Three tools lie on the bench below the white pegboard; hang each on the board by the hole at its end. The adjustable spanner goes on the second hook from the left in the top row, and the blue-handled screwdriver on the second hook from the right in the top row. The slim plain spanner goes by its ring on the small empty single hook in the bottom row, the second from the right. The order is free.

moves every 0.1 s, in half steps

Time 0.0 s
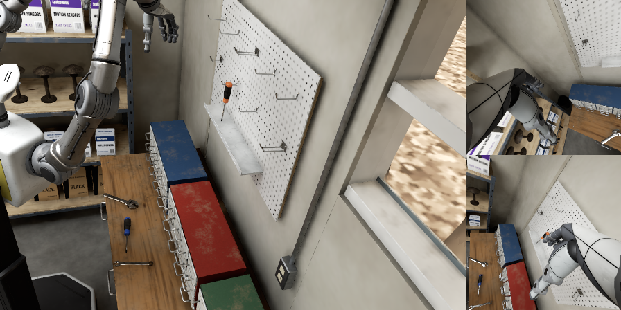C537 R455622540500600500544500590104t509490633i525612635m507613635r489613631e422648483 L382630637500600500456500410104t509510633i525388635m506387635r489387631e309638589

R495502497 L495502497
Ri499500500m500498500
Ri497500500m499479498r500489501
Ri494500500m498453484r499455493
Ri493500499m500443458r499437468
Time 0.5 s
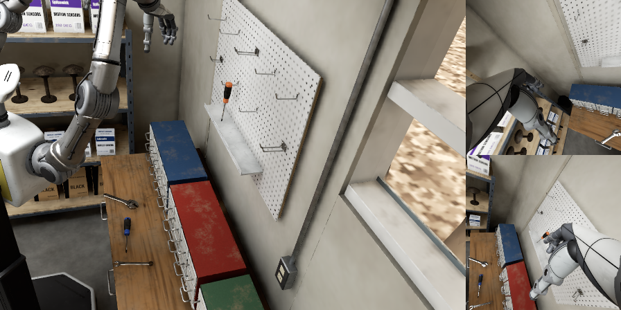C537 R456622540500600500544500590093t509490633i521612635m505586631r488593632e422648483 L382630637500600500456500410104t509510633i525388635m506387635r489387631e309639589

Rm501461455r500449443
Rm502485469r500478451
Rm501496488r501496479
Rm500499493r501500494
Rm500500495r501501497
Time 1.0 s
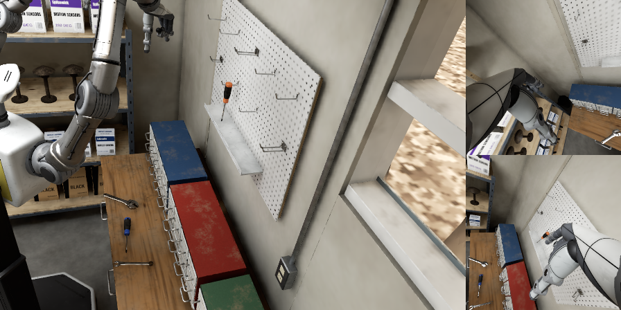C537 R455622540500600500544500590074t509490633i517612634m507547582r489543574e422648483 L382630637500600500456500410104t509510633i525388635m506387635r489387631e309639589

hold
hold
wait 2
R494496499 L495498497e504498500
R494484499e499480506 L495486497e504484500
R494466499e498464508 L492468498e507468499
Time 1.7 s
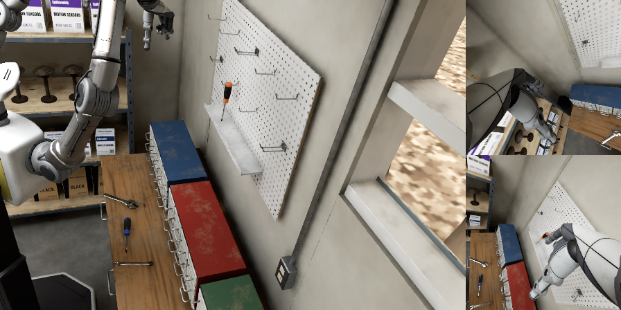C537 R455620540500600500544500590074t509490633i517612634m507547580r489544571e422647483 L382628637500600500456500410104t509510633i525388635m506387635r489387631e309637589

R495452497e494452512 L492454498e519464494
R495446497e493446519 L495448497e531464491
R496450498e497450519 L495450497e530464490
R498460499e498454504 L495460497e507458499
R496474498e507466486 L495476497e479454510
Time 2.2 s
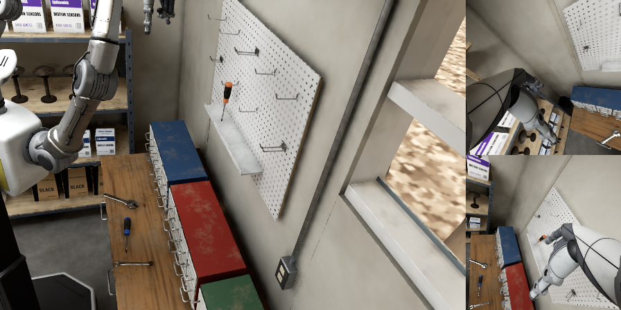C537 R456608540500600500544500590074t509490633i517612634m507547580r489544571e421634485 L382616637500600500456500410104t509510633i525388635m506387635r489387631e312626588

hold
hold
hold
hold
hold
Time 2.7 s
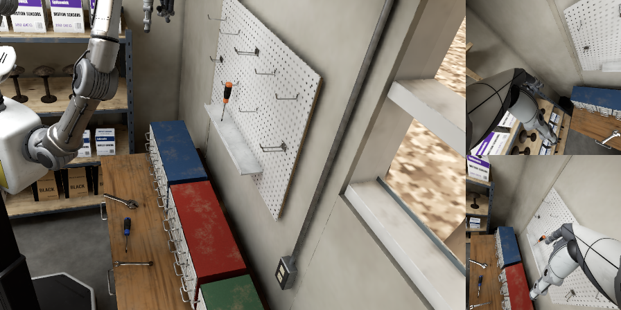C537 R456607540500600500544500590074t509490633i517612634m507547580r489544571e422633483 L382614637500600500456500410104t509510633i525388635m506387635r489387631e309623589

hold
hold
hold
hold
hold
hold
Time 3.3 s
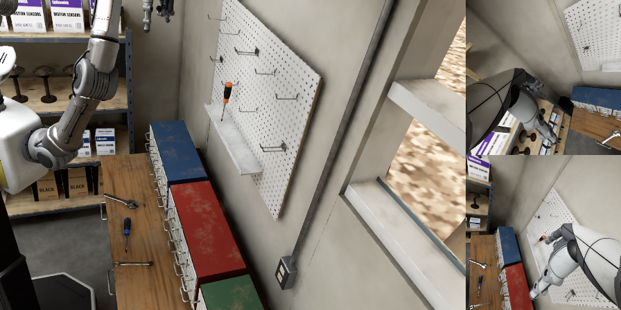C537 R455607540500600500544500590074t509490633i517612634m507547580r489544571e422633483 L382614637500600500456500410104t509510633i525388635m506387635r489387631e309623589

hold
hold
hold
hold
hold
R507524508502496501500t500503501i499497501
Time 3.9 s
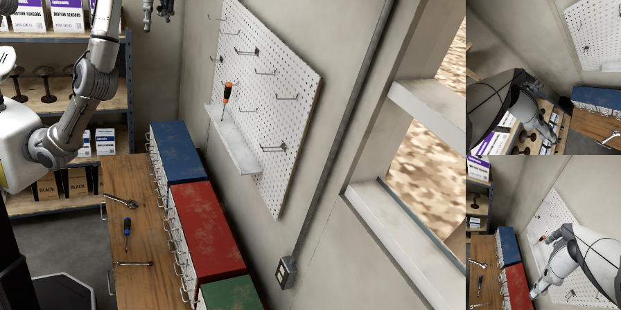C537 R456607540500600500544500590074t509490633i517612634m507547580r489544571e422633483 L382614637500600500456500410104t509510633i525388635m506387635r489387631e309623589

R518548518504492502500t501506501i500490502
R528572525505490503500t502509500i500488501
R529584531507488504500t502510500i500488500 L499502497
R528594532509486505500t502510499i500490497
R527600531507486504500t502510498i500490494
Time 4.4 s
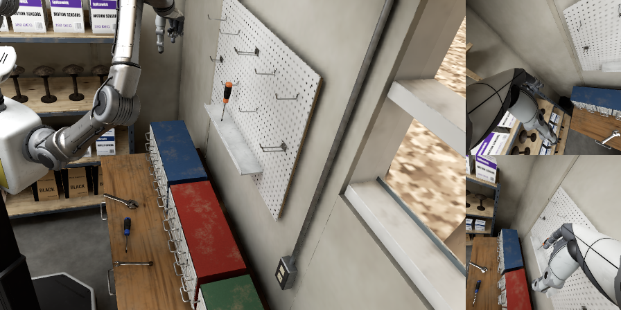C537 R464627548497600505534497594049t511505634i516593634m507547580r489544571e437646474 L383614637500600500456500410104t509510633i525388635m506387635r489387631e309623589

R524604528507486504500t502510494i500490491
R520606526507486504500t502509491i500491491
R520606522506486505500t502509491i500491495
R521608517504486506500t502509494i501491498
R521608513504486504500t502509498i501491500
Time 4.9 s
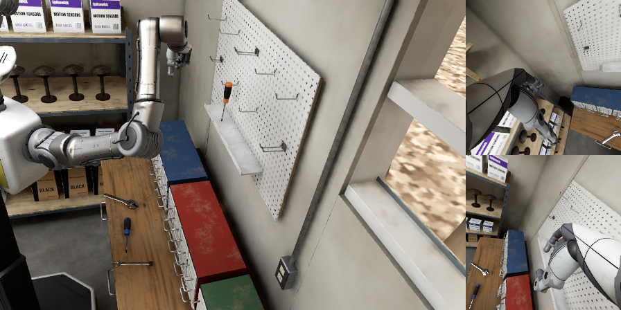C537 R470655554492599508522493597025t515521622i517577624m507547580r489544571e455669469 L382614638500600500456500410104t509510633i525388635m506387635r489387631e309623589

R516610508504486504500
R514610503504488504500t501505500
R511610501503488504500t501504500e536610500
R510612498503488504500t499498499i500497498e526608497
R507612495501490503500t500504498i502491496m500500497r500500497e515606492
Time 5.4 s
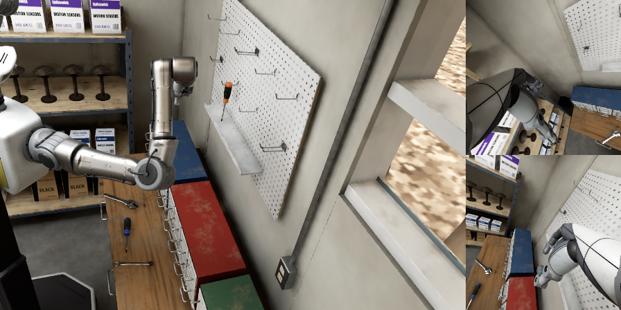C537 R475684555488599511512490599017t516526622i518571623m507547580r489544571e466699468 L382614637500600500456500410104t509510633i525388635m506387635r489387631e309623589

R505610489503490504500t500502500i500501500m500500501r500499500
R505610487503490504500i499503502m500500501r500500501
R504610484501490503500
R501610480501492503500
R498610477501492503500
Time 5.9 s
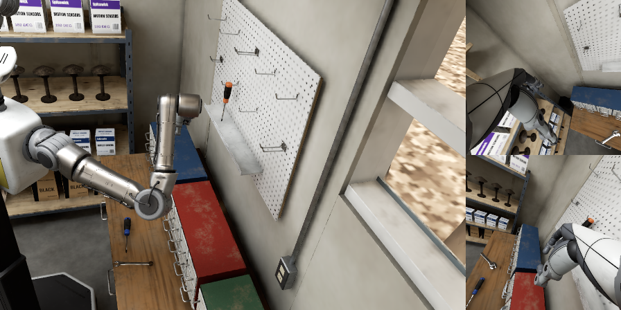C537 R476710552485598512505489599015t516529622i517572624m507547580r489544572e466729466 L383614637500600500456500410104t509510633i525388635m506387635r489387631e309623589

R497608476501492503500
R496608473501492503500
R495608470502492501500
R491608469502492501500
R489606468500492500500
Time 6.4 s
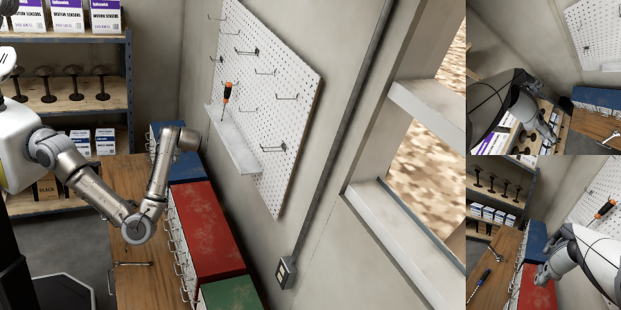C537 R475741544481597513498486599015t516529622i517572624m507547580r489544572e455754460 L382614637500600500456500410104t509510633i525388635m506387635r489387631e309623589

R489606465500494500500
R487606464500494500500
R482604464500494500500
R480604465500494500500
R476604463
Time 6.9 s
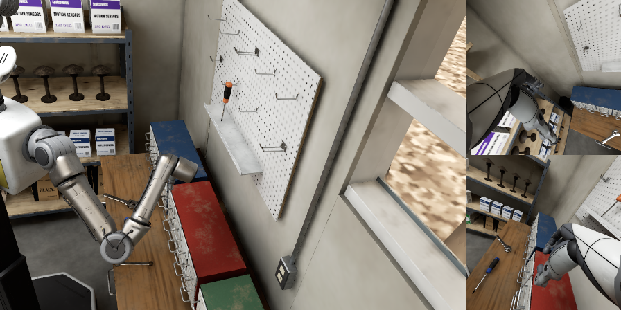C537 R472769535480597513492485599015t516529622i517572624m507547580r489544572e439772453 L382614637500600500456500410104t509510633i525388635m506387635r489387631e309623589

R474602462499496497500e429550480
R472600463499496497500e429546482
R468602466499496497500e426542483
R463602466497496496500e425536480
R460600464496498494500e422532481
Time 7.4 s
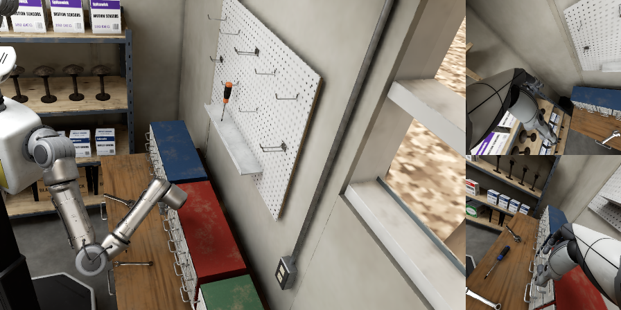C537 R464795526482598511489487598015t516529622i517572624m507547580r489544572e418784448 L382614637500600500456500410104t509510633i525388635m506387635r489387631e309623589

R459598466496498494500e419530484
R455598469496498494500
R453598469496500494500
R452598471496500491500
R453598474494500490500e418520499
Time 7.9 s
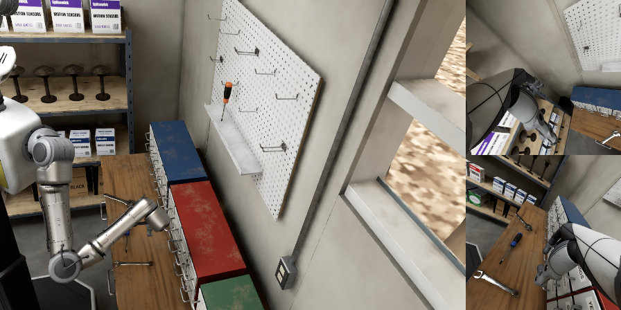C537 R453821518488599508488490599015t516529622i517572624m507547580r489544572e396791444 L382614637500600500456500410104t509510633i525388635m506387635r489387631e309623589

R451598477494502490500e417520505
R450598479494502490500e418516508
R450596479494502490500e420512507
R452590480494502490500e428508509
R454580484494502490500e444496496
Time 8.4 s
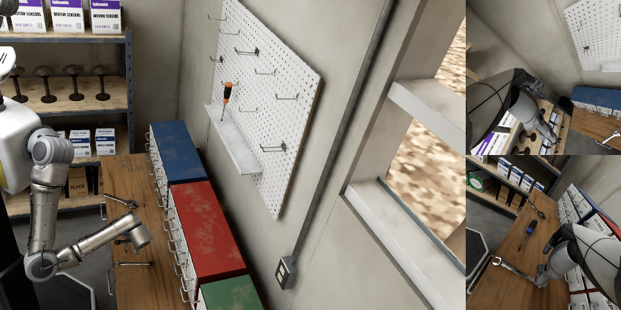C537 R442844513495600504489496599015t516529622i517572624m507547580r489544572e374795446 L382614637500600500456500410104t509510633i525388635m506387635r489387631e309623589

R462564487493502492500e464484482
R470550489495502493500e481480475
R481528493e491488482
R491512495
hold
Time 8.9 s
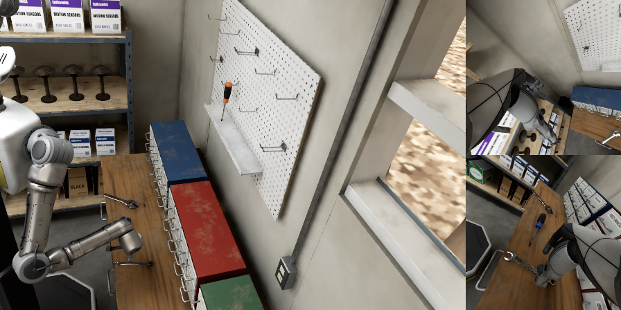C537 R437855511500600500490500599015t516529622i517572624m507547580r489544572e369792443 L382614637500600500456500410104t509510633i525388635m506387635r489387631e310623589

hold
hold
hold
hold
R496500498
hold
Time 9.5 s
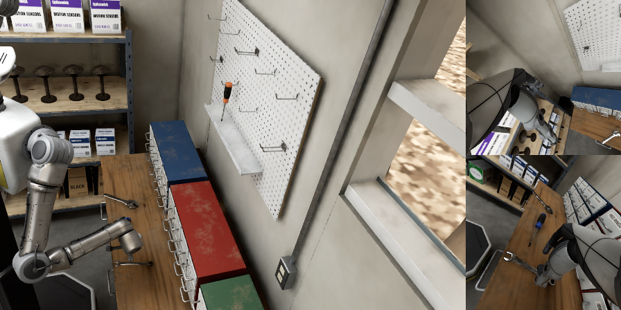C537 R436854511500600500490500599015t516529622i517572624m507547580r489544572e369792443 L382614637500600500456500410104t509510633i525388635m506387635r489387631e310623589

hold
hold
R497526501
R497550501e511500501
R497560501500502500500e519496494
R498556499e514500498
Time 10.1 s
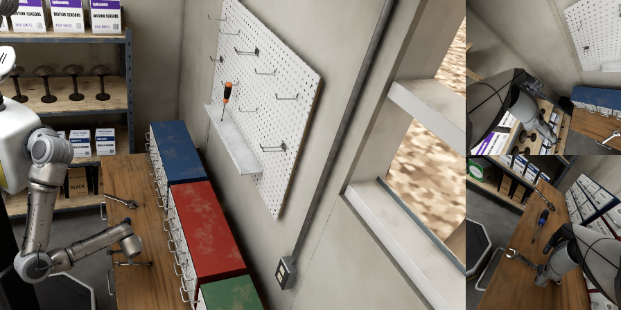C537 R436861511500600500490500600015t516529622i517572624m507547580r489544572e371792443 L382614637500600500456500410104t509510633i525388635m506387635r489387631e309623589

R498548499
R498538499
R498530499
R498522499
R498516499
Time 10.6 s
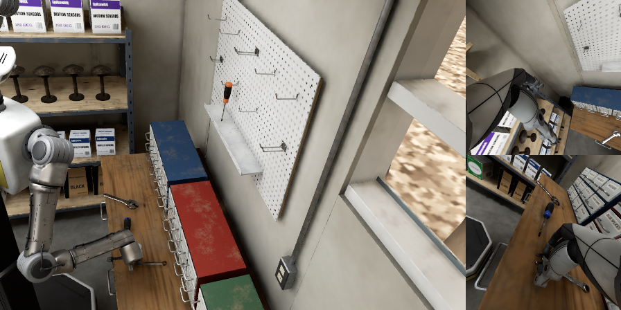C537 R436872511500600500491500600015t516529622i517572624m507547580r489544572e372793445 L382614637500600500456500410104t509510633i525388635m506387635r489387631e309623589

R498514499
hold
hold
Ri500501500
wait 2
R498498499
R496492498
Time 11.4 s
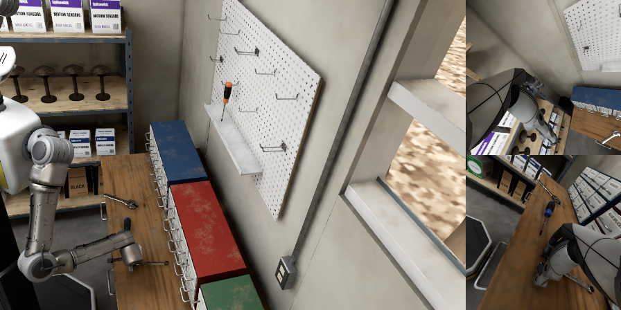C537 R436874511500600500491500600015t516529622i518573623m507547580r489544572e372794445 L382614637500600500456500410104t509510633i525388635m506387635r489387631e310623589

R498486499
R498484499
R498480499
R498474499
R509466500
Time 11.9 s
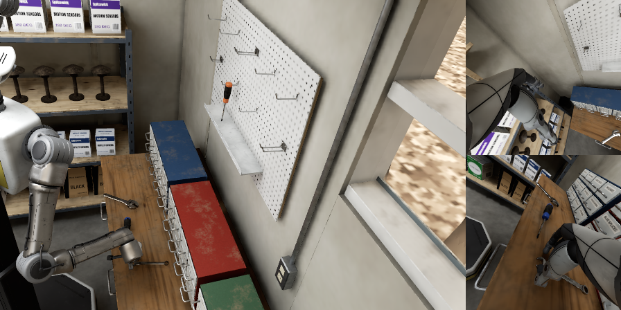C537 R436869511500600500491500600015t516529622i518573623m507547580r489544572e372792443 L382614637500600500456500410104t509510633i525388635m506387635r489387631e309623589

R521462502
R542474506e538502504
R559490507500498500500e555508512
R565506508
R559520507
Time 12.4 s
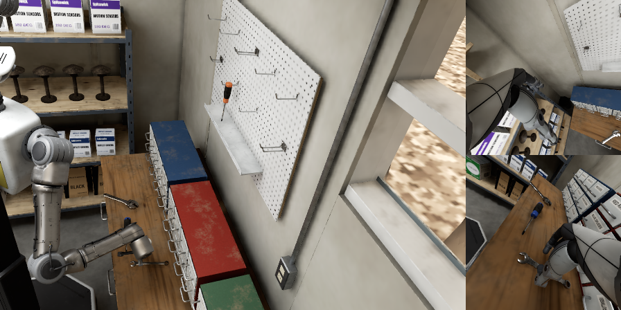C537 R447863512500600500490500600015t516529622i518573623m507547580r489544572e383793444 L382614637500600500456500410104t509510633i525388635m506387635r489387631e310623589

R536532505
R513540502
R498536499
R496528500
R496520498
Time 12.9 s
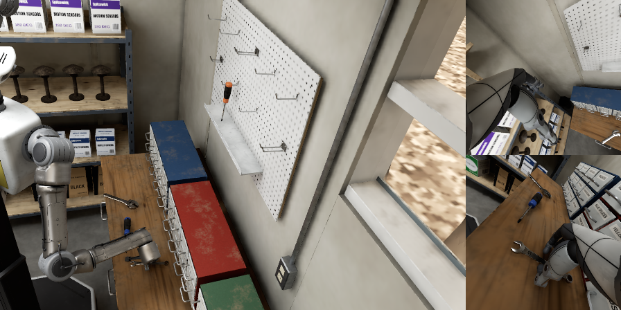C537 R453871513500600500490500599015t516529622i518573623m507547580r489544572e388795448 L382614637500600500456500410104t509510633i525388635m506387635r489387631e309623589

R498516499
R498510499
R498504499
hold
hold
Rt500502500i499499501
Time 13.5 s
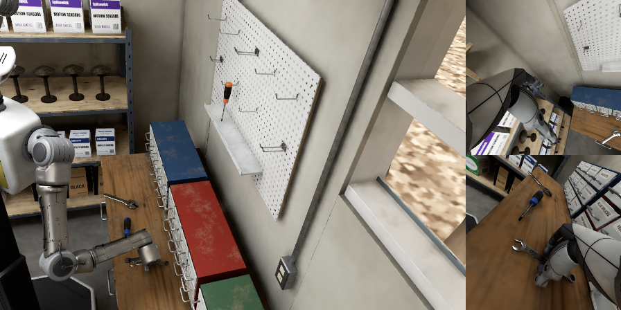C537 R453874513500600500490500599015t516529622i518573623m507547580r489544572e388795448 L382614637500600500456500410104t509510633i525388635m506387635r489387631e309623589

Rt501505500i500496501
hold
Rt501505500i501496500
Rt501505500i501495500
R497502496t501505500
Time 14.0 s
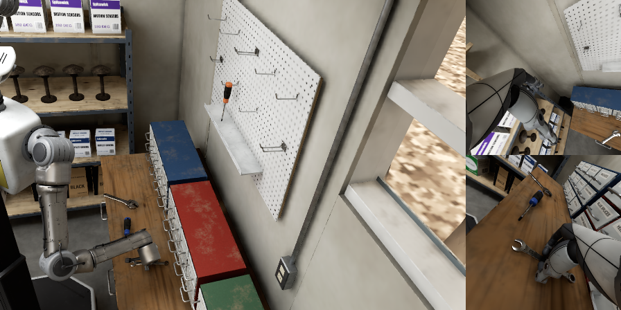C537 R453874514500600500490500600006t517535622i519568623m507547580r489544572e388795449 L382614638500600500456500410104t509510633i525388635m506387635r489387631e309623589

Rt501505500i500496500
Rt501505500i500496500
Rt501505500i500496500
Rt500501500i500499500
Rt500503498i500497498m500500499r500500498
Rt500504498i501496498m500500497r500500497
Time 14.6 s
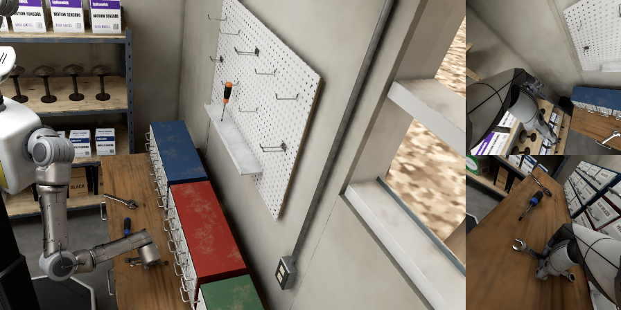C537 R453874513500600500490500600000t518540622i519565623m507547580r489544571e388795448 L382614637500600500456500410104t509510633i525388635m506387635r489387631e309623589

Rt500505498i501495498m500500496r500500497
R498502499t500505499r500500497
Rt500505499m500500497r500500497
Rt500505499m500500497r500501497
hold
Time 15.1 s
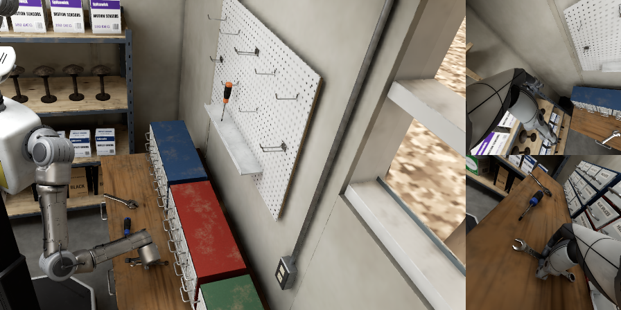C537 R453874513500600500490500600000t518541622i519564623m507547575r489544566e388795448 L382614637500600500456500410104t509510633i525388635m506387635r489387631e309623589

R498502499
R498496499
R498490499
R498482499
R498478499
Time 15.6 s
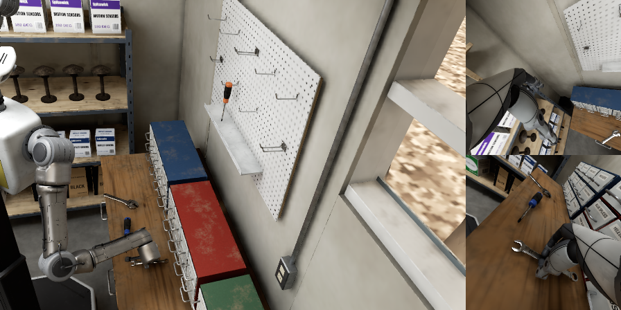C537 R453871513500600500490500600000t518541623i519564623m507547573r489545565e388795447 L382614637500600500456500410104t509510633i525388635m506387635r489387631e309623589

R498470499
R497460501
R497452501
R498450499
R498456499
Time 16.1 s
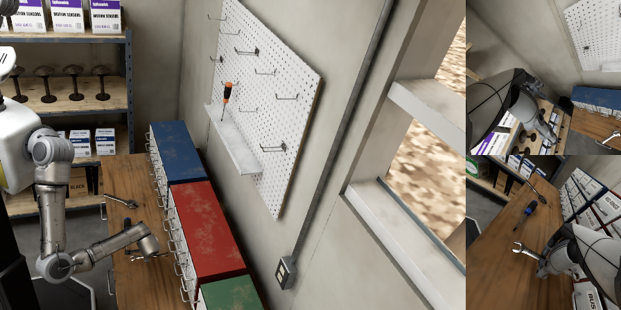C537 R453860513500600500490500600000t518541623i519564623m507547573r489545565e388792443 L382614637500600500456500410104t509510633i525388635m506387635r489387631e309623589

R498466499
R498482499
Re499502502
hold
hold
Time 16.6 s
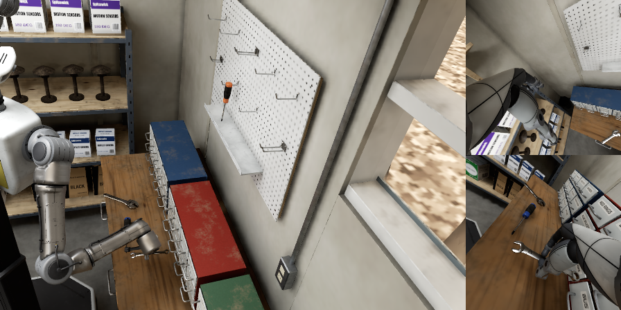C537 R453856513500600500490500600000t518541623i519564623m507547573r489545565e387791442 L382614637500600500456500410104t509510633i525388635m506387635r489387631e309623589

R495472497
R491444495502500501500
R481422488504498502500
R471414481505496503500e489468461
R459408470507494504500e481460454
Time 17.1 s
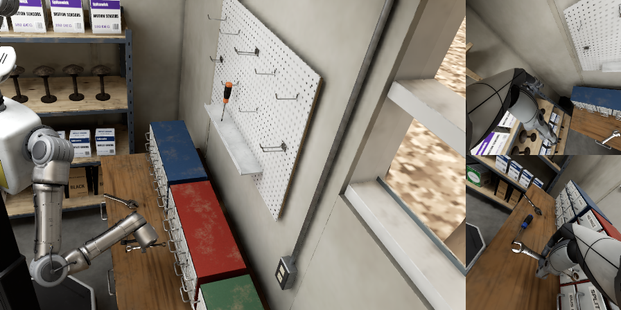C537 R449839511499600502488497599000t518541623i519564623m507547573r489545565e386786436 L382614637500600500456500410104t509510633i525388635m506387635r489387631e309623589

R455406466508492506500e481452450
R469400469510490507500
R491396478511490505500
R518396491510488503500t500505498r500500499
R538400504509488500500
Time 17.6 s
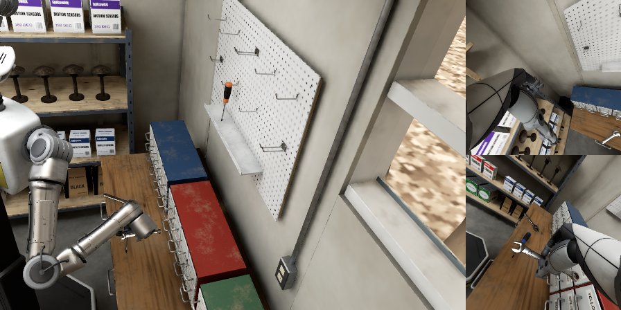C537 R447813506496599510479489597000t518541623i519564623m507547573r489545564e387773424 L382614637500600500456500410104t509510633i525388635m506387635r489387631e309623589

R553406515507490499500e581472499
R559408525508492497500
R559410530507494495500
R557410533504494493500
R554412534505494491500
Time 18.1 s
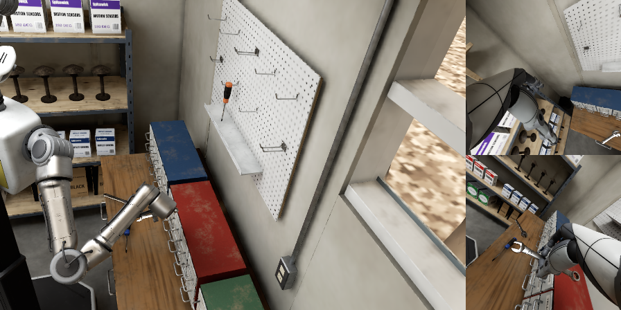C537 R462789513499599514472486595000t518541623i519564623m507547573r489545564e409765425 L382614637500600500456500410104t509510633i525388635m506387635r489387631e309623590

R554412539505496489500
R551412541504498488500
R548412542502498487500
R545410543503498486500
R540408545504498484500
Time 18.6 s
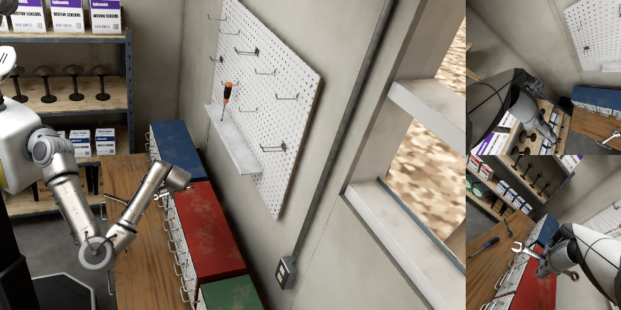C537 R477765524509598517468487594000t518541623i519564623m507547573r489545564e430756431 L383614637500600500456500410104t509510633i525388635m506387635r489387631e308623590

R537408546505498482500
R535408547503498481500
R532408548503500481500
R529408548503502481500
R528406550503502481500
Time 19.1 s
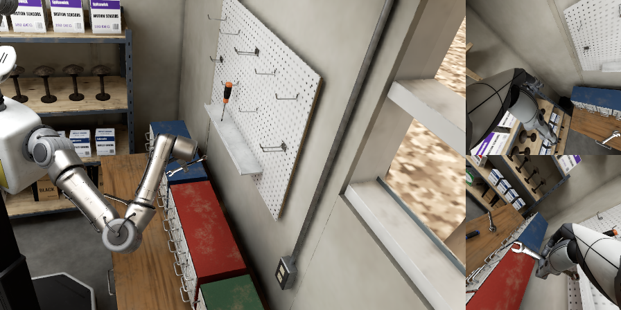C537 R487741537525595519466490594000t518541623i519564623m507547573r489545564e446742440 L382614637500600500456500410104t509510633i525388635m506387635r489387631e308622590

R526406551502502479500
R526408551502502479500
R526408551504502479500
R528408550504502479500
R530410551503502477500
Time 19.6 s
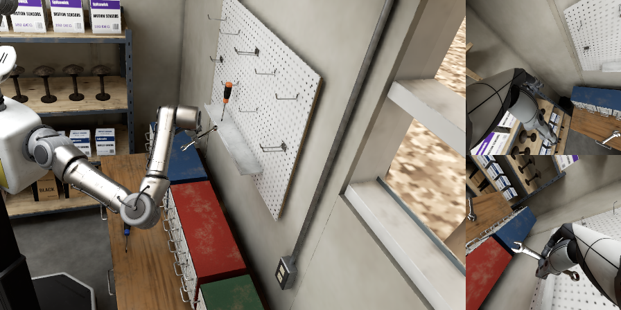C537 R496716551541589519466495594000t518541623i519564623m507547573r489545564e458723451 L382614637500600500456500410104t509510633i525388635m506387635r489387631e308622590

R534414553503502477500
R541420552502504479500
R552440549502504483500
R560464541502502487500e505426530
R559488530502500492500e499440520
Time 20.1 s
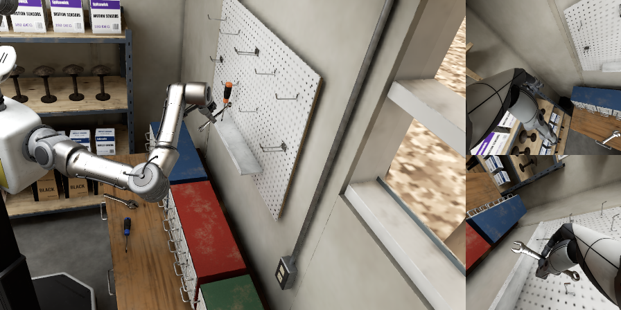C537 R510700563554582518468500595000t518541623i519564623m507547573r489545564e463702460 L382614638500600500456500410104t509510633i525388635m506387635r489387631e308623589

R552504517503500495500e499460515
R530508506t500505498i501495499
Rt500505498
Rt500505498
Rt500506498m500501499
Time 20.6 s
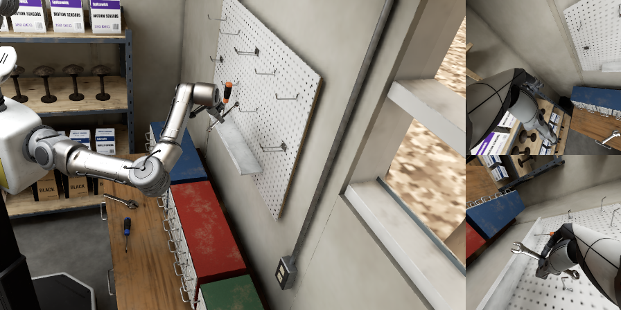C537 R516701565555581519468499595000t518541623i519564624m507547573r489545564e463697462 L383614637500600500456500410104t509510633i525388635m506387635r489387631e309623589

Rt500506497i501494497
R496500498t500507497m500501498r500501499
R498502499498504499500t500508497i501493497m500500497r500501498
R498502499495508502500t500508497m500500497r500501497
R498504499492510503500t500508497
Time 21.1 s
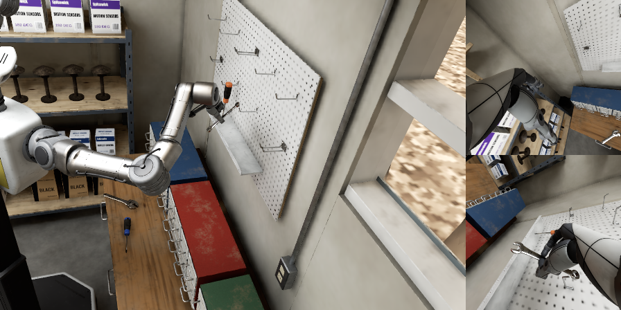C537 R516702565555582517471501596000t518541622i519564624m507548570r489546562e463696463 L383614637500600500456500410104t509510633i525388635m506387635r489387631e309623589

R499504497492510503500t500508496i501492496m500501498
R498506499493508501500t500508496
R500506500t500508497
R500506500t500508497r500501499
R499506497t500508497
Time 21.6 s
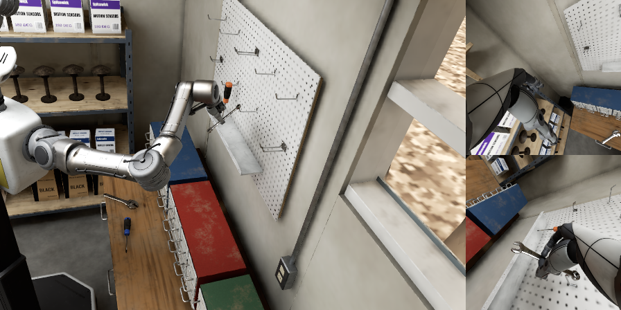C537 R517703565555583510476505597000t518541622i519564624m507549568r489546561e463692464 L382614638500600500456500410104t509510633i525388635m506387635r489387631e309623589

R499508497t500508497
R498508499t500508497
R499508502t500508497
R499510502t500508497
R502512501501500498500t500508497
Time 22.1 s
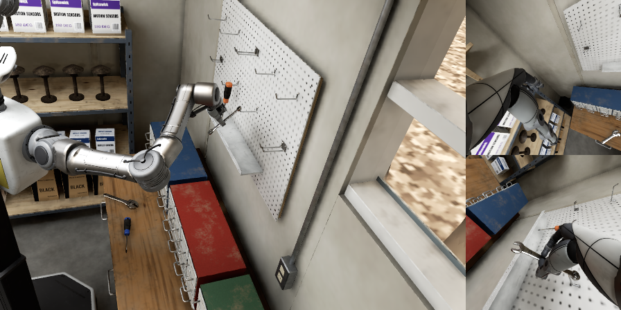C537 R518706565555583510476505597000t518541622i519564624m507549568r489547560e463693464 L382614637500600500456500410104t509510633i525388635m506387635r489387631e309623589

R504516500503500495500t500508497
R506520501505500487500t500508497
R510524503509500478500t500508497
R514526503510500471500t500508497
R516526504511500470500t500508497
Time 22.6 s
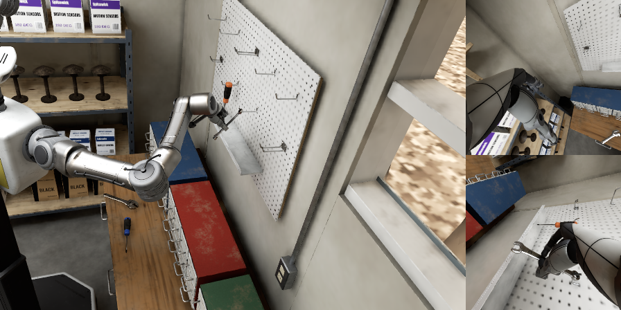C537 R523711566568572514477503597000t518541622i519564624m507549568r489547560e463700461 L382614637500600500456500410104t509510633i525388635m506387635r489387631e309623589

R517524506512498468500t500508497
R519520507512498468500t500508497
R521516508512500468500t500508497
R521516508512500468500t500508497
R522514509512500468500t500508497
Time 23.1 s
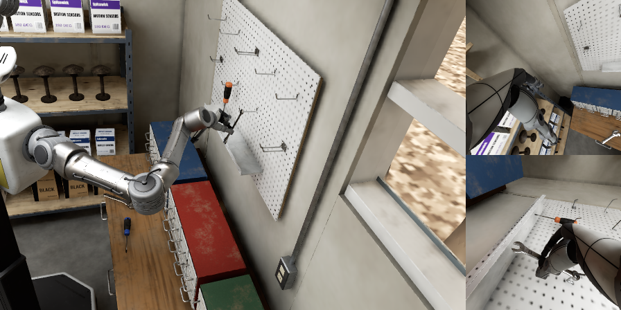C537 R530715569585548520477500597000t518541622i519564624m507549568r489547560e462710457 L382614638500600500456500410104t509510633i525388635m506387635r489387631e309623589

R527514509512500468500t500508497
R529510510511500470500t500508497
R529510510510498471500t500508497
R527508509510498476500t500508497
R523506507508500479500t500508497
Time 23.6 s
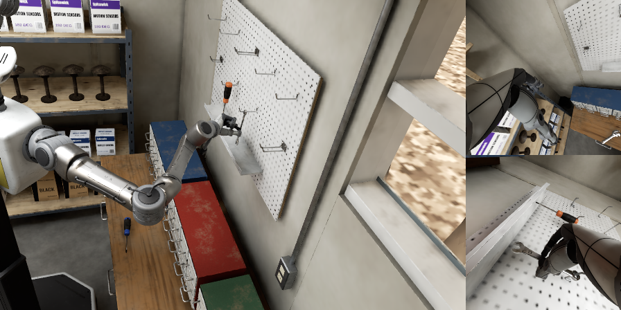C537 R539717572594525524476497597000t518541622i519564624m507549568r489547560e463724459 L383614637500600500456500410104t509510633i525388635m506387635r489387631e309623589

R513504505505500485500t500508497
R504502502503500490500t500508497
Rt500508497
Rt500508497
Rt500507497
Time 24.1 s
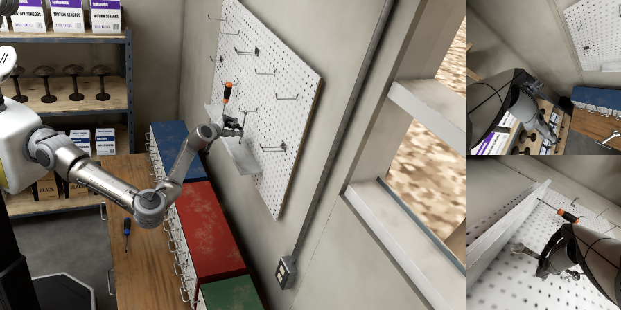C537 R540717573595519524476497597000t518541622i519564624m507549568r489547560e463730461 L382614637500600500456500410104t509510633i525388635m506387635r489387631e309623589

Rt500507497
Rt500508497
R495498497t500508497
Rt500507497
Rt500507497
Rt500507497
Rt500507497
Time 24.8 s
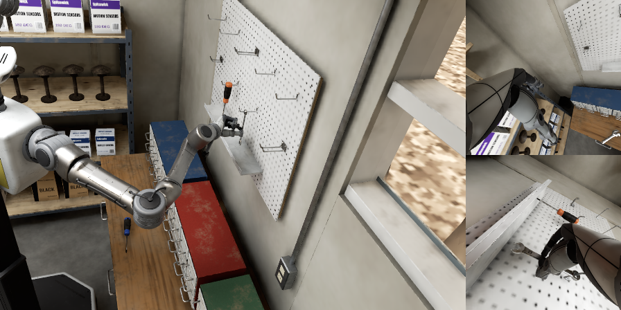C537 R540717573595519524476497597000t518541622i519564624m507549568r489547560e463730460 L382614637500600500456500410104t509510633i525388635m506387635r489387631e309623589

Rt500506498i501494497
Rt500502499i500498499
Rt500499500i500501500
hold
Rt500499500i500501500
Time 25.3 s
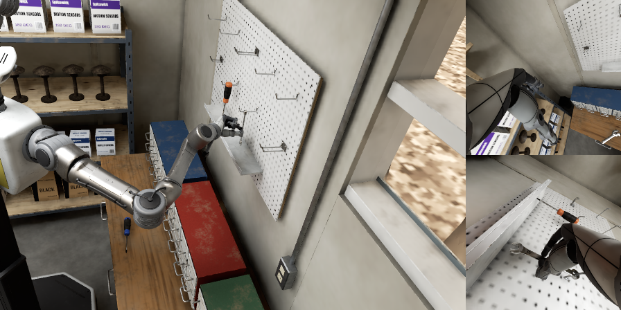C537 R540717573595519524476497597000t518540622i519565624m507549568r489547560e463730460 L382614637500600500456500410104t509510633i525388635m506387635r489387631e309623589

Rt500497500i500502500m500500501r500499501
Rt499493500i499505500m500499506r500498505
Rt499491500i499508500m500498508r500497507
Rt499491500i499507500m500498508r500497507
Ri499503500m500500506r500499506
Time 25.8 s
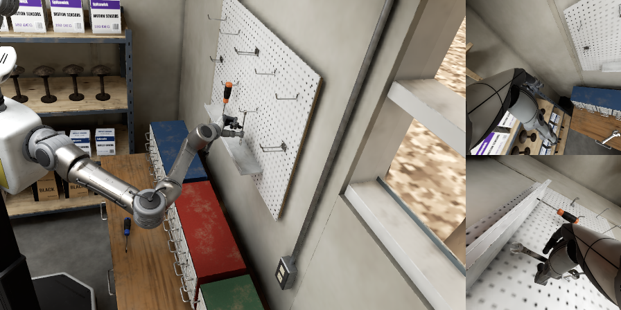C537 R540717573595519524476497597013t516530622i518573624m507547577r489543568e463730460 L382614637500600500456500410104t509510633i525388635m506387635r489387631e309623589

Rm500500504
hold
Rr500500501
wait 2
R470500489t500497500i500503500
R443500480t499494500i499506500
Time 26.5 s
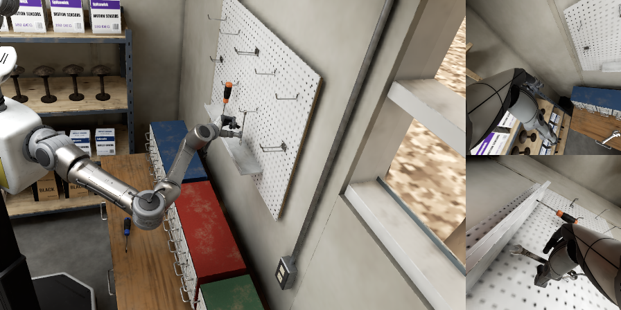C537 R537717572595519524476497597018t516527622i517575624m507547580r489543571e462731459 L383614638500600500456500410104t509510633i525388635m506387635r489387631e309623589

R418502472
R408506474501502503500
R408528492502504510500
R416552516503504517500
R428572535504504522500
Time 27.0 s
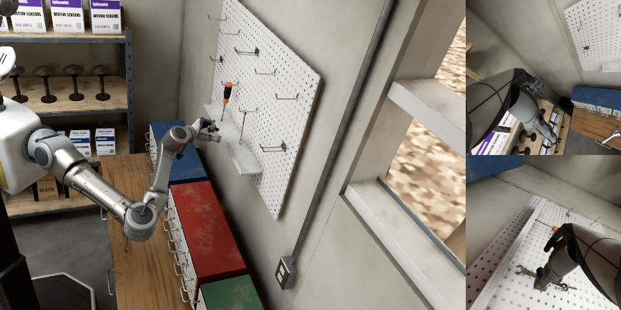C537 R517723569594525522478494597024t515523622i517579624m507547580r489543571e458739454 L382614637500600500456500410104t509510633i525388635m506387635r489387631e309623589

R441582546503504524500
R447584552503506524500
R447582552503506524500
R445580551505504525500
R443580550505504525500
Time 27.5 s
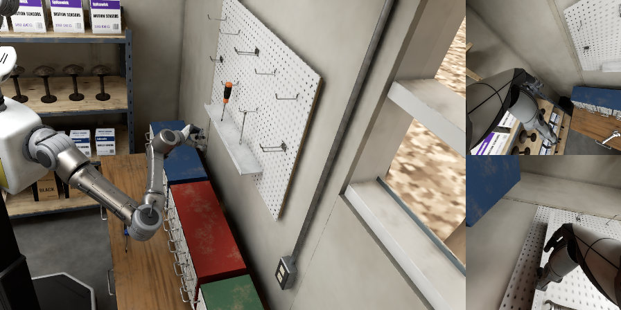C537 R503745582588543519486486598024t515523622i517579624m507547580r489543571e458755467 L382614638500600500456500410104t509510633i525388635m506387635r489387631e309623589

R440580548503506524500
R438578547501506525500 L495504497
R433576544501506525500
R427574542503506524500
R423572537503506524500
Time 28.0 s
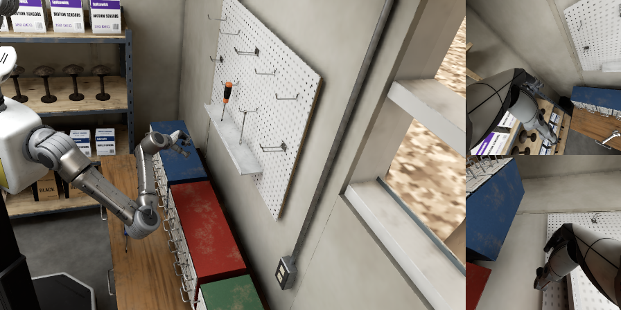C537 R487766595578561515495482598024t515523622i517579624m507547580r489543571e453772482 L382614638500600500456500410104t509510633i525388635m506387635r489387631e309623589

R420570534502506523500
R418568528502506523500
R418568526501506525500
R415566522501504525500
R412564518499504524500
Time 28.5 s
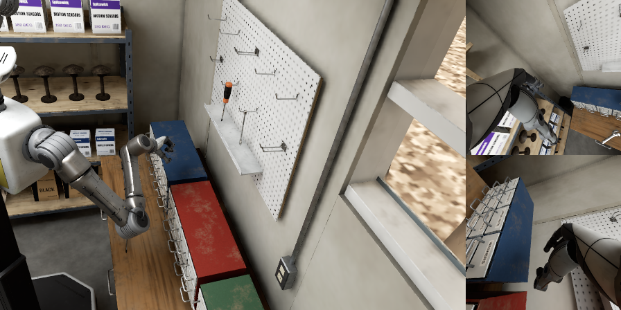C537 R463786603562578513505480598024t515523622i517579624m507547580r489543571e442787494 L382614637500600500456500410104t509510633i525388635m506387635r489387631e309623589

R411564513499506524500
R412564509502506523500
R411568507501506525500
R413570503499506524500
R418572503497506523500
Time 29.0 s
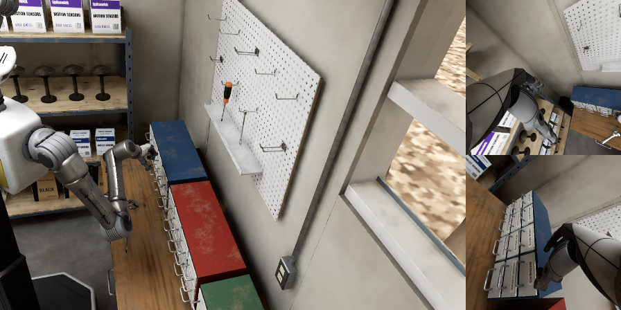C537 R440804606544589509515482597024t515523622i517579624m507547580r489543571e425799498 L382614637500600500456500410104t509510633i525388635m506387635r489387631e309623589

R421578501497506523500
R426582501498506526500
R431586499496506525500e445522490
R436590499496506525500e449518490
R440594499497506523500e449516490
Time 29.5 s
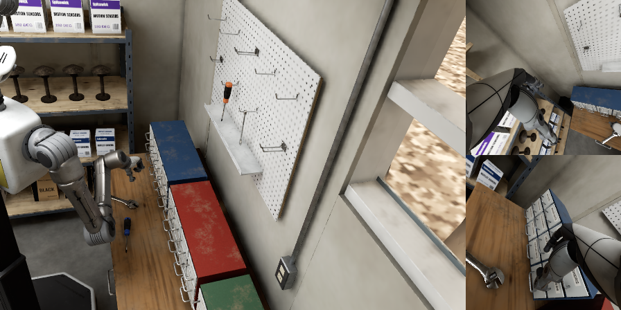C537 R424824606526596505523489597024t515523622i517579624m507547580r489543571e409806496 L382614637500600500456500410104t509510633i525388635m506387635r489387631e309623589

R444596501497506523500
R448596501496506525500
R455590500495506522500
R460582500497506519500
R467568499498506517500
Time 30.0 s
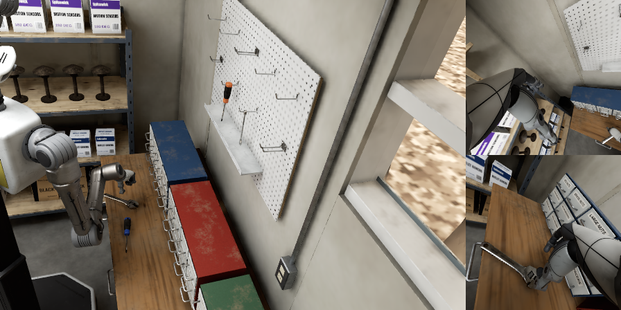C537 R409850606505600501530498595024t515523622i517579624m507547580r489543571e397810495 L382614637500600500456500410104t509510633i525388635m506387635r489387631e309623589

R472554497498504513500
R483530498499502506500
hold
hold
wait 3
R500502500
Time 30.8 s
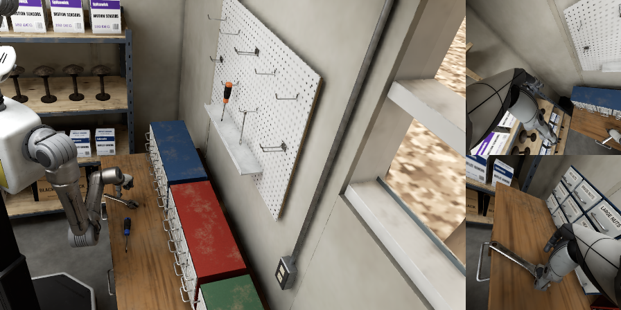C537 R407855606500600500532500595024t515523622i517579624m507547580r489543571e394810495 L382614637500600500456500410104t509510633i525388635m506387635r489387631e309623589

hold
hold
hold
R498524499
R498546499
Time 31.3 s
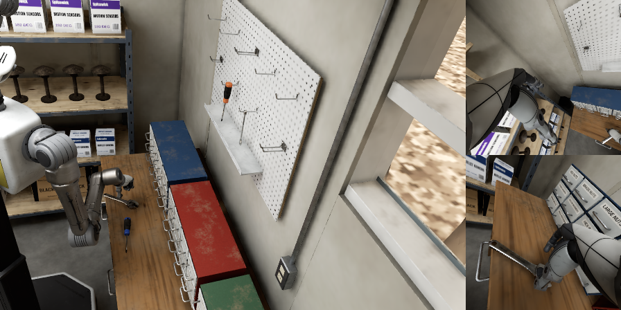C537 R407856606500600500532500595024t515523622i517579624m507547580r489543571e394810495 L382614637500600500456500410104t509510633i525388635m506387635r489387631e309623589

R498560499
R500556500
R498548499
R498538499
R498530499
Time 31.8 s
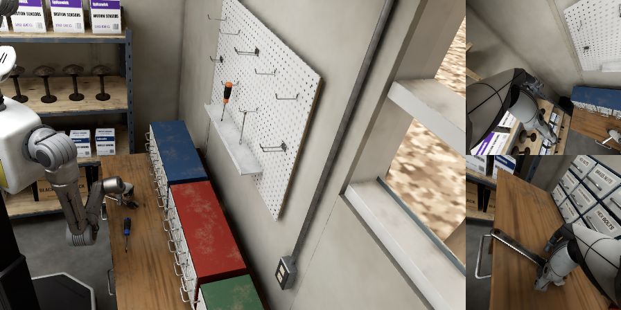C537 R407870606500600500532500595024t515523622i517579624m507547580r489543571e392811496 L382614637500600500456500410104t509510633i525388635m506387635r489387631e309623589

R498522499e504500504
R498516499e512498504
R498512499e517496502
R498508499e513498502
hold
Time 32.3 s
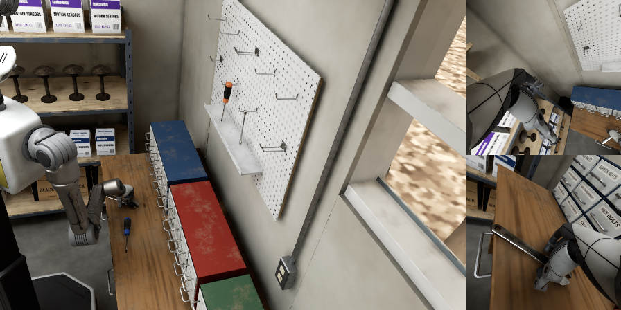C537 R407873606501600500532500595024t515523622i517579624m507547580r489543571e394810496 L382614637500600500456500410104t509510633i525388635m506387635r489387631e309623589

hold
hold
Rt501504500i501496500
Rt501505500i501495500
Rt501505500i501495500
Rt501505500i501495500
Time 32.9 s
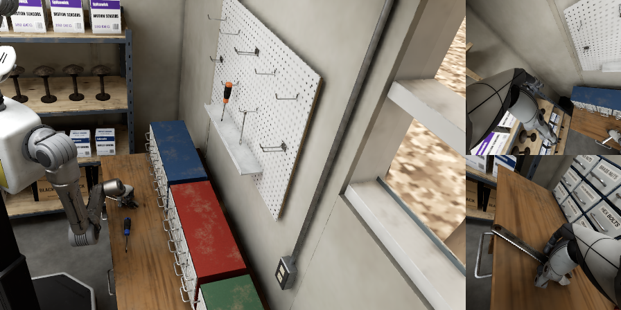C537 R407873606500600500532500595017t516528622i518574624m507547580r489543571e394810496 L382614637500600500456500410104t509510633i525388635m506387635r489387631e309623589

Rt501505500i500495500
Rt501505500i500495500
Rt501505500i500495500
Rt500499500i501495500
Rt500503499i500497499
R499504497t501508498i501493497m500500498r500500498
Rt501513496i502490495m500500496r500500497
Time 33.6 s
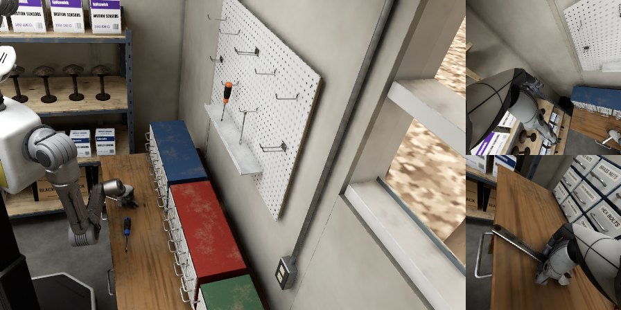C537 R407873606500600500532500595010t517532622i518568624m507547580r489543571e394810496 L382614637500600500456500410104t509510633i525388635m506387635r489387631e309623589

R498502499t501513496i502489495r500500497
R498500499t501513496i502488495m500500497r500500497
Rt501513496m500500497r500500497
Rt501513496m500500497r500500497
Rt501513496m500500497r500501497
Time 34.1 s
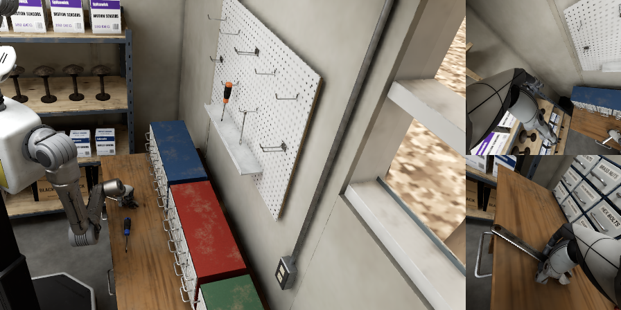C537 R407874606500600500532500595008t517534622i518568623m507547573r489544565e394810496 L382614637500600500456500410104t509510633i525388635m506387635r489387631e309623589

Rt501512496m500500497r500501497
R498498499t501512496m500500497r500501497
R498490499t501512496m500501497
R498484499t501512496r500501498
R498480499t501512496m500501498
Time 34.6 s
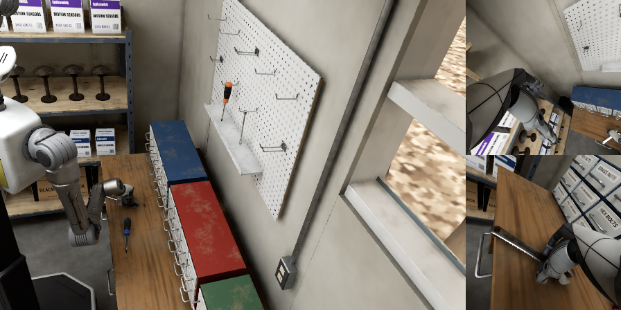C537 R407872606500600500532500595008t517534622i518568623m507548569r489545561e394810496 L382614637500600500456500410104t509510633i525388635m506387635r489387631e309623589

R498474499t501512496m500501499r500502499
R498462499t501513496
R498454499t501513496
R498448499t501513496
R498450499t501512495
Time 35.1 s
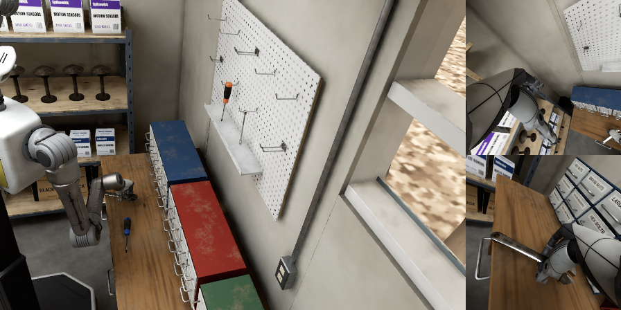C537 R407864606501600500532500595008t517534623i518567623m507549568r489547560e396810494 L382614637500600500456500410104t509510633i525388635m506387635r489387631e309623589

R497458501t501512495
R497474501t501513495
R498488499t501513495
Rt501513495
Rt501513495
Rt501513495
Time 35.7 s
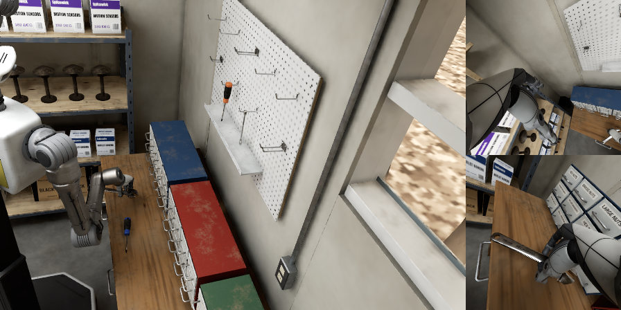C537 R407856606501600500532500595008t517534622i518567623m507549568r489547560e397810495 L382614637500600500456500410104t509510633i525388635m506387635r489387631e309623589

Rt501513495
Rt501513495
R496500500t501513495
Rt501513495
Rt501513495
Rt501513495
Rt501513495
R498496499t501513495
R498472499502502501500t501513495
R500444500t501513495
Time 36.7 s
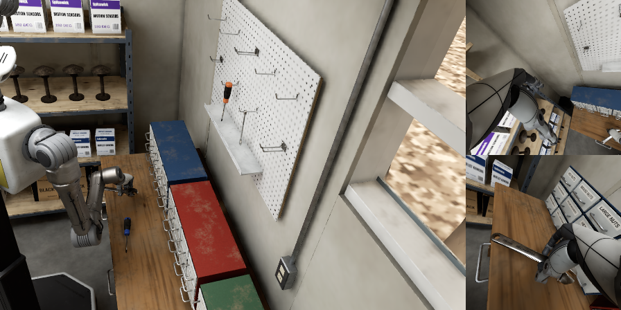C537 R407852606500600501533499595008t517534622i518567623m507549568r489547560e397810495 L382614637500600500456500410104t509510633i525388635m506387635r489387631e309623589

R504420502505506498500t501513495
R509408505511508496500t501513495
R518400509518514496500t501513495i502490496e502500510
R526396515523518494500t501513495e497502514
R530396520527522491500t501513495e489504521
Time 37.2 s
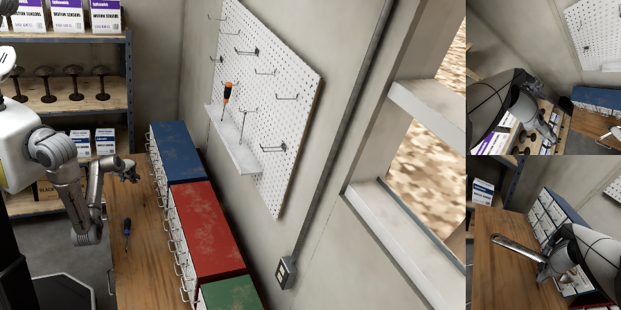C537 R412828609505599514543485589008t517534622i519567623m507549568r489547560e397810496 L382614637500600500456500410104t509510633i525388635m506387635r489387631e309623589

R532398521527524491500t501513495e489502526
R532398521527526491500t501513495e516498526
R532400521529526492500t501513495e520496532
R535400520529526492500t501513495e510500538
R536400518529526492500t501513495e522496545
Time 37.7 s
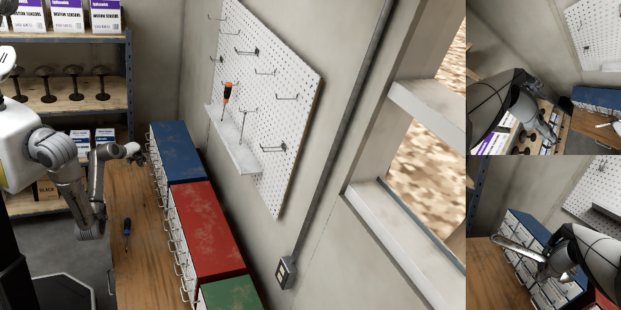C537 R421804615516593534558463573008t517534622i519567623m507549568r489547560e398810503 L382614638500600500456500410104t509510633i525388635m506387635r489387631e309623589

R531400518529528492500t501513495e523494552
R529400517528528494500e513492558
R529398514527528496500e526486565
R527398514525530495500e527484572
R528398512525530495500e532478579
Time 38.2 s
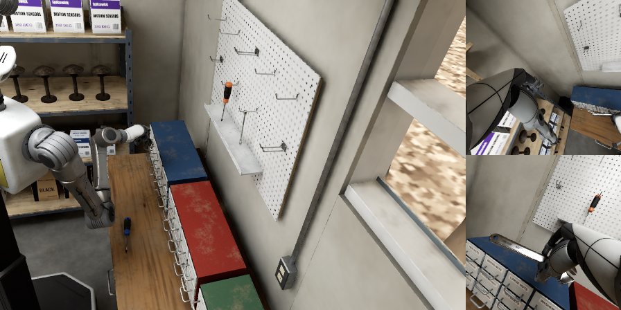C537 R431777620531581549571446545008t517534622i519567623m507549568r489547560e404807517 L382614637500600500456500410104t509510633i525388635m506387635r489387631e309623589

R527396509524530497500e536472583
R526394506523528498500e526470590
R526394506523528498500e525464593
R526394506522528500500e528454595
R527394505521530502500e535444596
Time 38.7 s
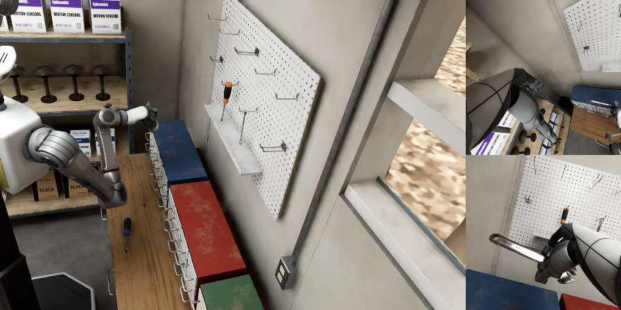C537 R440746623547569555578439510008t517534622i519567623m507549568r489547560e411799539 L382614637500600500456500410104t509510633i525388635m506387635r489387631e309623589

R526394502520528501500e527440597
R527394500519528503500e516440598
R528392498519526503500e512432596
R530392499518526505500e502428593
R530394497517526506500
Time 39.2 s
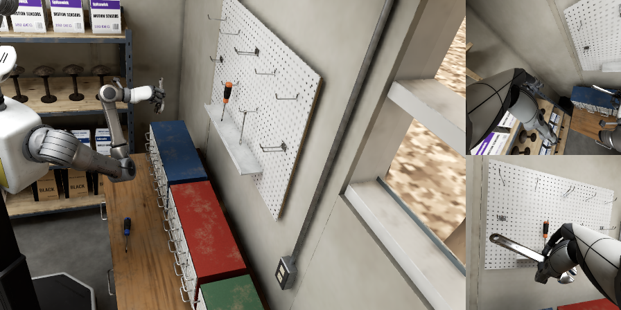C537 R449718623558562554579442481008t517534622i519567623m507549568r489547560e416782563 L382614638500600500456500410104t509510633i525388635m506387635r489387631e309623589

R529394497517526506500
R530392495517524506500
R532394494516524508500e520400566
R535394493515522510500e521396560
R538394492515522510500e515394555
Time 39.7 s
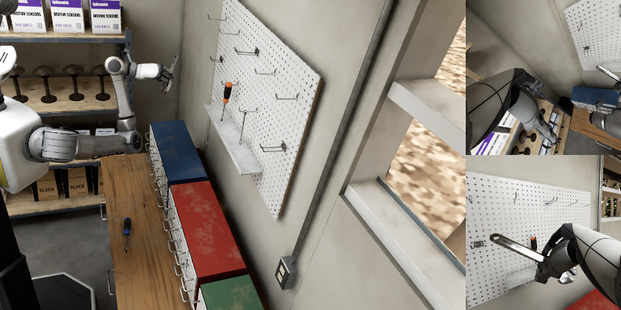C537 R458691622563560549577453457008t517534622i519567623m507549568r489547560e419758582 L382614638500600500456500410104t509510633i525388635m506387635r489387631e308622589

R538394490517522511500e494394555
R538394490516522513500e491390549
R538396490513520513500e498382539
R541396489512520515500e492378534
R548398489514520516500e478376531
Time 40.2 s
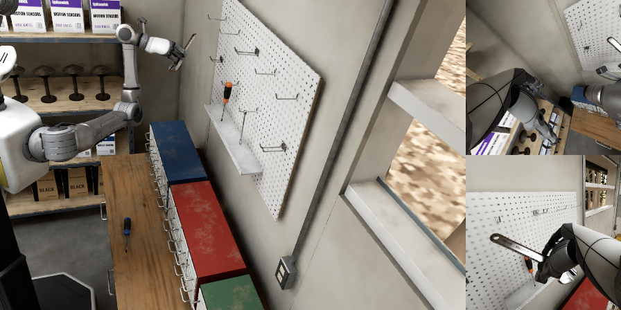C537 R470664620564563544572470438008t517534622i519567623m507549568r489547560e418728594 L382614638500600500456500410104t509510633i525388635m506387635r489387631e308623589

R553404493512518517500e478376522
R559424498511516514500e483386512
R564448506507512513500e487408503
R563478514505506507500e499442497
R552498517501502503500
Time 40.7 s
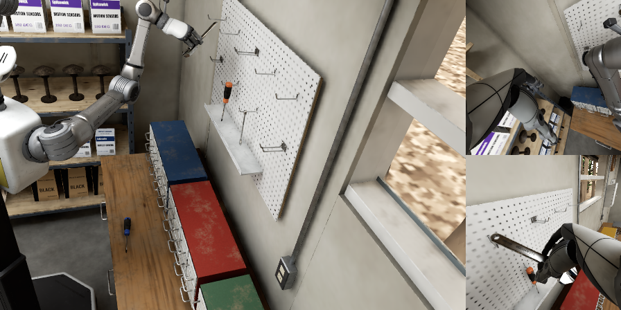C537 R486650622560568542568484429008t517534622i519567623m507549568r489547560e414701597 L382614637500600500456500410104t509510633i525388635m506387635r489387631e309623589

R530506511500502500500
hold
hold
hold
hold
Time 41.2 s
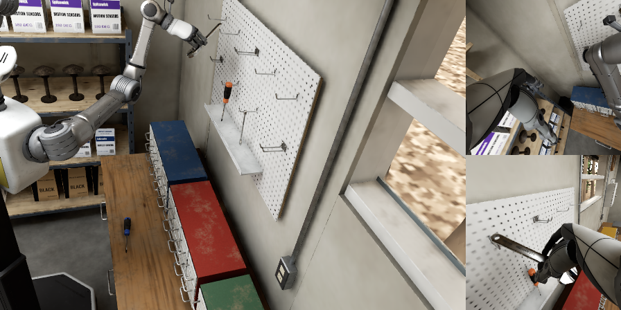C537 R489650623561568542567484428008t517534622i519567623m507549568r489547560e416701596 L382614638500600500456500410104t509510633i525388635m506387635r489387631e309623589

hold
R501508498504494500500
R503514499510490503500
R501514498510490503500
R499510497508494502500
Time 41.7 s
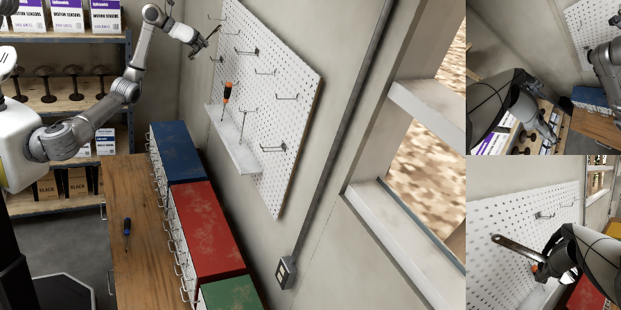C537 R490653623557566548571488431008t517534622i519567623m507549568r489547560e415703597 L382614638500600500456500410104t509510633i525388635m506387635r489387631e309623589

R499508497
R499506497
R498508499
R500508500i501491497
R501510498501500498500
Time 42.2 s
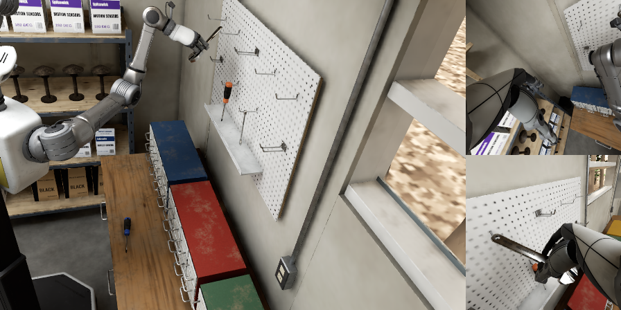C537 R490655624557566550572489432008t517534622i519567623m507549568r489547560e415705597 L382614638500600500456500410104t509510633i525388635m506387635r489387631e309623589

R503512499502500496500
R504516500502500492500
R504518500504500488500
R506524505507502486500
R506528510513506482500
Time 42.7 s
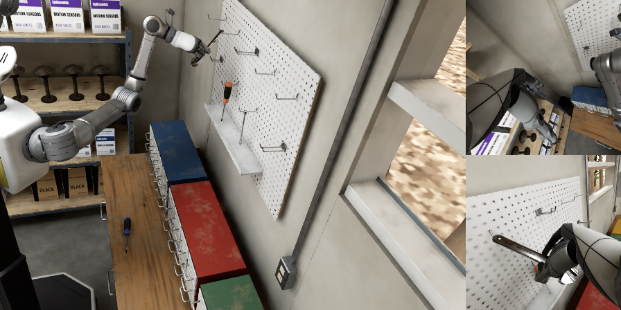C537 R493660625563558552570486430008t517534622i518568624m507549568r489547560e416714597 L382614637500600500456500410104t509510633i525388635m506387635r489387631e309623589

R507530513517508479500
R508530515519508476500
R509530518521510477500e515566483
R511530519521510477500e526564475
R513528518522508478500e523556476
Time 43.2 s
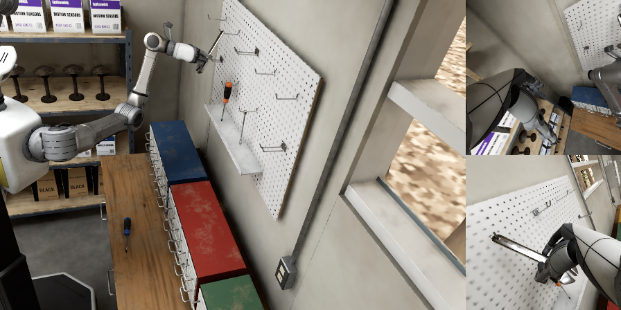C537 R497667630577534554561485422008t517534622i518568623m507549568r489547560e419731593 L382614638500600500456500410104t509510633i525388635m506387635r489387631e308622589

R515524519522506478500
R517522520524506479500
R519520521524508479500
R520518523522506478500
R521516524522506478500e511518488
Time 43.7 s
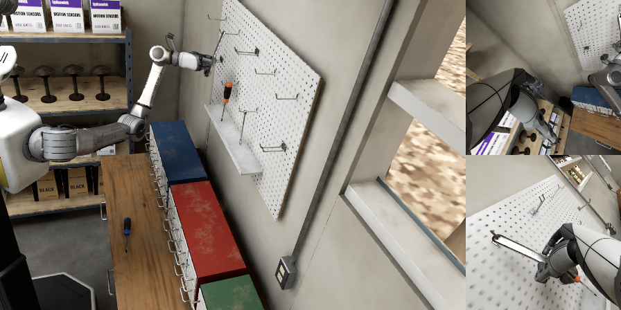C537 R503671636584507554554490416008t517534622i518568623m507549568r489547560e422741588 L382614638500600500456500410104t509510633i525388635m506387635r489387631e308622589

R526516524524504479500e513512488
R528514525524502479500e519504489
R527510522522502480500
R524508519520502483500
R521504517516502486500
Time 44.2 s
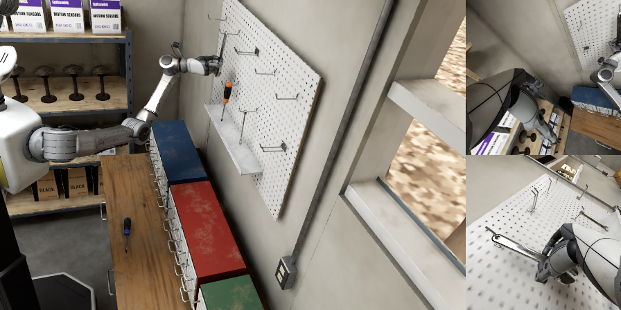C537 R511673643585482550550498414008t517534622i518568623m507549568r489547560e427743585 L382614638500600500456500410104t509510633i525388635m506387635r489387631e309623589

R516502513513500487500
R505500507508500493500
R500500500504500497500
hold
hold
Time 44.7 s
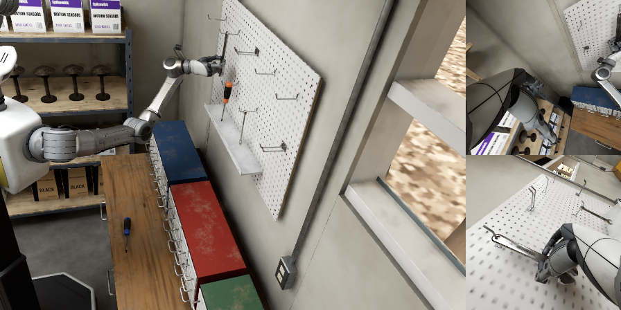C537 R513673645584475548550500413008t517534622i518568623m507549568r489547560e429742584 L382614638500600500456500410104t509510633i525388635m506387635r489387631e309623589

hold
hold
R496498496
R494496495
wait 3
Rt501507497i501495498
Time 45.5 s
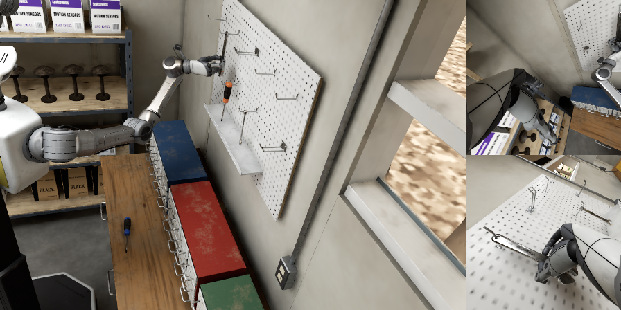C537 R513673644584475548550500413008t517534622i518568623m507549568r489547560e429742584 L382614637500600500456500410104t509510633i525388635m506387635r489387631e309623589

Rt500499500i500499500
Ri500501500
hold
Rt500499500i500501500
Ri500502500
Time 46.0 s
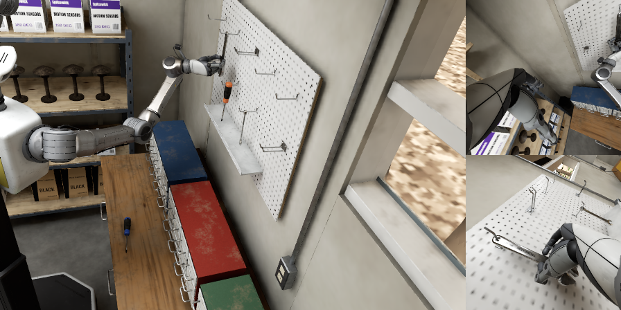C537 R513673644584475548550500413010t517533622i518569624m507549568r489547560e429742584 L382614637500600500456500410104t509510633i525388635m506387635r489387631e309623589

Rt499495500i499505500m500499502r500499502
Rt499492500i499508500m500499506r500497506
Rt499492500i499508500m500500506r500497507
Rm500500507r500498507
Ri500502500m500500506r500499505
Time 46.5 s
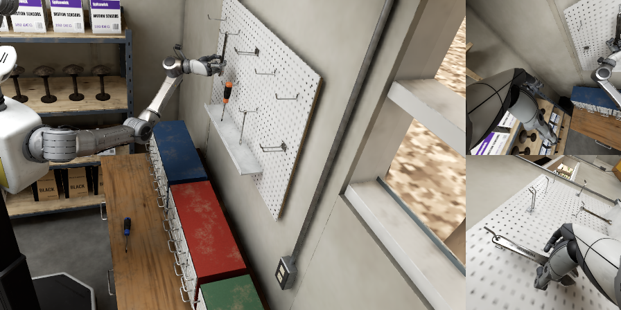C537 R513673644584475548550500413023t515524622i517578624m507548575r489544568e429742584 L382614638500600500456500410104t509510633i525388635m506387635r489387631e309623589

Rt500499500m500499505r500500503
hold
Rr500500501
hold
R496500498
hold
R481500493t499496500i499503500
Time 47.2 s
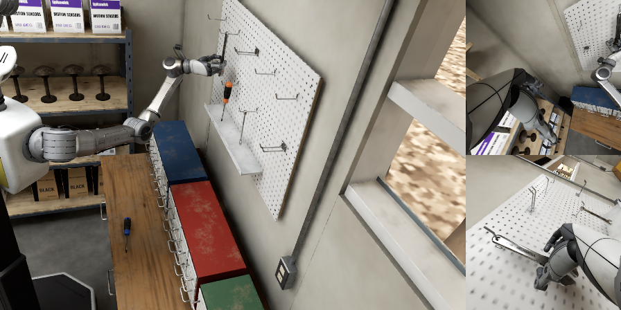C537 R513673644584475548550500413024t515523622i517579624m507547580r489543571e429742584 L382614637500600500456500410104t509510633i525388635m506387635r489387631e309623589

R459500484t499493502i499506502
R434500476t498492505i499509506
R414500470498498499500i500506505
R409514463496496500500t499496502e471554490
R411538459491494500500t500499500e483570471
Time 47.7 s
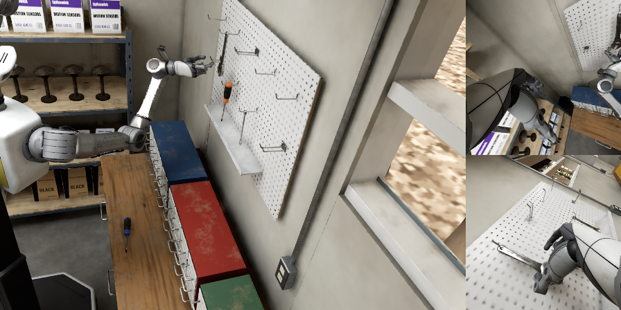C537 R497674638583477551552498414037t513514627i516588629m507547580r489543571e422753583 L382614637500600500456500410104t509510633i525388635m506387635r489387631e309623589

R423562457487492498500e498582452
R438582460483488498500t500499501e502588438
R450590461480486499500t500499501e494588432
R454594463479486501500e489586429
R455596464479486501500e491580424
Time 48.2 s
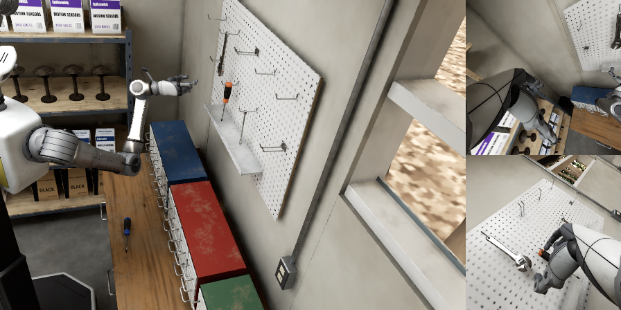C537 R480697628576486563562485423038t513513628i516588629m507547580r489543571e420776567 L382614637500600500456500410104t509510633i525388635m506387635r489387631e309622589

R457598465479486501500e490576419
R463600463477486502500e482572417
R464600464477484502500e478566415
R467598463477484502500e477560412
R467598463476484503500e475554411
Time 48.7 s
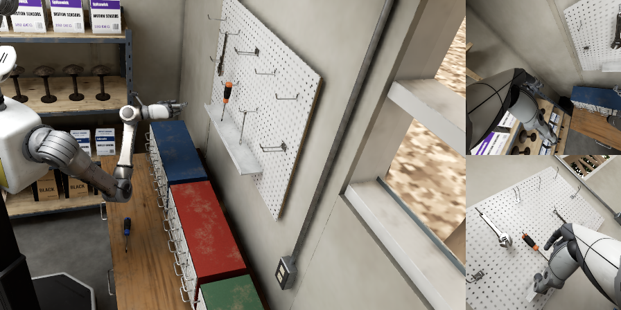C537 R471720620567500574571472435038t513513628i516588629m507547580r489543571e415795544 L382614637500600500456500410104t509510633i525388635m506387635r489387631e309623589

R467598463477486506500e476546410
R467598463477486506500e477540408
R470596462475484505500e478534406
R470596462475484505500e479530404
R468596461475484505500e480522407
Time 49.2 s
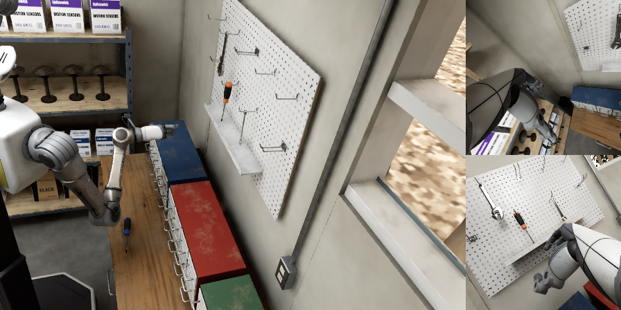C537 R462749610555522581581463455038t513513628i516588629m507547580r489543571e408805519 L382614637500600500456500410104t509510633i525388635m506387635r489387631e309623589

R468596461474484507500e482516408
R466596461471484508500e482510410
R466594461471486508500e482506415
R464594460473486509500e483502418
R464592460472486511500e486496421
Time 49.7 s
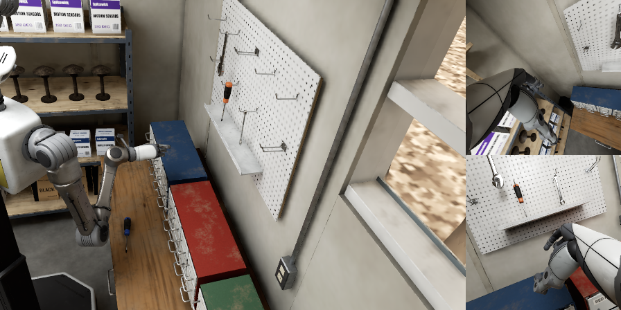C537 R453775600542545579589461475038t513513628i516588629m507547580r489543571e403808494 L382614637500600500456500410104t509510633i525388635m506387635r489387631e309623589

R463592459472486511500e485494427
R462590460472488511500e485492432
R460590460472488511500e484490438
R458588459473490513500e484488443
R455590457473490513500e484488447
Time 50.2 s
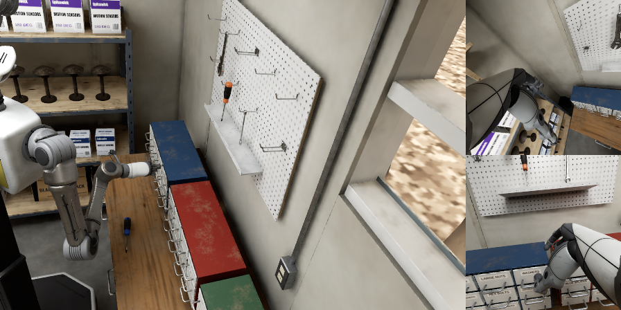C537 R443799589528567569594467494038t513513628i516588629m507547580r489543571e398806476 L382614637500600500456500410104t509510633i525388635m506387635r489387631e309623589

R454588459473490513500e486488453
R456588458471490512500e487488460
R458590459470492514500e489488465
R461592458472492515500e491490469
R463592459472492515500e493490474
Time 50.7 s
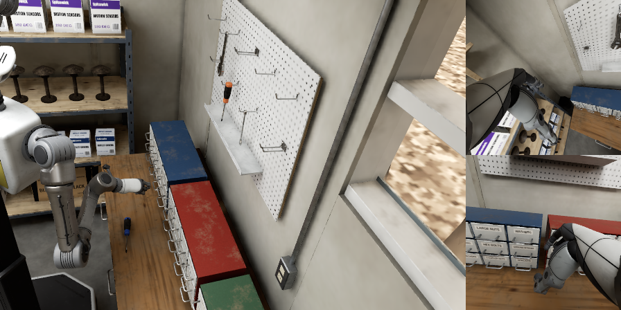C537 R432823578514584552598479508038t513513628i516588629m507547580r489543571e393803464 L382614637500600500456500410104t509510633i525388635m506387635r489387631e309623589

R464594460471492517500e496492480
R465592462471494517500e498494486
R465590462473494513500e498496490
R466580465476494512500e496498494
R471568469478496512500e496500498
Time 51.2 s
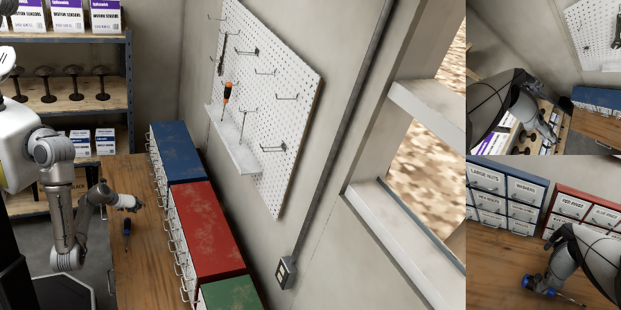C537 R423846568500595531599495517038t513513628i516588629m507547580r489543571e392801460 L382614637500600500456500410104t509510633i525388635m506387635r489387631e309623589

R474556476484498510500e497500501
R481538484488498505500e497500501
R491516491
R496504496
hold
hold
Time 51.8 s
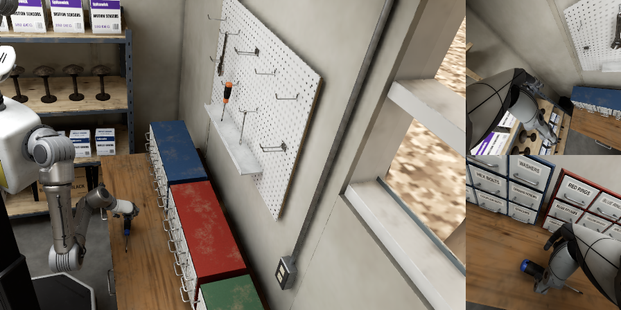C537 R420853564496597525598500518038t513513628i516588629m507547580r489543571e391801459 L382614637500600500456500410104t509510633i525388635m506387635r489387631e309623589

hold
R499500502
R501502503
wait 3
Ri500501500m500500501
Rt499495503i502507504m499501512r500499505
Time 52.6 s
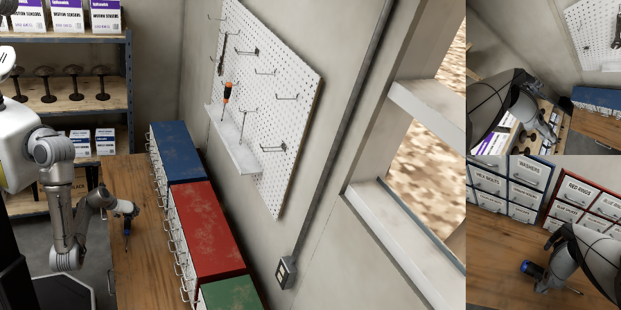C537 R420853565496597525598500518039t513513628i516589630m507547581r489543572e391801460 L382614637500600500456500410104t509510633i525388635m506387635r489387631e309623589

Rt497487506i504516507m498512535r499502528
Rt496481505i506518505m499543550r498524552
Rt497484502i506514501m500556540r498562551
Ri505507499m501545516r500560528
Rt500496499m501524501r501542505
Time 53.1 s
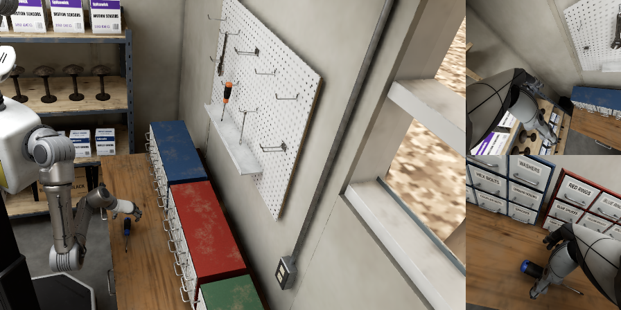C537 R420853565496597525598500518100t509491633i525612635m506603636r488602633e391801460 L382614637500600500456500410104t509510633i525388635m506387635r489387631e309623589

Rm501512499r501518498
hold
hold
R497514501t501504500i500496500m500494500r500496500
R497528501t501508501i500492500m500490500r500492500
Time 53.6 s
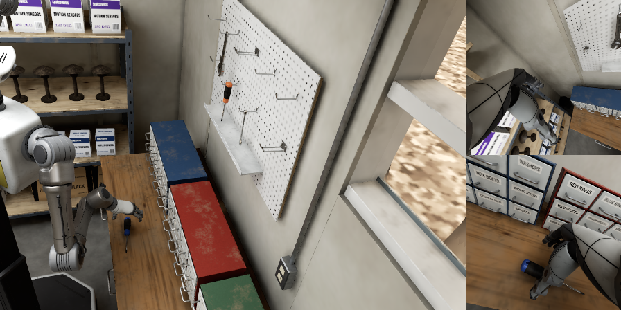C537 R420855565496597525598500518100t509493633i525609635m507608635r488610631e391801460 L382614637500600500456500410104t509510633i525388635m506387635r489387631e309623589

R498536499t502510500i500490500m500488500r500490500
R496536498t502510500i500491500m500489500r500490500
R496534498t502510500i500490500m500489500r500490500
R498532499t502510500i500490500m500489500r500489500e504504506
R498532499t502510500i500490500m500490500r500489500e506504505
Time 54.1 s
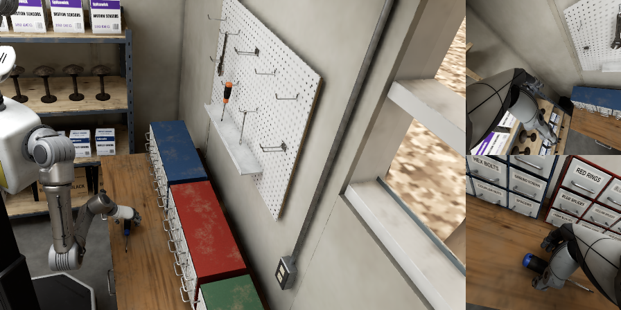C537 R420863565496597525598500518069t512507634i525593635m507591635r488595631e390802461 L382614637500600500456500410104t509510633i525388635m506387635r489387631e309623589

R498530499t502510500i500490500m500490500r500489500e504502506
R498528499t502510500i500494500m500495500r500490500
R496524498t501503500i500495500m500495500r500495500
R496516498t500503500i500495500r500497500
Rt500498500i499500500m500501500
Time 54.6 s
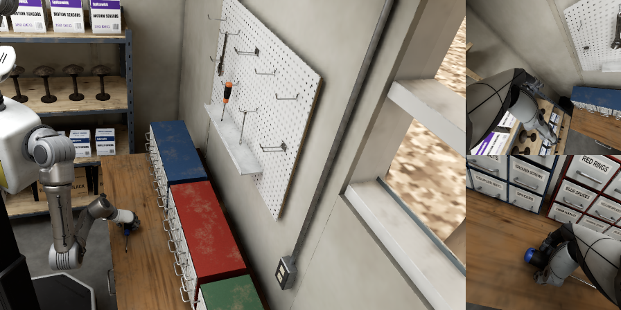C537 R420869565496597525598500518046t513519634i525581635m506580635r488582631e390802462 L382614637500600500456500410104t509510633i525388635m506387635r489387631e309623589

Rt500505500i500498500m500499500
Rt500500501m500499500r500499500
Rt501503500i500496500m500497500r500498500
Rt501505500i500494500m500495500r500494500
Rt501509500i500492500m500492500r500491500
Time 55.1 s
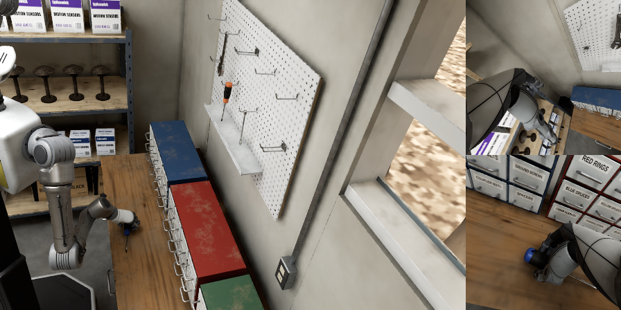C537 R420869565496597525598500518037t514523634i525576635m506577635r488577631e390802462 L382614637500600500456500410104t509510633i525388635m506387635r489387631e309623589

Rt502510500i500495500m500495500r500495500
Rt501503500i500495500m500495500r500495500
Rt500502499i500497499m500499499r500495500
Rt500510497i499493498m500497498
Rt502519495i499491497m500496498
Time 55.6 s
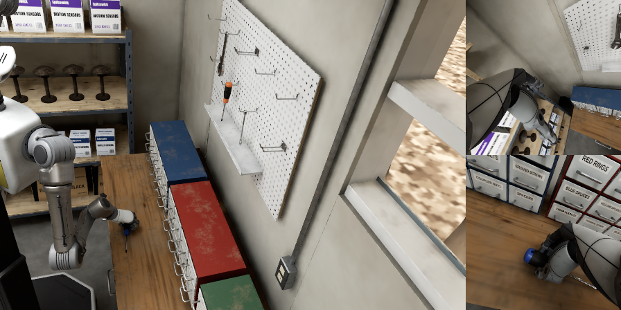C537 R420869565496597525598500518029t515527634i525572635m506572635r488570632e390802462 L382614637500600500456500410104t509510633i525388635m506387635r489387631e309623589

Rt502520495i499491498r500497499
Rt501519495i499490498m500495499
Rt501519495r500496499
Rt501519495
Rt501519495i499490497
R498498499t501519495
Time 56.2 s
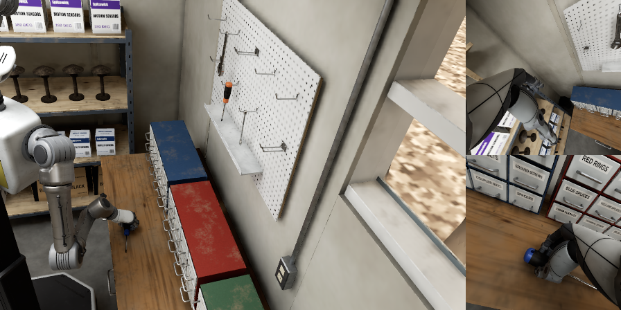C537 R420869565496597525598500518027t515528634i525572635m507572635r488570632e390802462 L382614637500600500456500410104t509510633i525388635m506387635r489387631e309623589

R498488499t501519495
R498478499t501519495
R498464499t501519495
R498452499t501519495
R497444501t501519495e509496496
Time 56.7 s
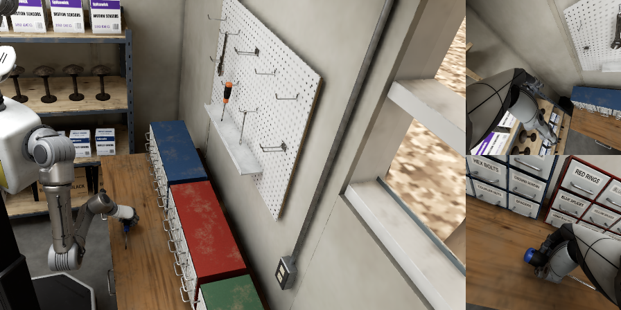C537 R420861565496597525598500518027t515528634i525571635m507572635r488570632e389802461 L382614637500600500456500410104t509510633i525388635m506387635r489387631e309623589

R497446501t501519495e513498497
R498456499t501519495e510498498
R498468499t501519495
R498482499t501519495
Rt501519495
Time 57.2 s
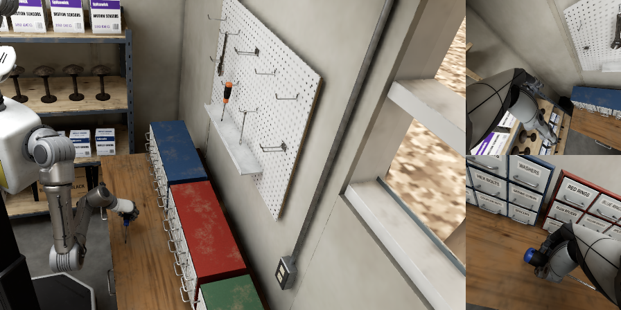C537 R420852565496597525598500518027t515528634i525571635m507572635r488570632e391801460 L382614637500600500456500410104t509510633i525388635m506387635r489387631e309623589

Rt501519495
Rt501519495
R498496499t501519495
R498474499t501519494
R498448499502502496500t501519494
R504426502506504492500t501519495e501500503
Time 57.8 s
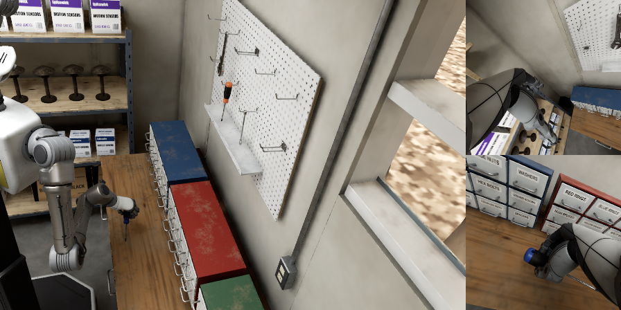C537 R420846565497597525599499517027t515528634i525571635m507572635r488570632e391801460 L382614637500600500456500410104t509510633i525388635m506387635r489387631e309623589

R509414505510506485500t501519495e504502506
R519410512514508478500t500519495e503506513
R527412518516512472500t500519495m500496499e498510521
R532414521516514468500t500519495e498512530
R532416521516516468500t500519495e500516536
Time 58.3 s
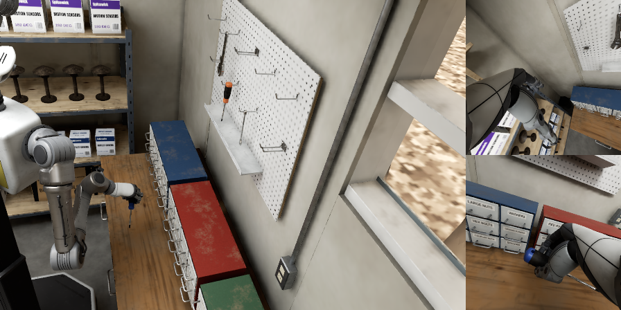C537 R426825568515593535598481509027t515528634i525571635m507572635r488570632e391802463 L382614637500600500456500410104t509510633i525388635m506387635r489387631e309623589

R531416522516518468500t500519495e503518544
R530412524516518468500t500519495e507520553
R529408523514520469500t500519495e509520563
R528404521513522471500t500519495r501496498e510520572
R526402520512522472500t500519495e514518579
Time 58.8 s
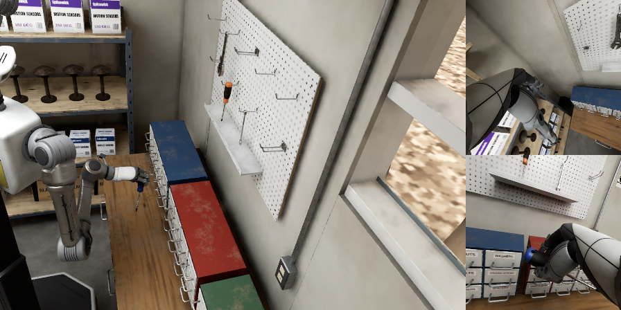C537 R436801574546579541588454489027t515528634i525571635m507572635r488570632e392807477 L382614637500600500456500410104t509510633i525388635m506387635r489387631e309623589

R524402519511522474500t500519495e519516586
R525400517510522476500t500519495r500497499e526514591
R527400514509520478500t500519495
R530400511508520479500t500519495
R531400509506520483500t500519495e539494600
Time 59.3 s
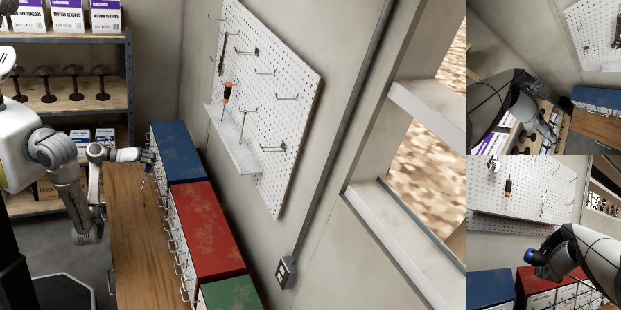C537 R446772578570562536571438467027t515528634i525571635m507571635r489569631e398810499 L382614637500600500456500410104t509510633i525388635m506387635r489387631e309623589

R532400507505520485500t500519495e531490603
R536398505505518485500t500519495
R537398503506518488500t500519495
R537400498505516489500t500519495e530470600
R538400495506516492500t500519495i499491498e536464597
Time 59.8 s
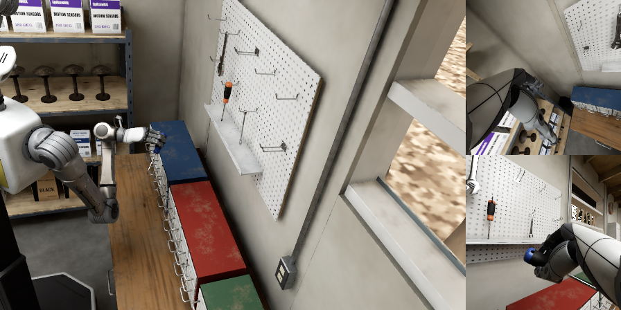C537 R455747579581553527559433455027t515528634i525571635m507571635r489569631e407805525 L382614637500600500456500410104t509510633i525388635m506387635r489387631e309623589

R539400493505516494500t500519495e550454592
R541400489505514494500t500519495e546450591
R542400488504514496500t500519494e530448596
R544402484504514496500t500519494e534442589
R545402482504512497500t500519495e536434583
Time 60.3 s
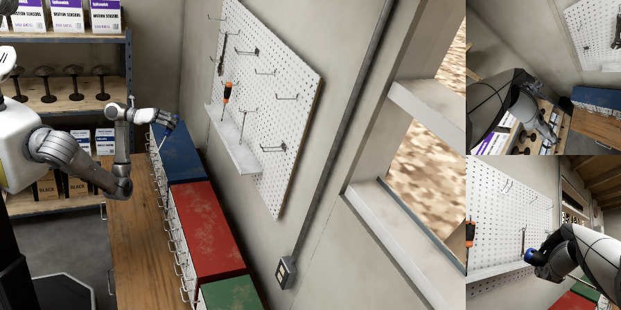C537 R468719576586549517549433444027t515528634i525571635m507572635r489570631e417792549 L382614637500600500456500410104t509510633i525388635m506387635r489387631e309623589

R546402481505510498500t500519495e532428583
R545404478506510501500t500519495e535420576
R546404476505510503500t500519495e551414564
R546404472504510502500t500519495
R548404468505508503500t500519495
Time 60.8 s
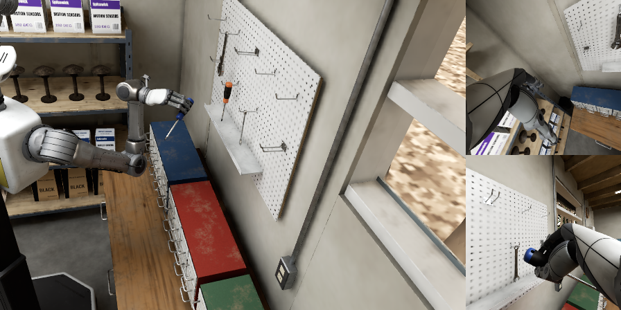C537 R481694571586550511545437437027t515528634i525571635m507572635r489570631e428770567 L382614638500600500456500410104t509510633i525388635m506387635r489387631e308623589

R550404467504506504500t500519495
R548406466506506505500t500519495e555396528
R547408465505506507500t500519495e553394520
R548408462505506507500t500519495e546392514
R549408460505504507500t500519495e540390509
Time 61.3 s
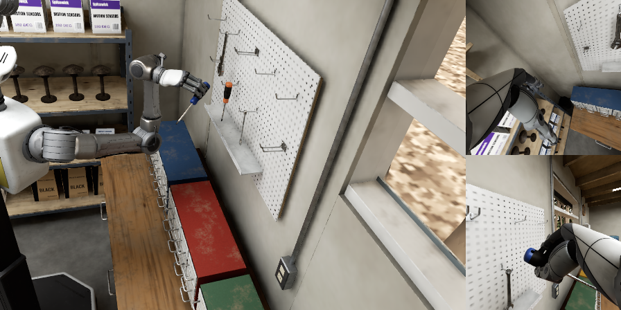C537 R495670562583555509545444431027t515528634i525571635m507572635r489570631e441743574 L383614637500600500456500410104t509510633i525388635m506387635r489387631e309623589

R551410461506502510500t500519495e536388505
R552410459506502510500t500519495e532386498
R554410455505502512500t500519495e533382488
R554412455507502513500t500519495
R558416456507500513500t500519495
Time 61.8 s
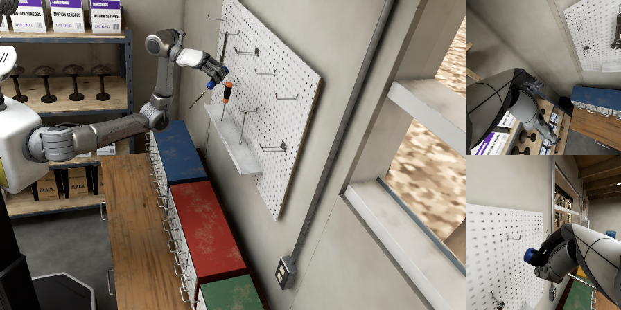C537 R510647551576564511550453427027t515528634i525571635m507572635r489570631e450712573 L382614637500600500456500410104t509510633i525388635m506387635r489387631e308623589

R561422459507500513500t500519495
R566438471505500512500t500519495
R570458486504498509500t500519495
R563484505503498504500t500519495
R550500516502500501500t500519495r500497499
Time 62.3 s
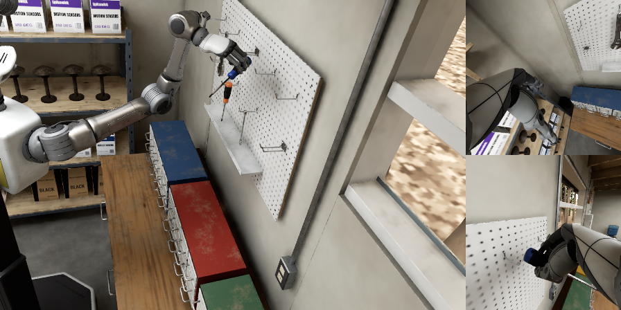C537 R527634545568572515555463425027t515528634i525571635m507572635r489570631e453690565 L382614637500600500456500410104t509510633i525388635m506387635r489387631e308623589

R528506516t500519495
Rt500519495
Rt500519495
Rt500519495
Rt500519495
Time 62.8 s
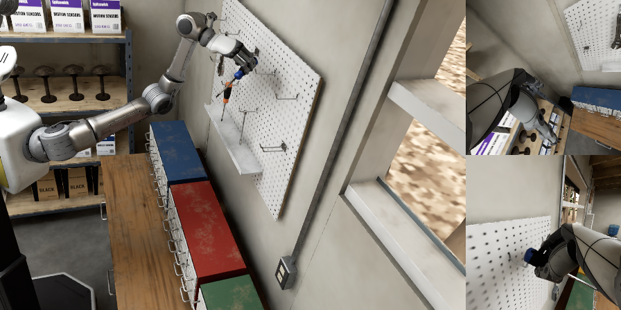C537 R531635547568571515555463425027t515528634i525571635m507572635r489570631e453690565 L382614638500600500456500410104t509510633i525388635m506387635r489387631e308622589

Rt500519495
R496500498t500519495
R495498497t500519495
Rt500519495
Rt500519495
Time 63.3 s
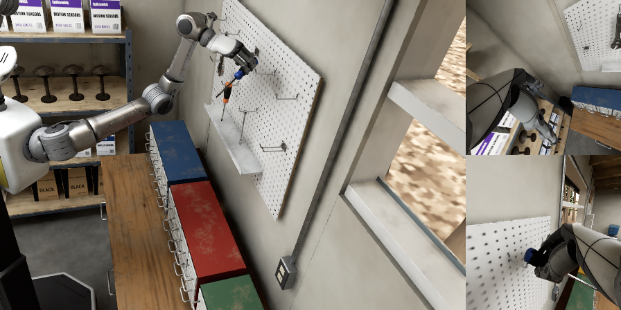C537 R531635547569571515555463425027t515528634i525571635m507572635r489570631e454690565 L383614638500600500456500410104t509510633i525388635m506387635r489387631e308623589

Rt500519495
R495500497t500519495
R496504498t500519495
R498508499500498500500t500519495
R498510499t500519495
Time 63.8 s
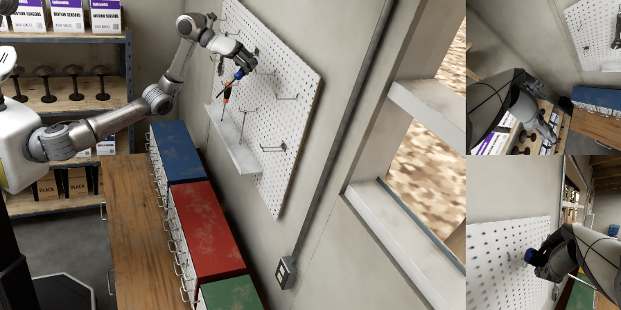C537 R531635547569571515555463425027t515528634i525571635m507572635r489570631e454690565 L382614637500600500456500410104t509510633i525388635m506387635r489387631e308623589

R499510497502498501500t500519494
R498508499t500519494
R498508499500498500500t500519495
R498508499t499519495
R500508500t499519495
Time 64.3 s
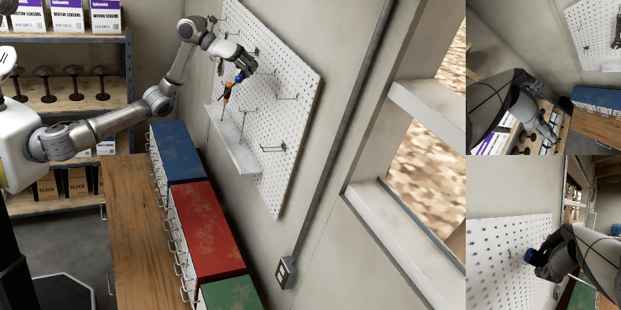C537 R532638547568571516556463426027t515528634i525572635m507572635r489570631e454693565 L382614637500600500456500410104t509510633i525388635m506387635r489387631e308623589

R498506499t499519495
R498506499t499519495
R498506499503502499500t499519495
R497508501504506500500t499519495
R496510503505510503500t499519495
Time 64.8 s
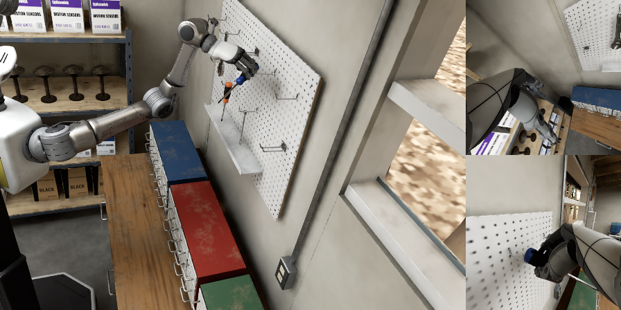C537 R533640547568571516555464425027t515528634i525572635m507572635r489570631e454694565 L382614637500600500456500410104t509510633i525388635m506387635r489387631e308623589

R496510504507514504500t499519495
R496510504510516503500t499519495
R497510505510516503500t499519495
R497510505509518505500t499519494
R496510504510518503500t499519494
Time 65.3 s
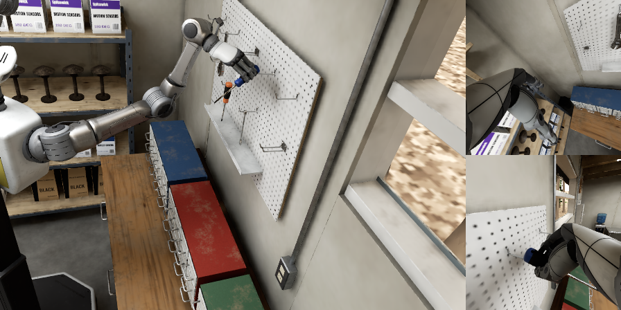C537 R534643549568572512544472415027t515528634i525572635m507572635r489570631e454694566 L382614637500600500456500410104t509510633i525388635m506387635r489387631e308623589

R496508504511520501500t499519495
R496510504514520498500t499519495
R495510506516520495500t499519495
R496510504515518492500t499519495
R496510503514514489500t499519495
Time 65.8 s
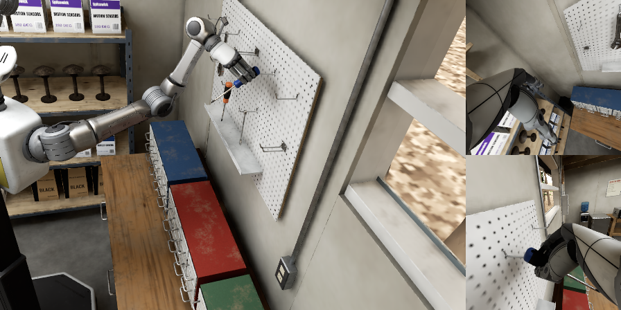C537 R534645551572569509528483406027t515528634i525572635m507572635r489570631e453694567 L382614637500600500456500410104t509510633i525388635m506387635r489387631e308622589

R496508500511510492500t499519495m499496499
Rt499518495
Rt499518495
Rt499518495
Rt499518495
R496500498502496505500t499519495
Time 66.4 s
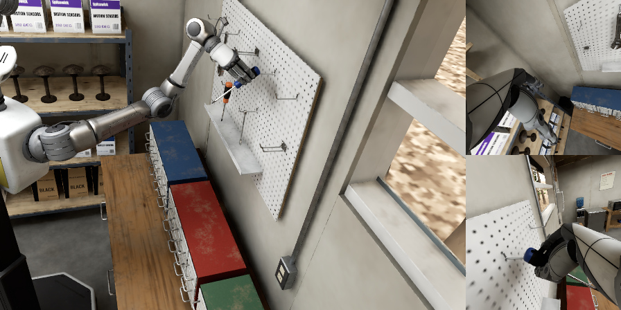C537 R534645551575565509523486404027t515528634i525572635m506572635r489570631e453695567 L382614637500600500456500410104t509510633i525388635m506387635r489387631e308622589

R495496497506494514500t499518495
R496492496505494521500t499518495
R495490497498496521500t499518495
R495494497496498516500t499519495
Rt499519495
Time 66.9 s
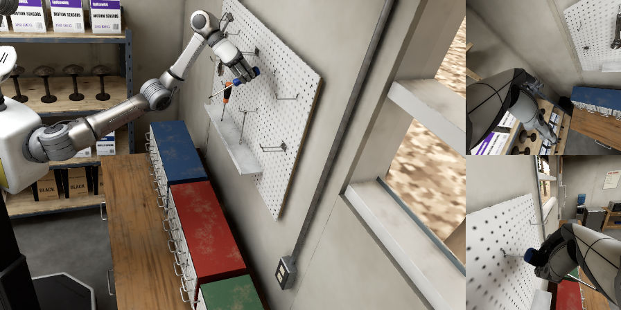C537 R534644551565575512528491404027t515528634i525572635m506572635r489570631e452685565 L382614637500600500456500410104t509510633i525388635m506387635r489387631e308623589

R496502500500500500500t499518495
R496506500500500496500t499519495
R496508498502500492500t499518495
R496508498504500488500t499518495
R496508498506500488500t498518495
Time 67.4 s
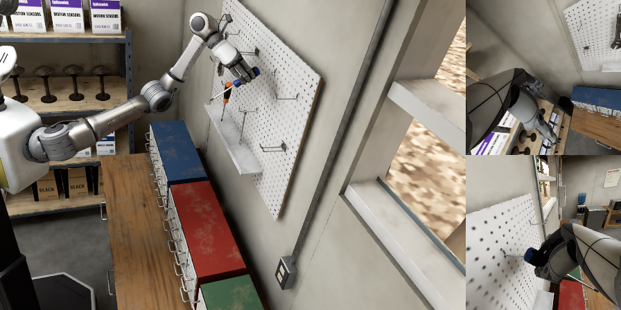C537 R534645551568572513527491404027t515528634i525572635m506572635r489570631e452689566 L382614637500600500456500410104t509510633i525388635m506387635r489387631e308623589

R496508500505500489500t498518495
R496506498502500492500t498518495
R496504498t498518495
Rt498518495
Rt498518495
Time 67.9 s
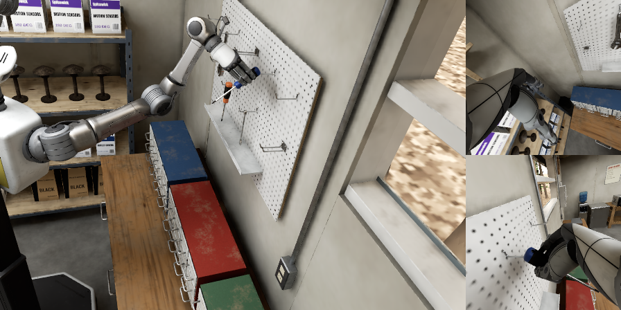C537 R534646551573567514527492404027t515528634i525572635m506572635r489570631e452693567 L382614637500600500456500410104t509510633i525388635m506387635r489387631e308623589

R495500497500500500500t498518495
Rt498518495
Rt498518495
Rt498518495
Rt498518495
Rt498518495
Rt498518495
Rt498518495
Rt498518495
Rt498512497i500494498m500497499r500498499
Rt500503500i500498500m500499500r500499500
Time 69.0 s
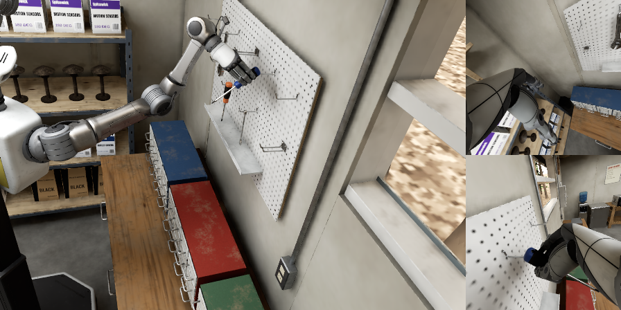C537 R534646551573567514527492404028t515528634i525572635m506572635r489570631e452693567 L382614637500600500456500410104t509510633i525388635m506387635r489387631e308623589

Rt500499500i500501500m500501500r500501500
hold
Ri500501500m500501500r500501500
Rt500499500i500501500m500501500r500501500
Rt499497500i500504500m500504500r500504500
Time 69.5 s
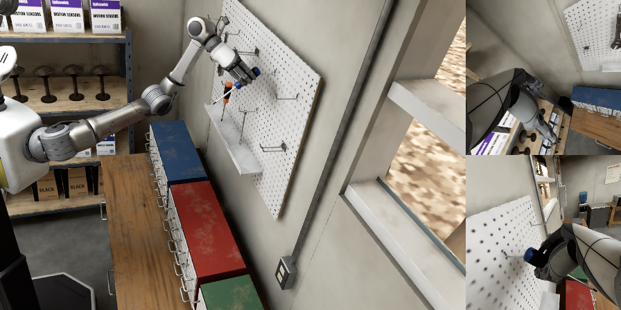C537 R534646551573567514527492404032t514526634i525574636m506574635r489572631e452693567 L382614637500600500456500410104t509510633i525388635m506387635r489387631e308623589

Rt499493500i500508500m500507500r500510500
Rt499491500i500510500m500510500r500512500
Rt499493500i500508500m500508500r500510500
hold
hold
hold
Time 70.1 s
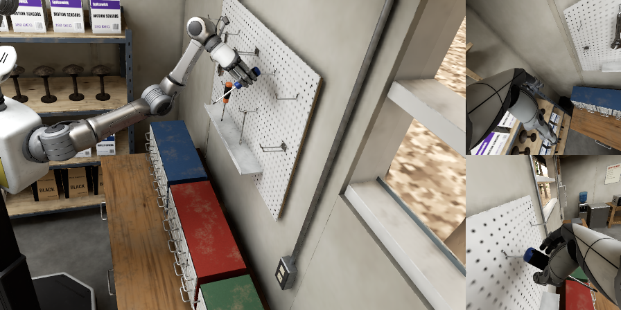C537 R534646551573567514527492404053t513516634i525586636m506585635r489586631e452692567 L382614637500600500456500410104t509510633i525388635m506387635r489387631e308623589

hold
R494498499
R488496496
R480492495
R471484492
R460476491
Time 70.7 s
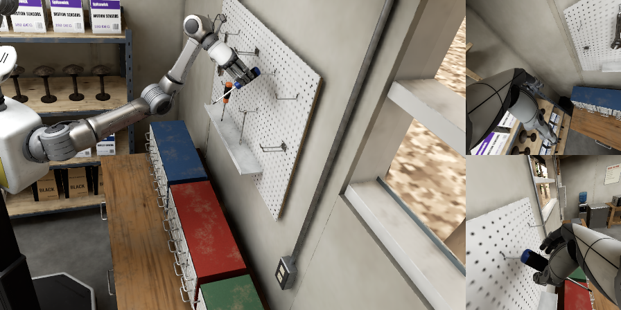C537 R531643550573567514527492404053t513516634i525586636m506585635r489586631e452692568 L383614637500600500456500410104t509510633i525388635m506387635r489387631e308623589

R448470487e485474512
R443464485e475468519
R437460484e464460527
R435460483e462458526
R437460484e461458523
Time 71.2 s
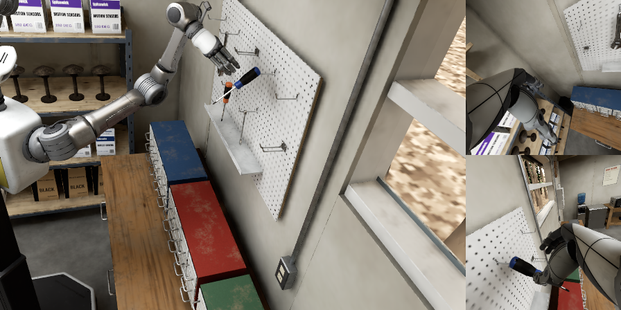C537 R516634547573567514527492404053t513516634i525586636m506585635r489586631e445684573 L382614637500600500456500410104t509510633i525388635m506387635r489387631e308623589

R443464485e463460520
R453472487e473468513
R466482492e483478507
R483490494e493488501
R493498496
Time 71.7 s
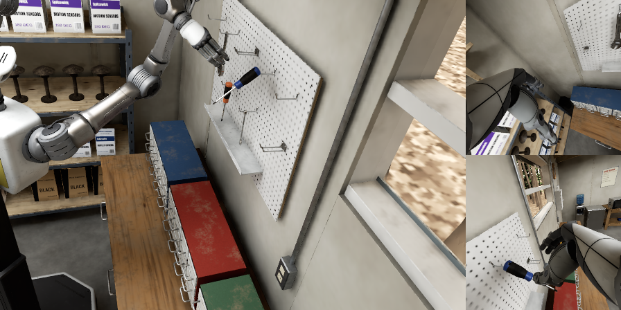C537 R508628545572567514527492404053t513516634i525586636m506585635r489586631e439678576 L382614637500600500456500410104t509510633i525388635m506387635r489387631e309623589

hold
hold
hold
hold
hold
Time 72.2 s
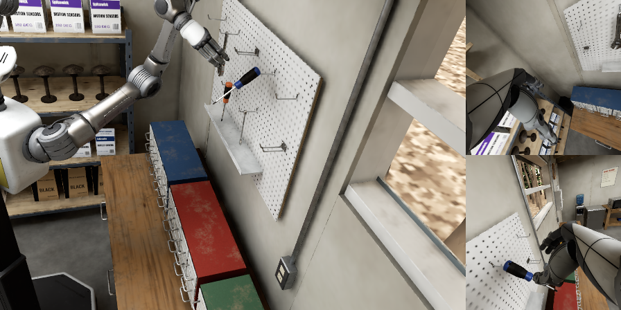C537 R508628545573567514527491404053t513516634i525586636m506585635r489586631e439678576 L382614637500600500456500410104t509510633i525388635m506387635r489387631e309623589

hold
hold
hold
hold
hold
hold
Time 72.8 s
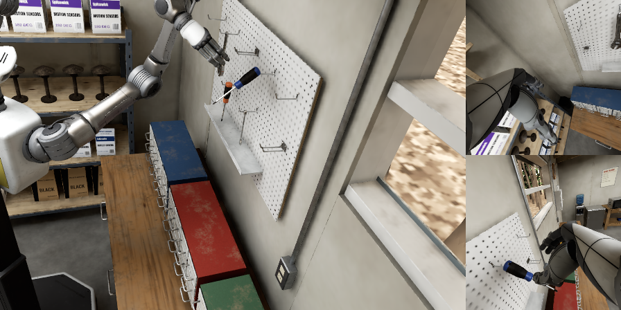C537 R508628545572567514527492404053t513516634i525586636m506585635r489586631e439678576 L382614637500600500456500410104t509510633i525388635m506387635r489387631e309623589

hold
hold
hold
hold
hold
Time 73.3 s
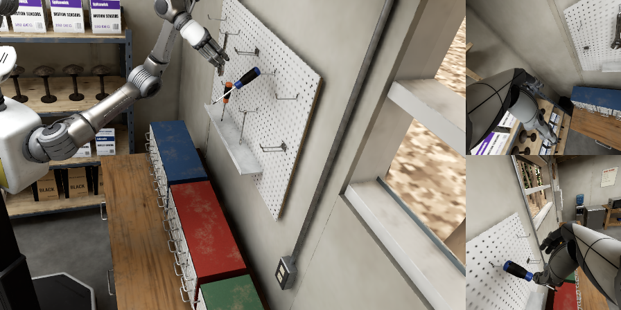C537 R508628545573567514527492404053t513516634i525586636m506585635r489586631e439678576 L382614637500600500456500410104t509510633i525388635m506387635r489387631e309623589

done
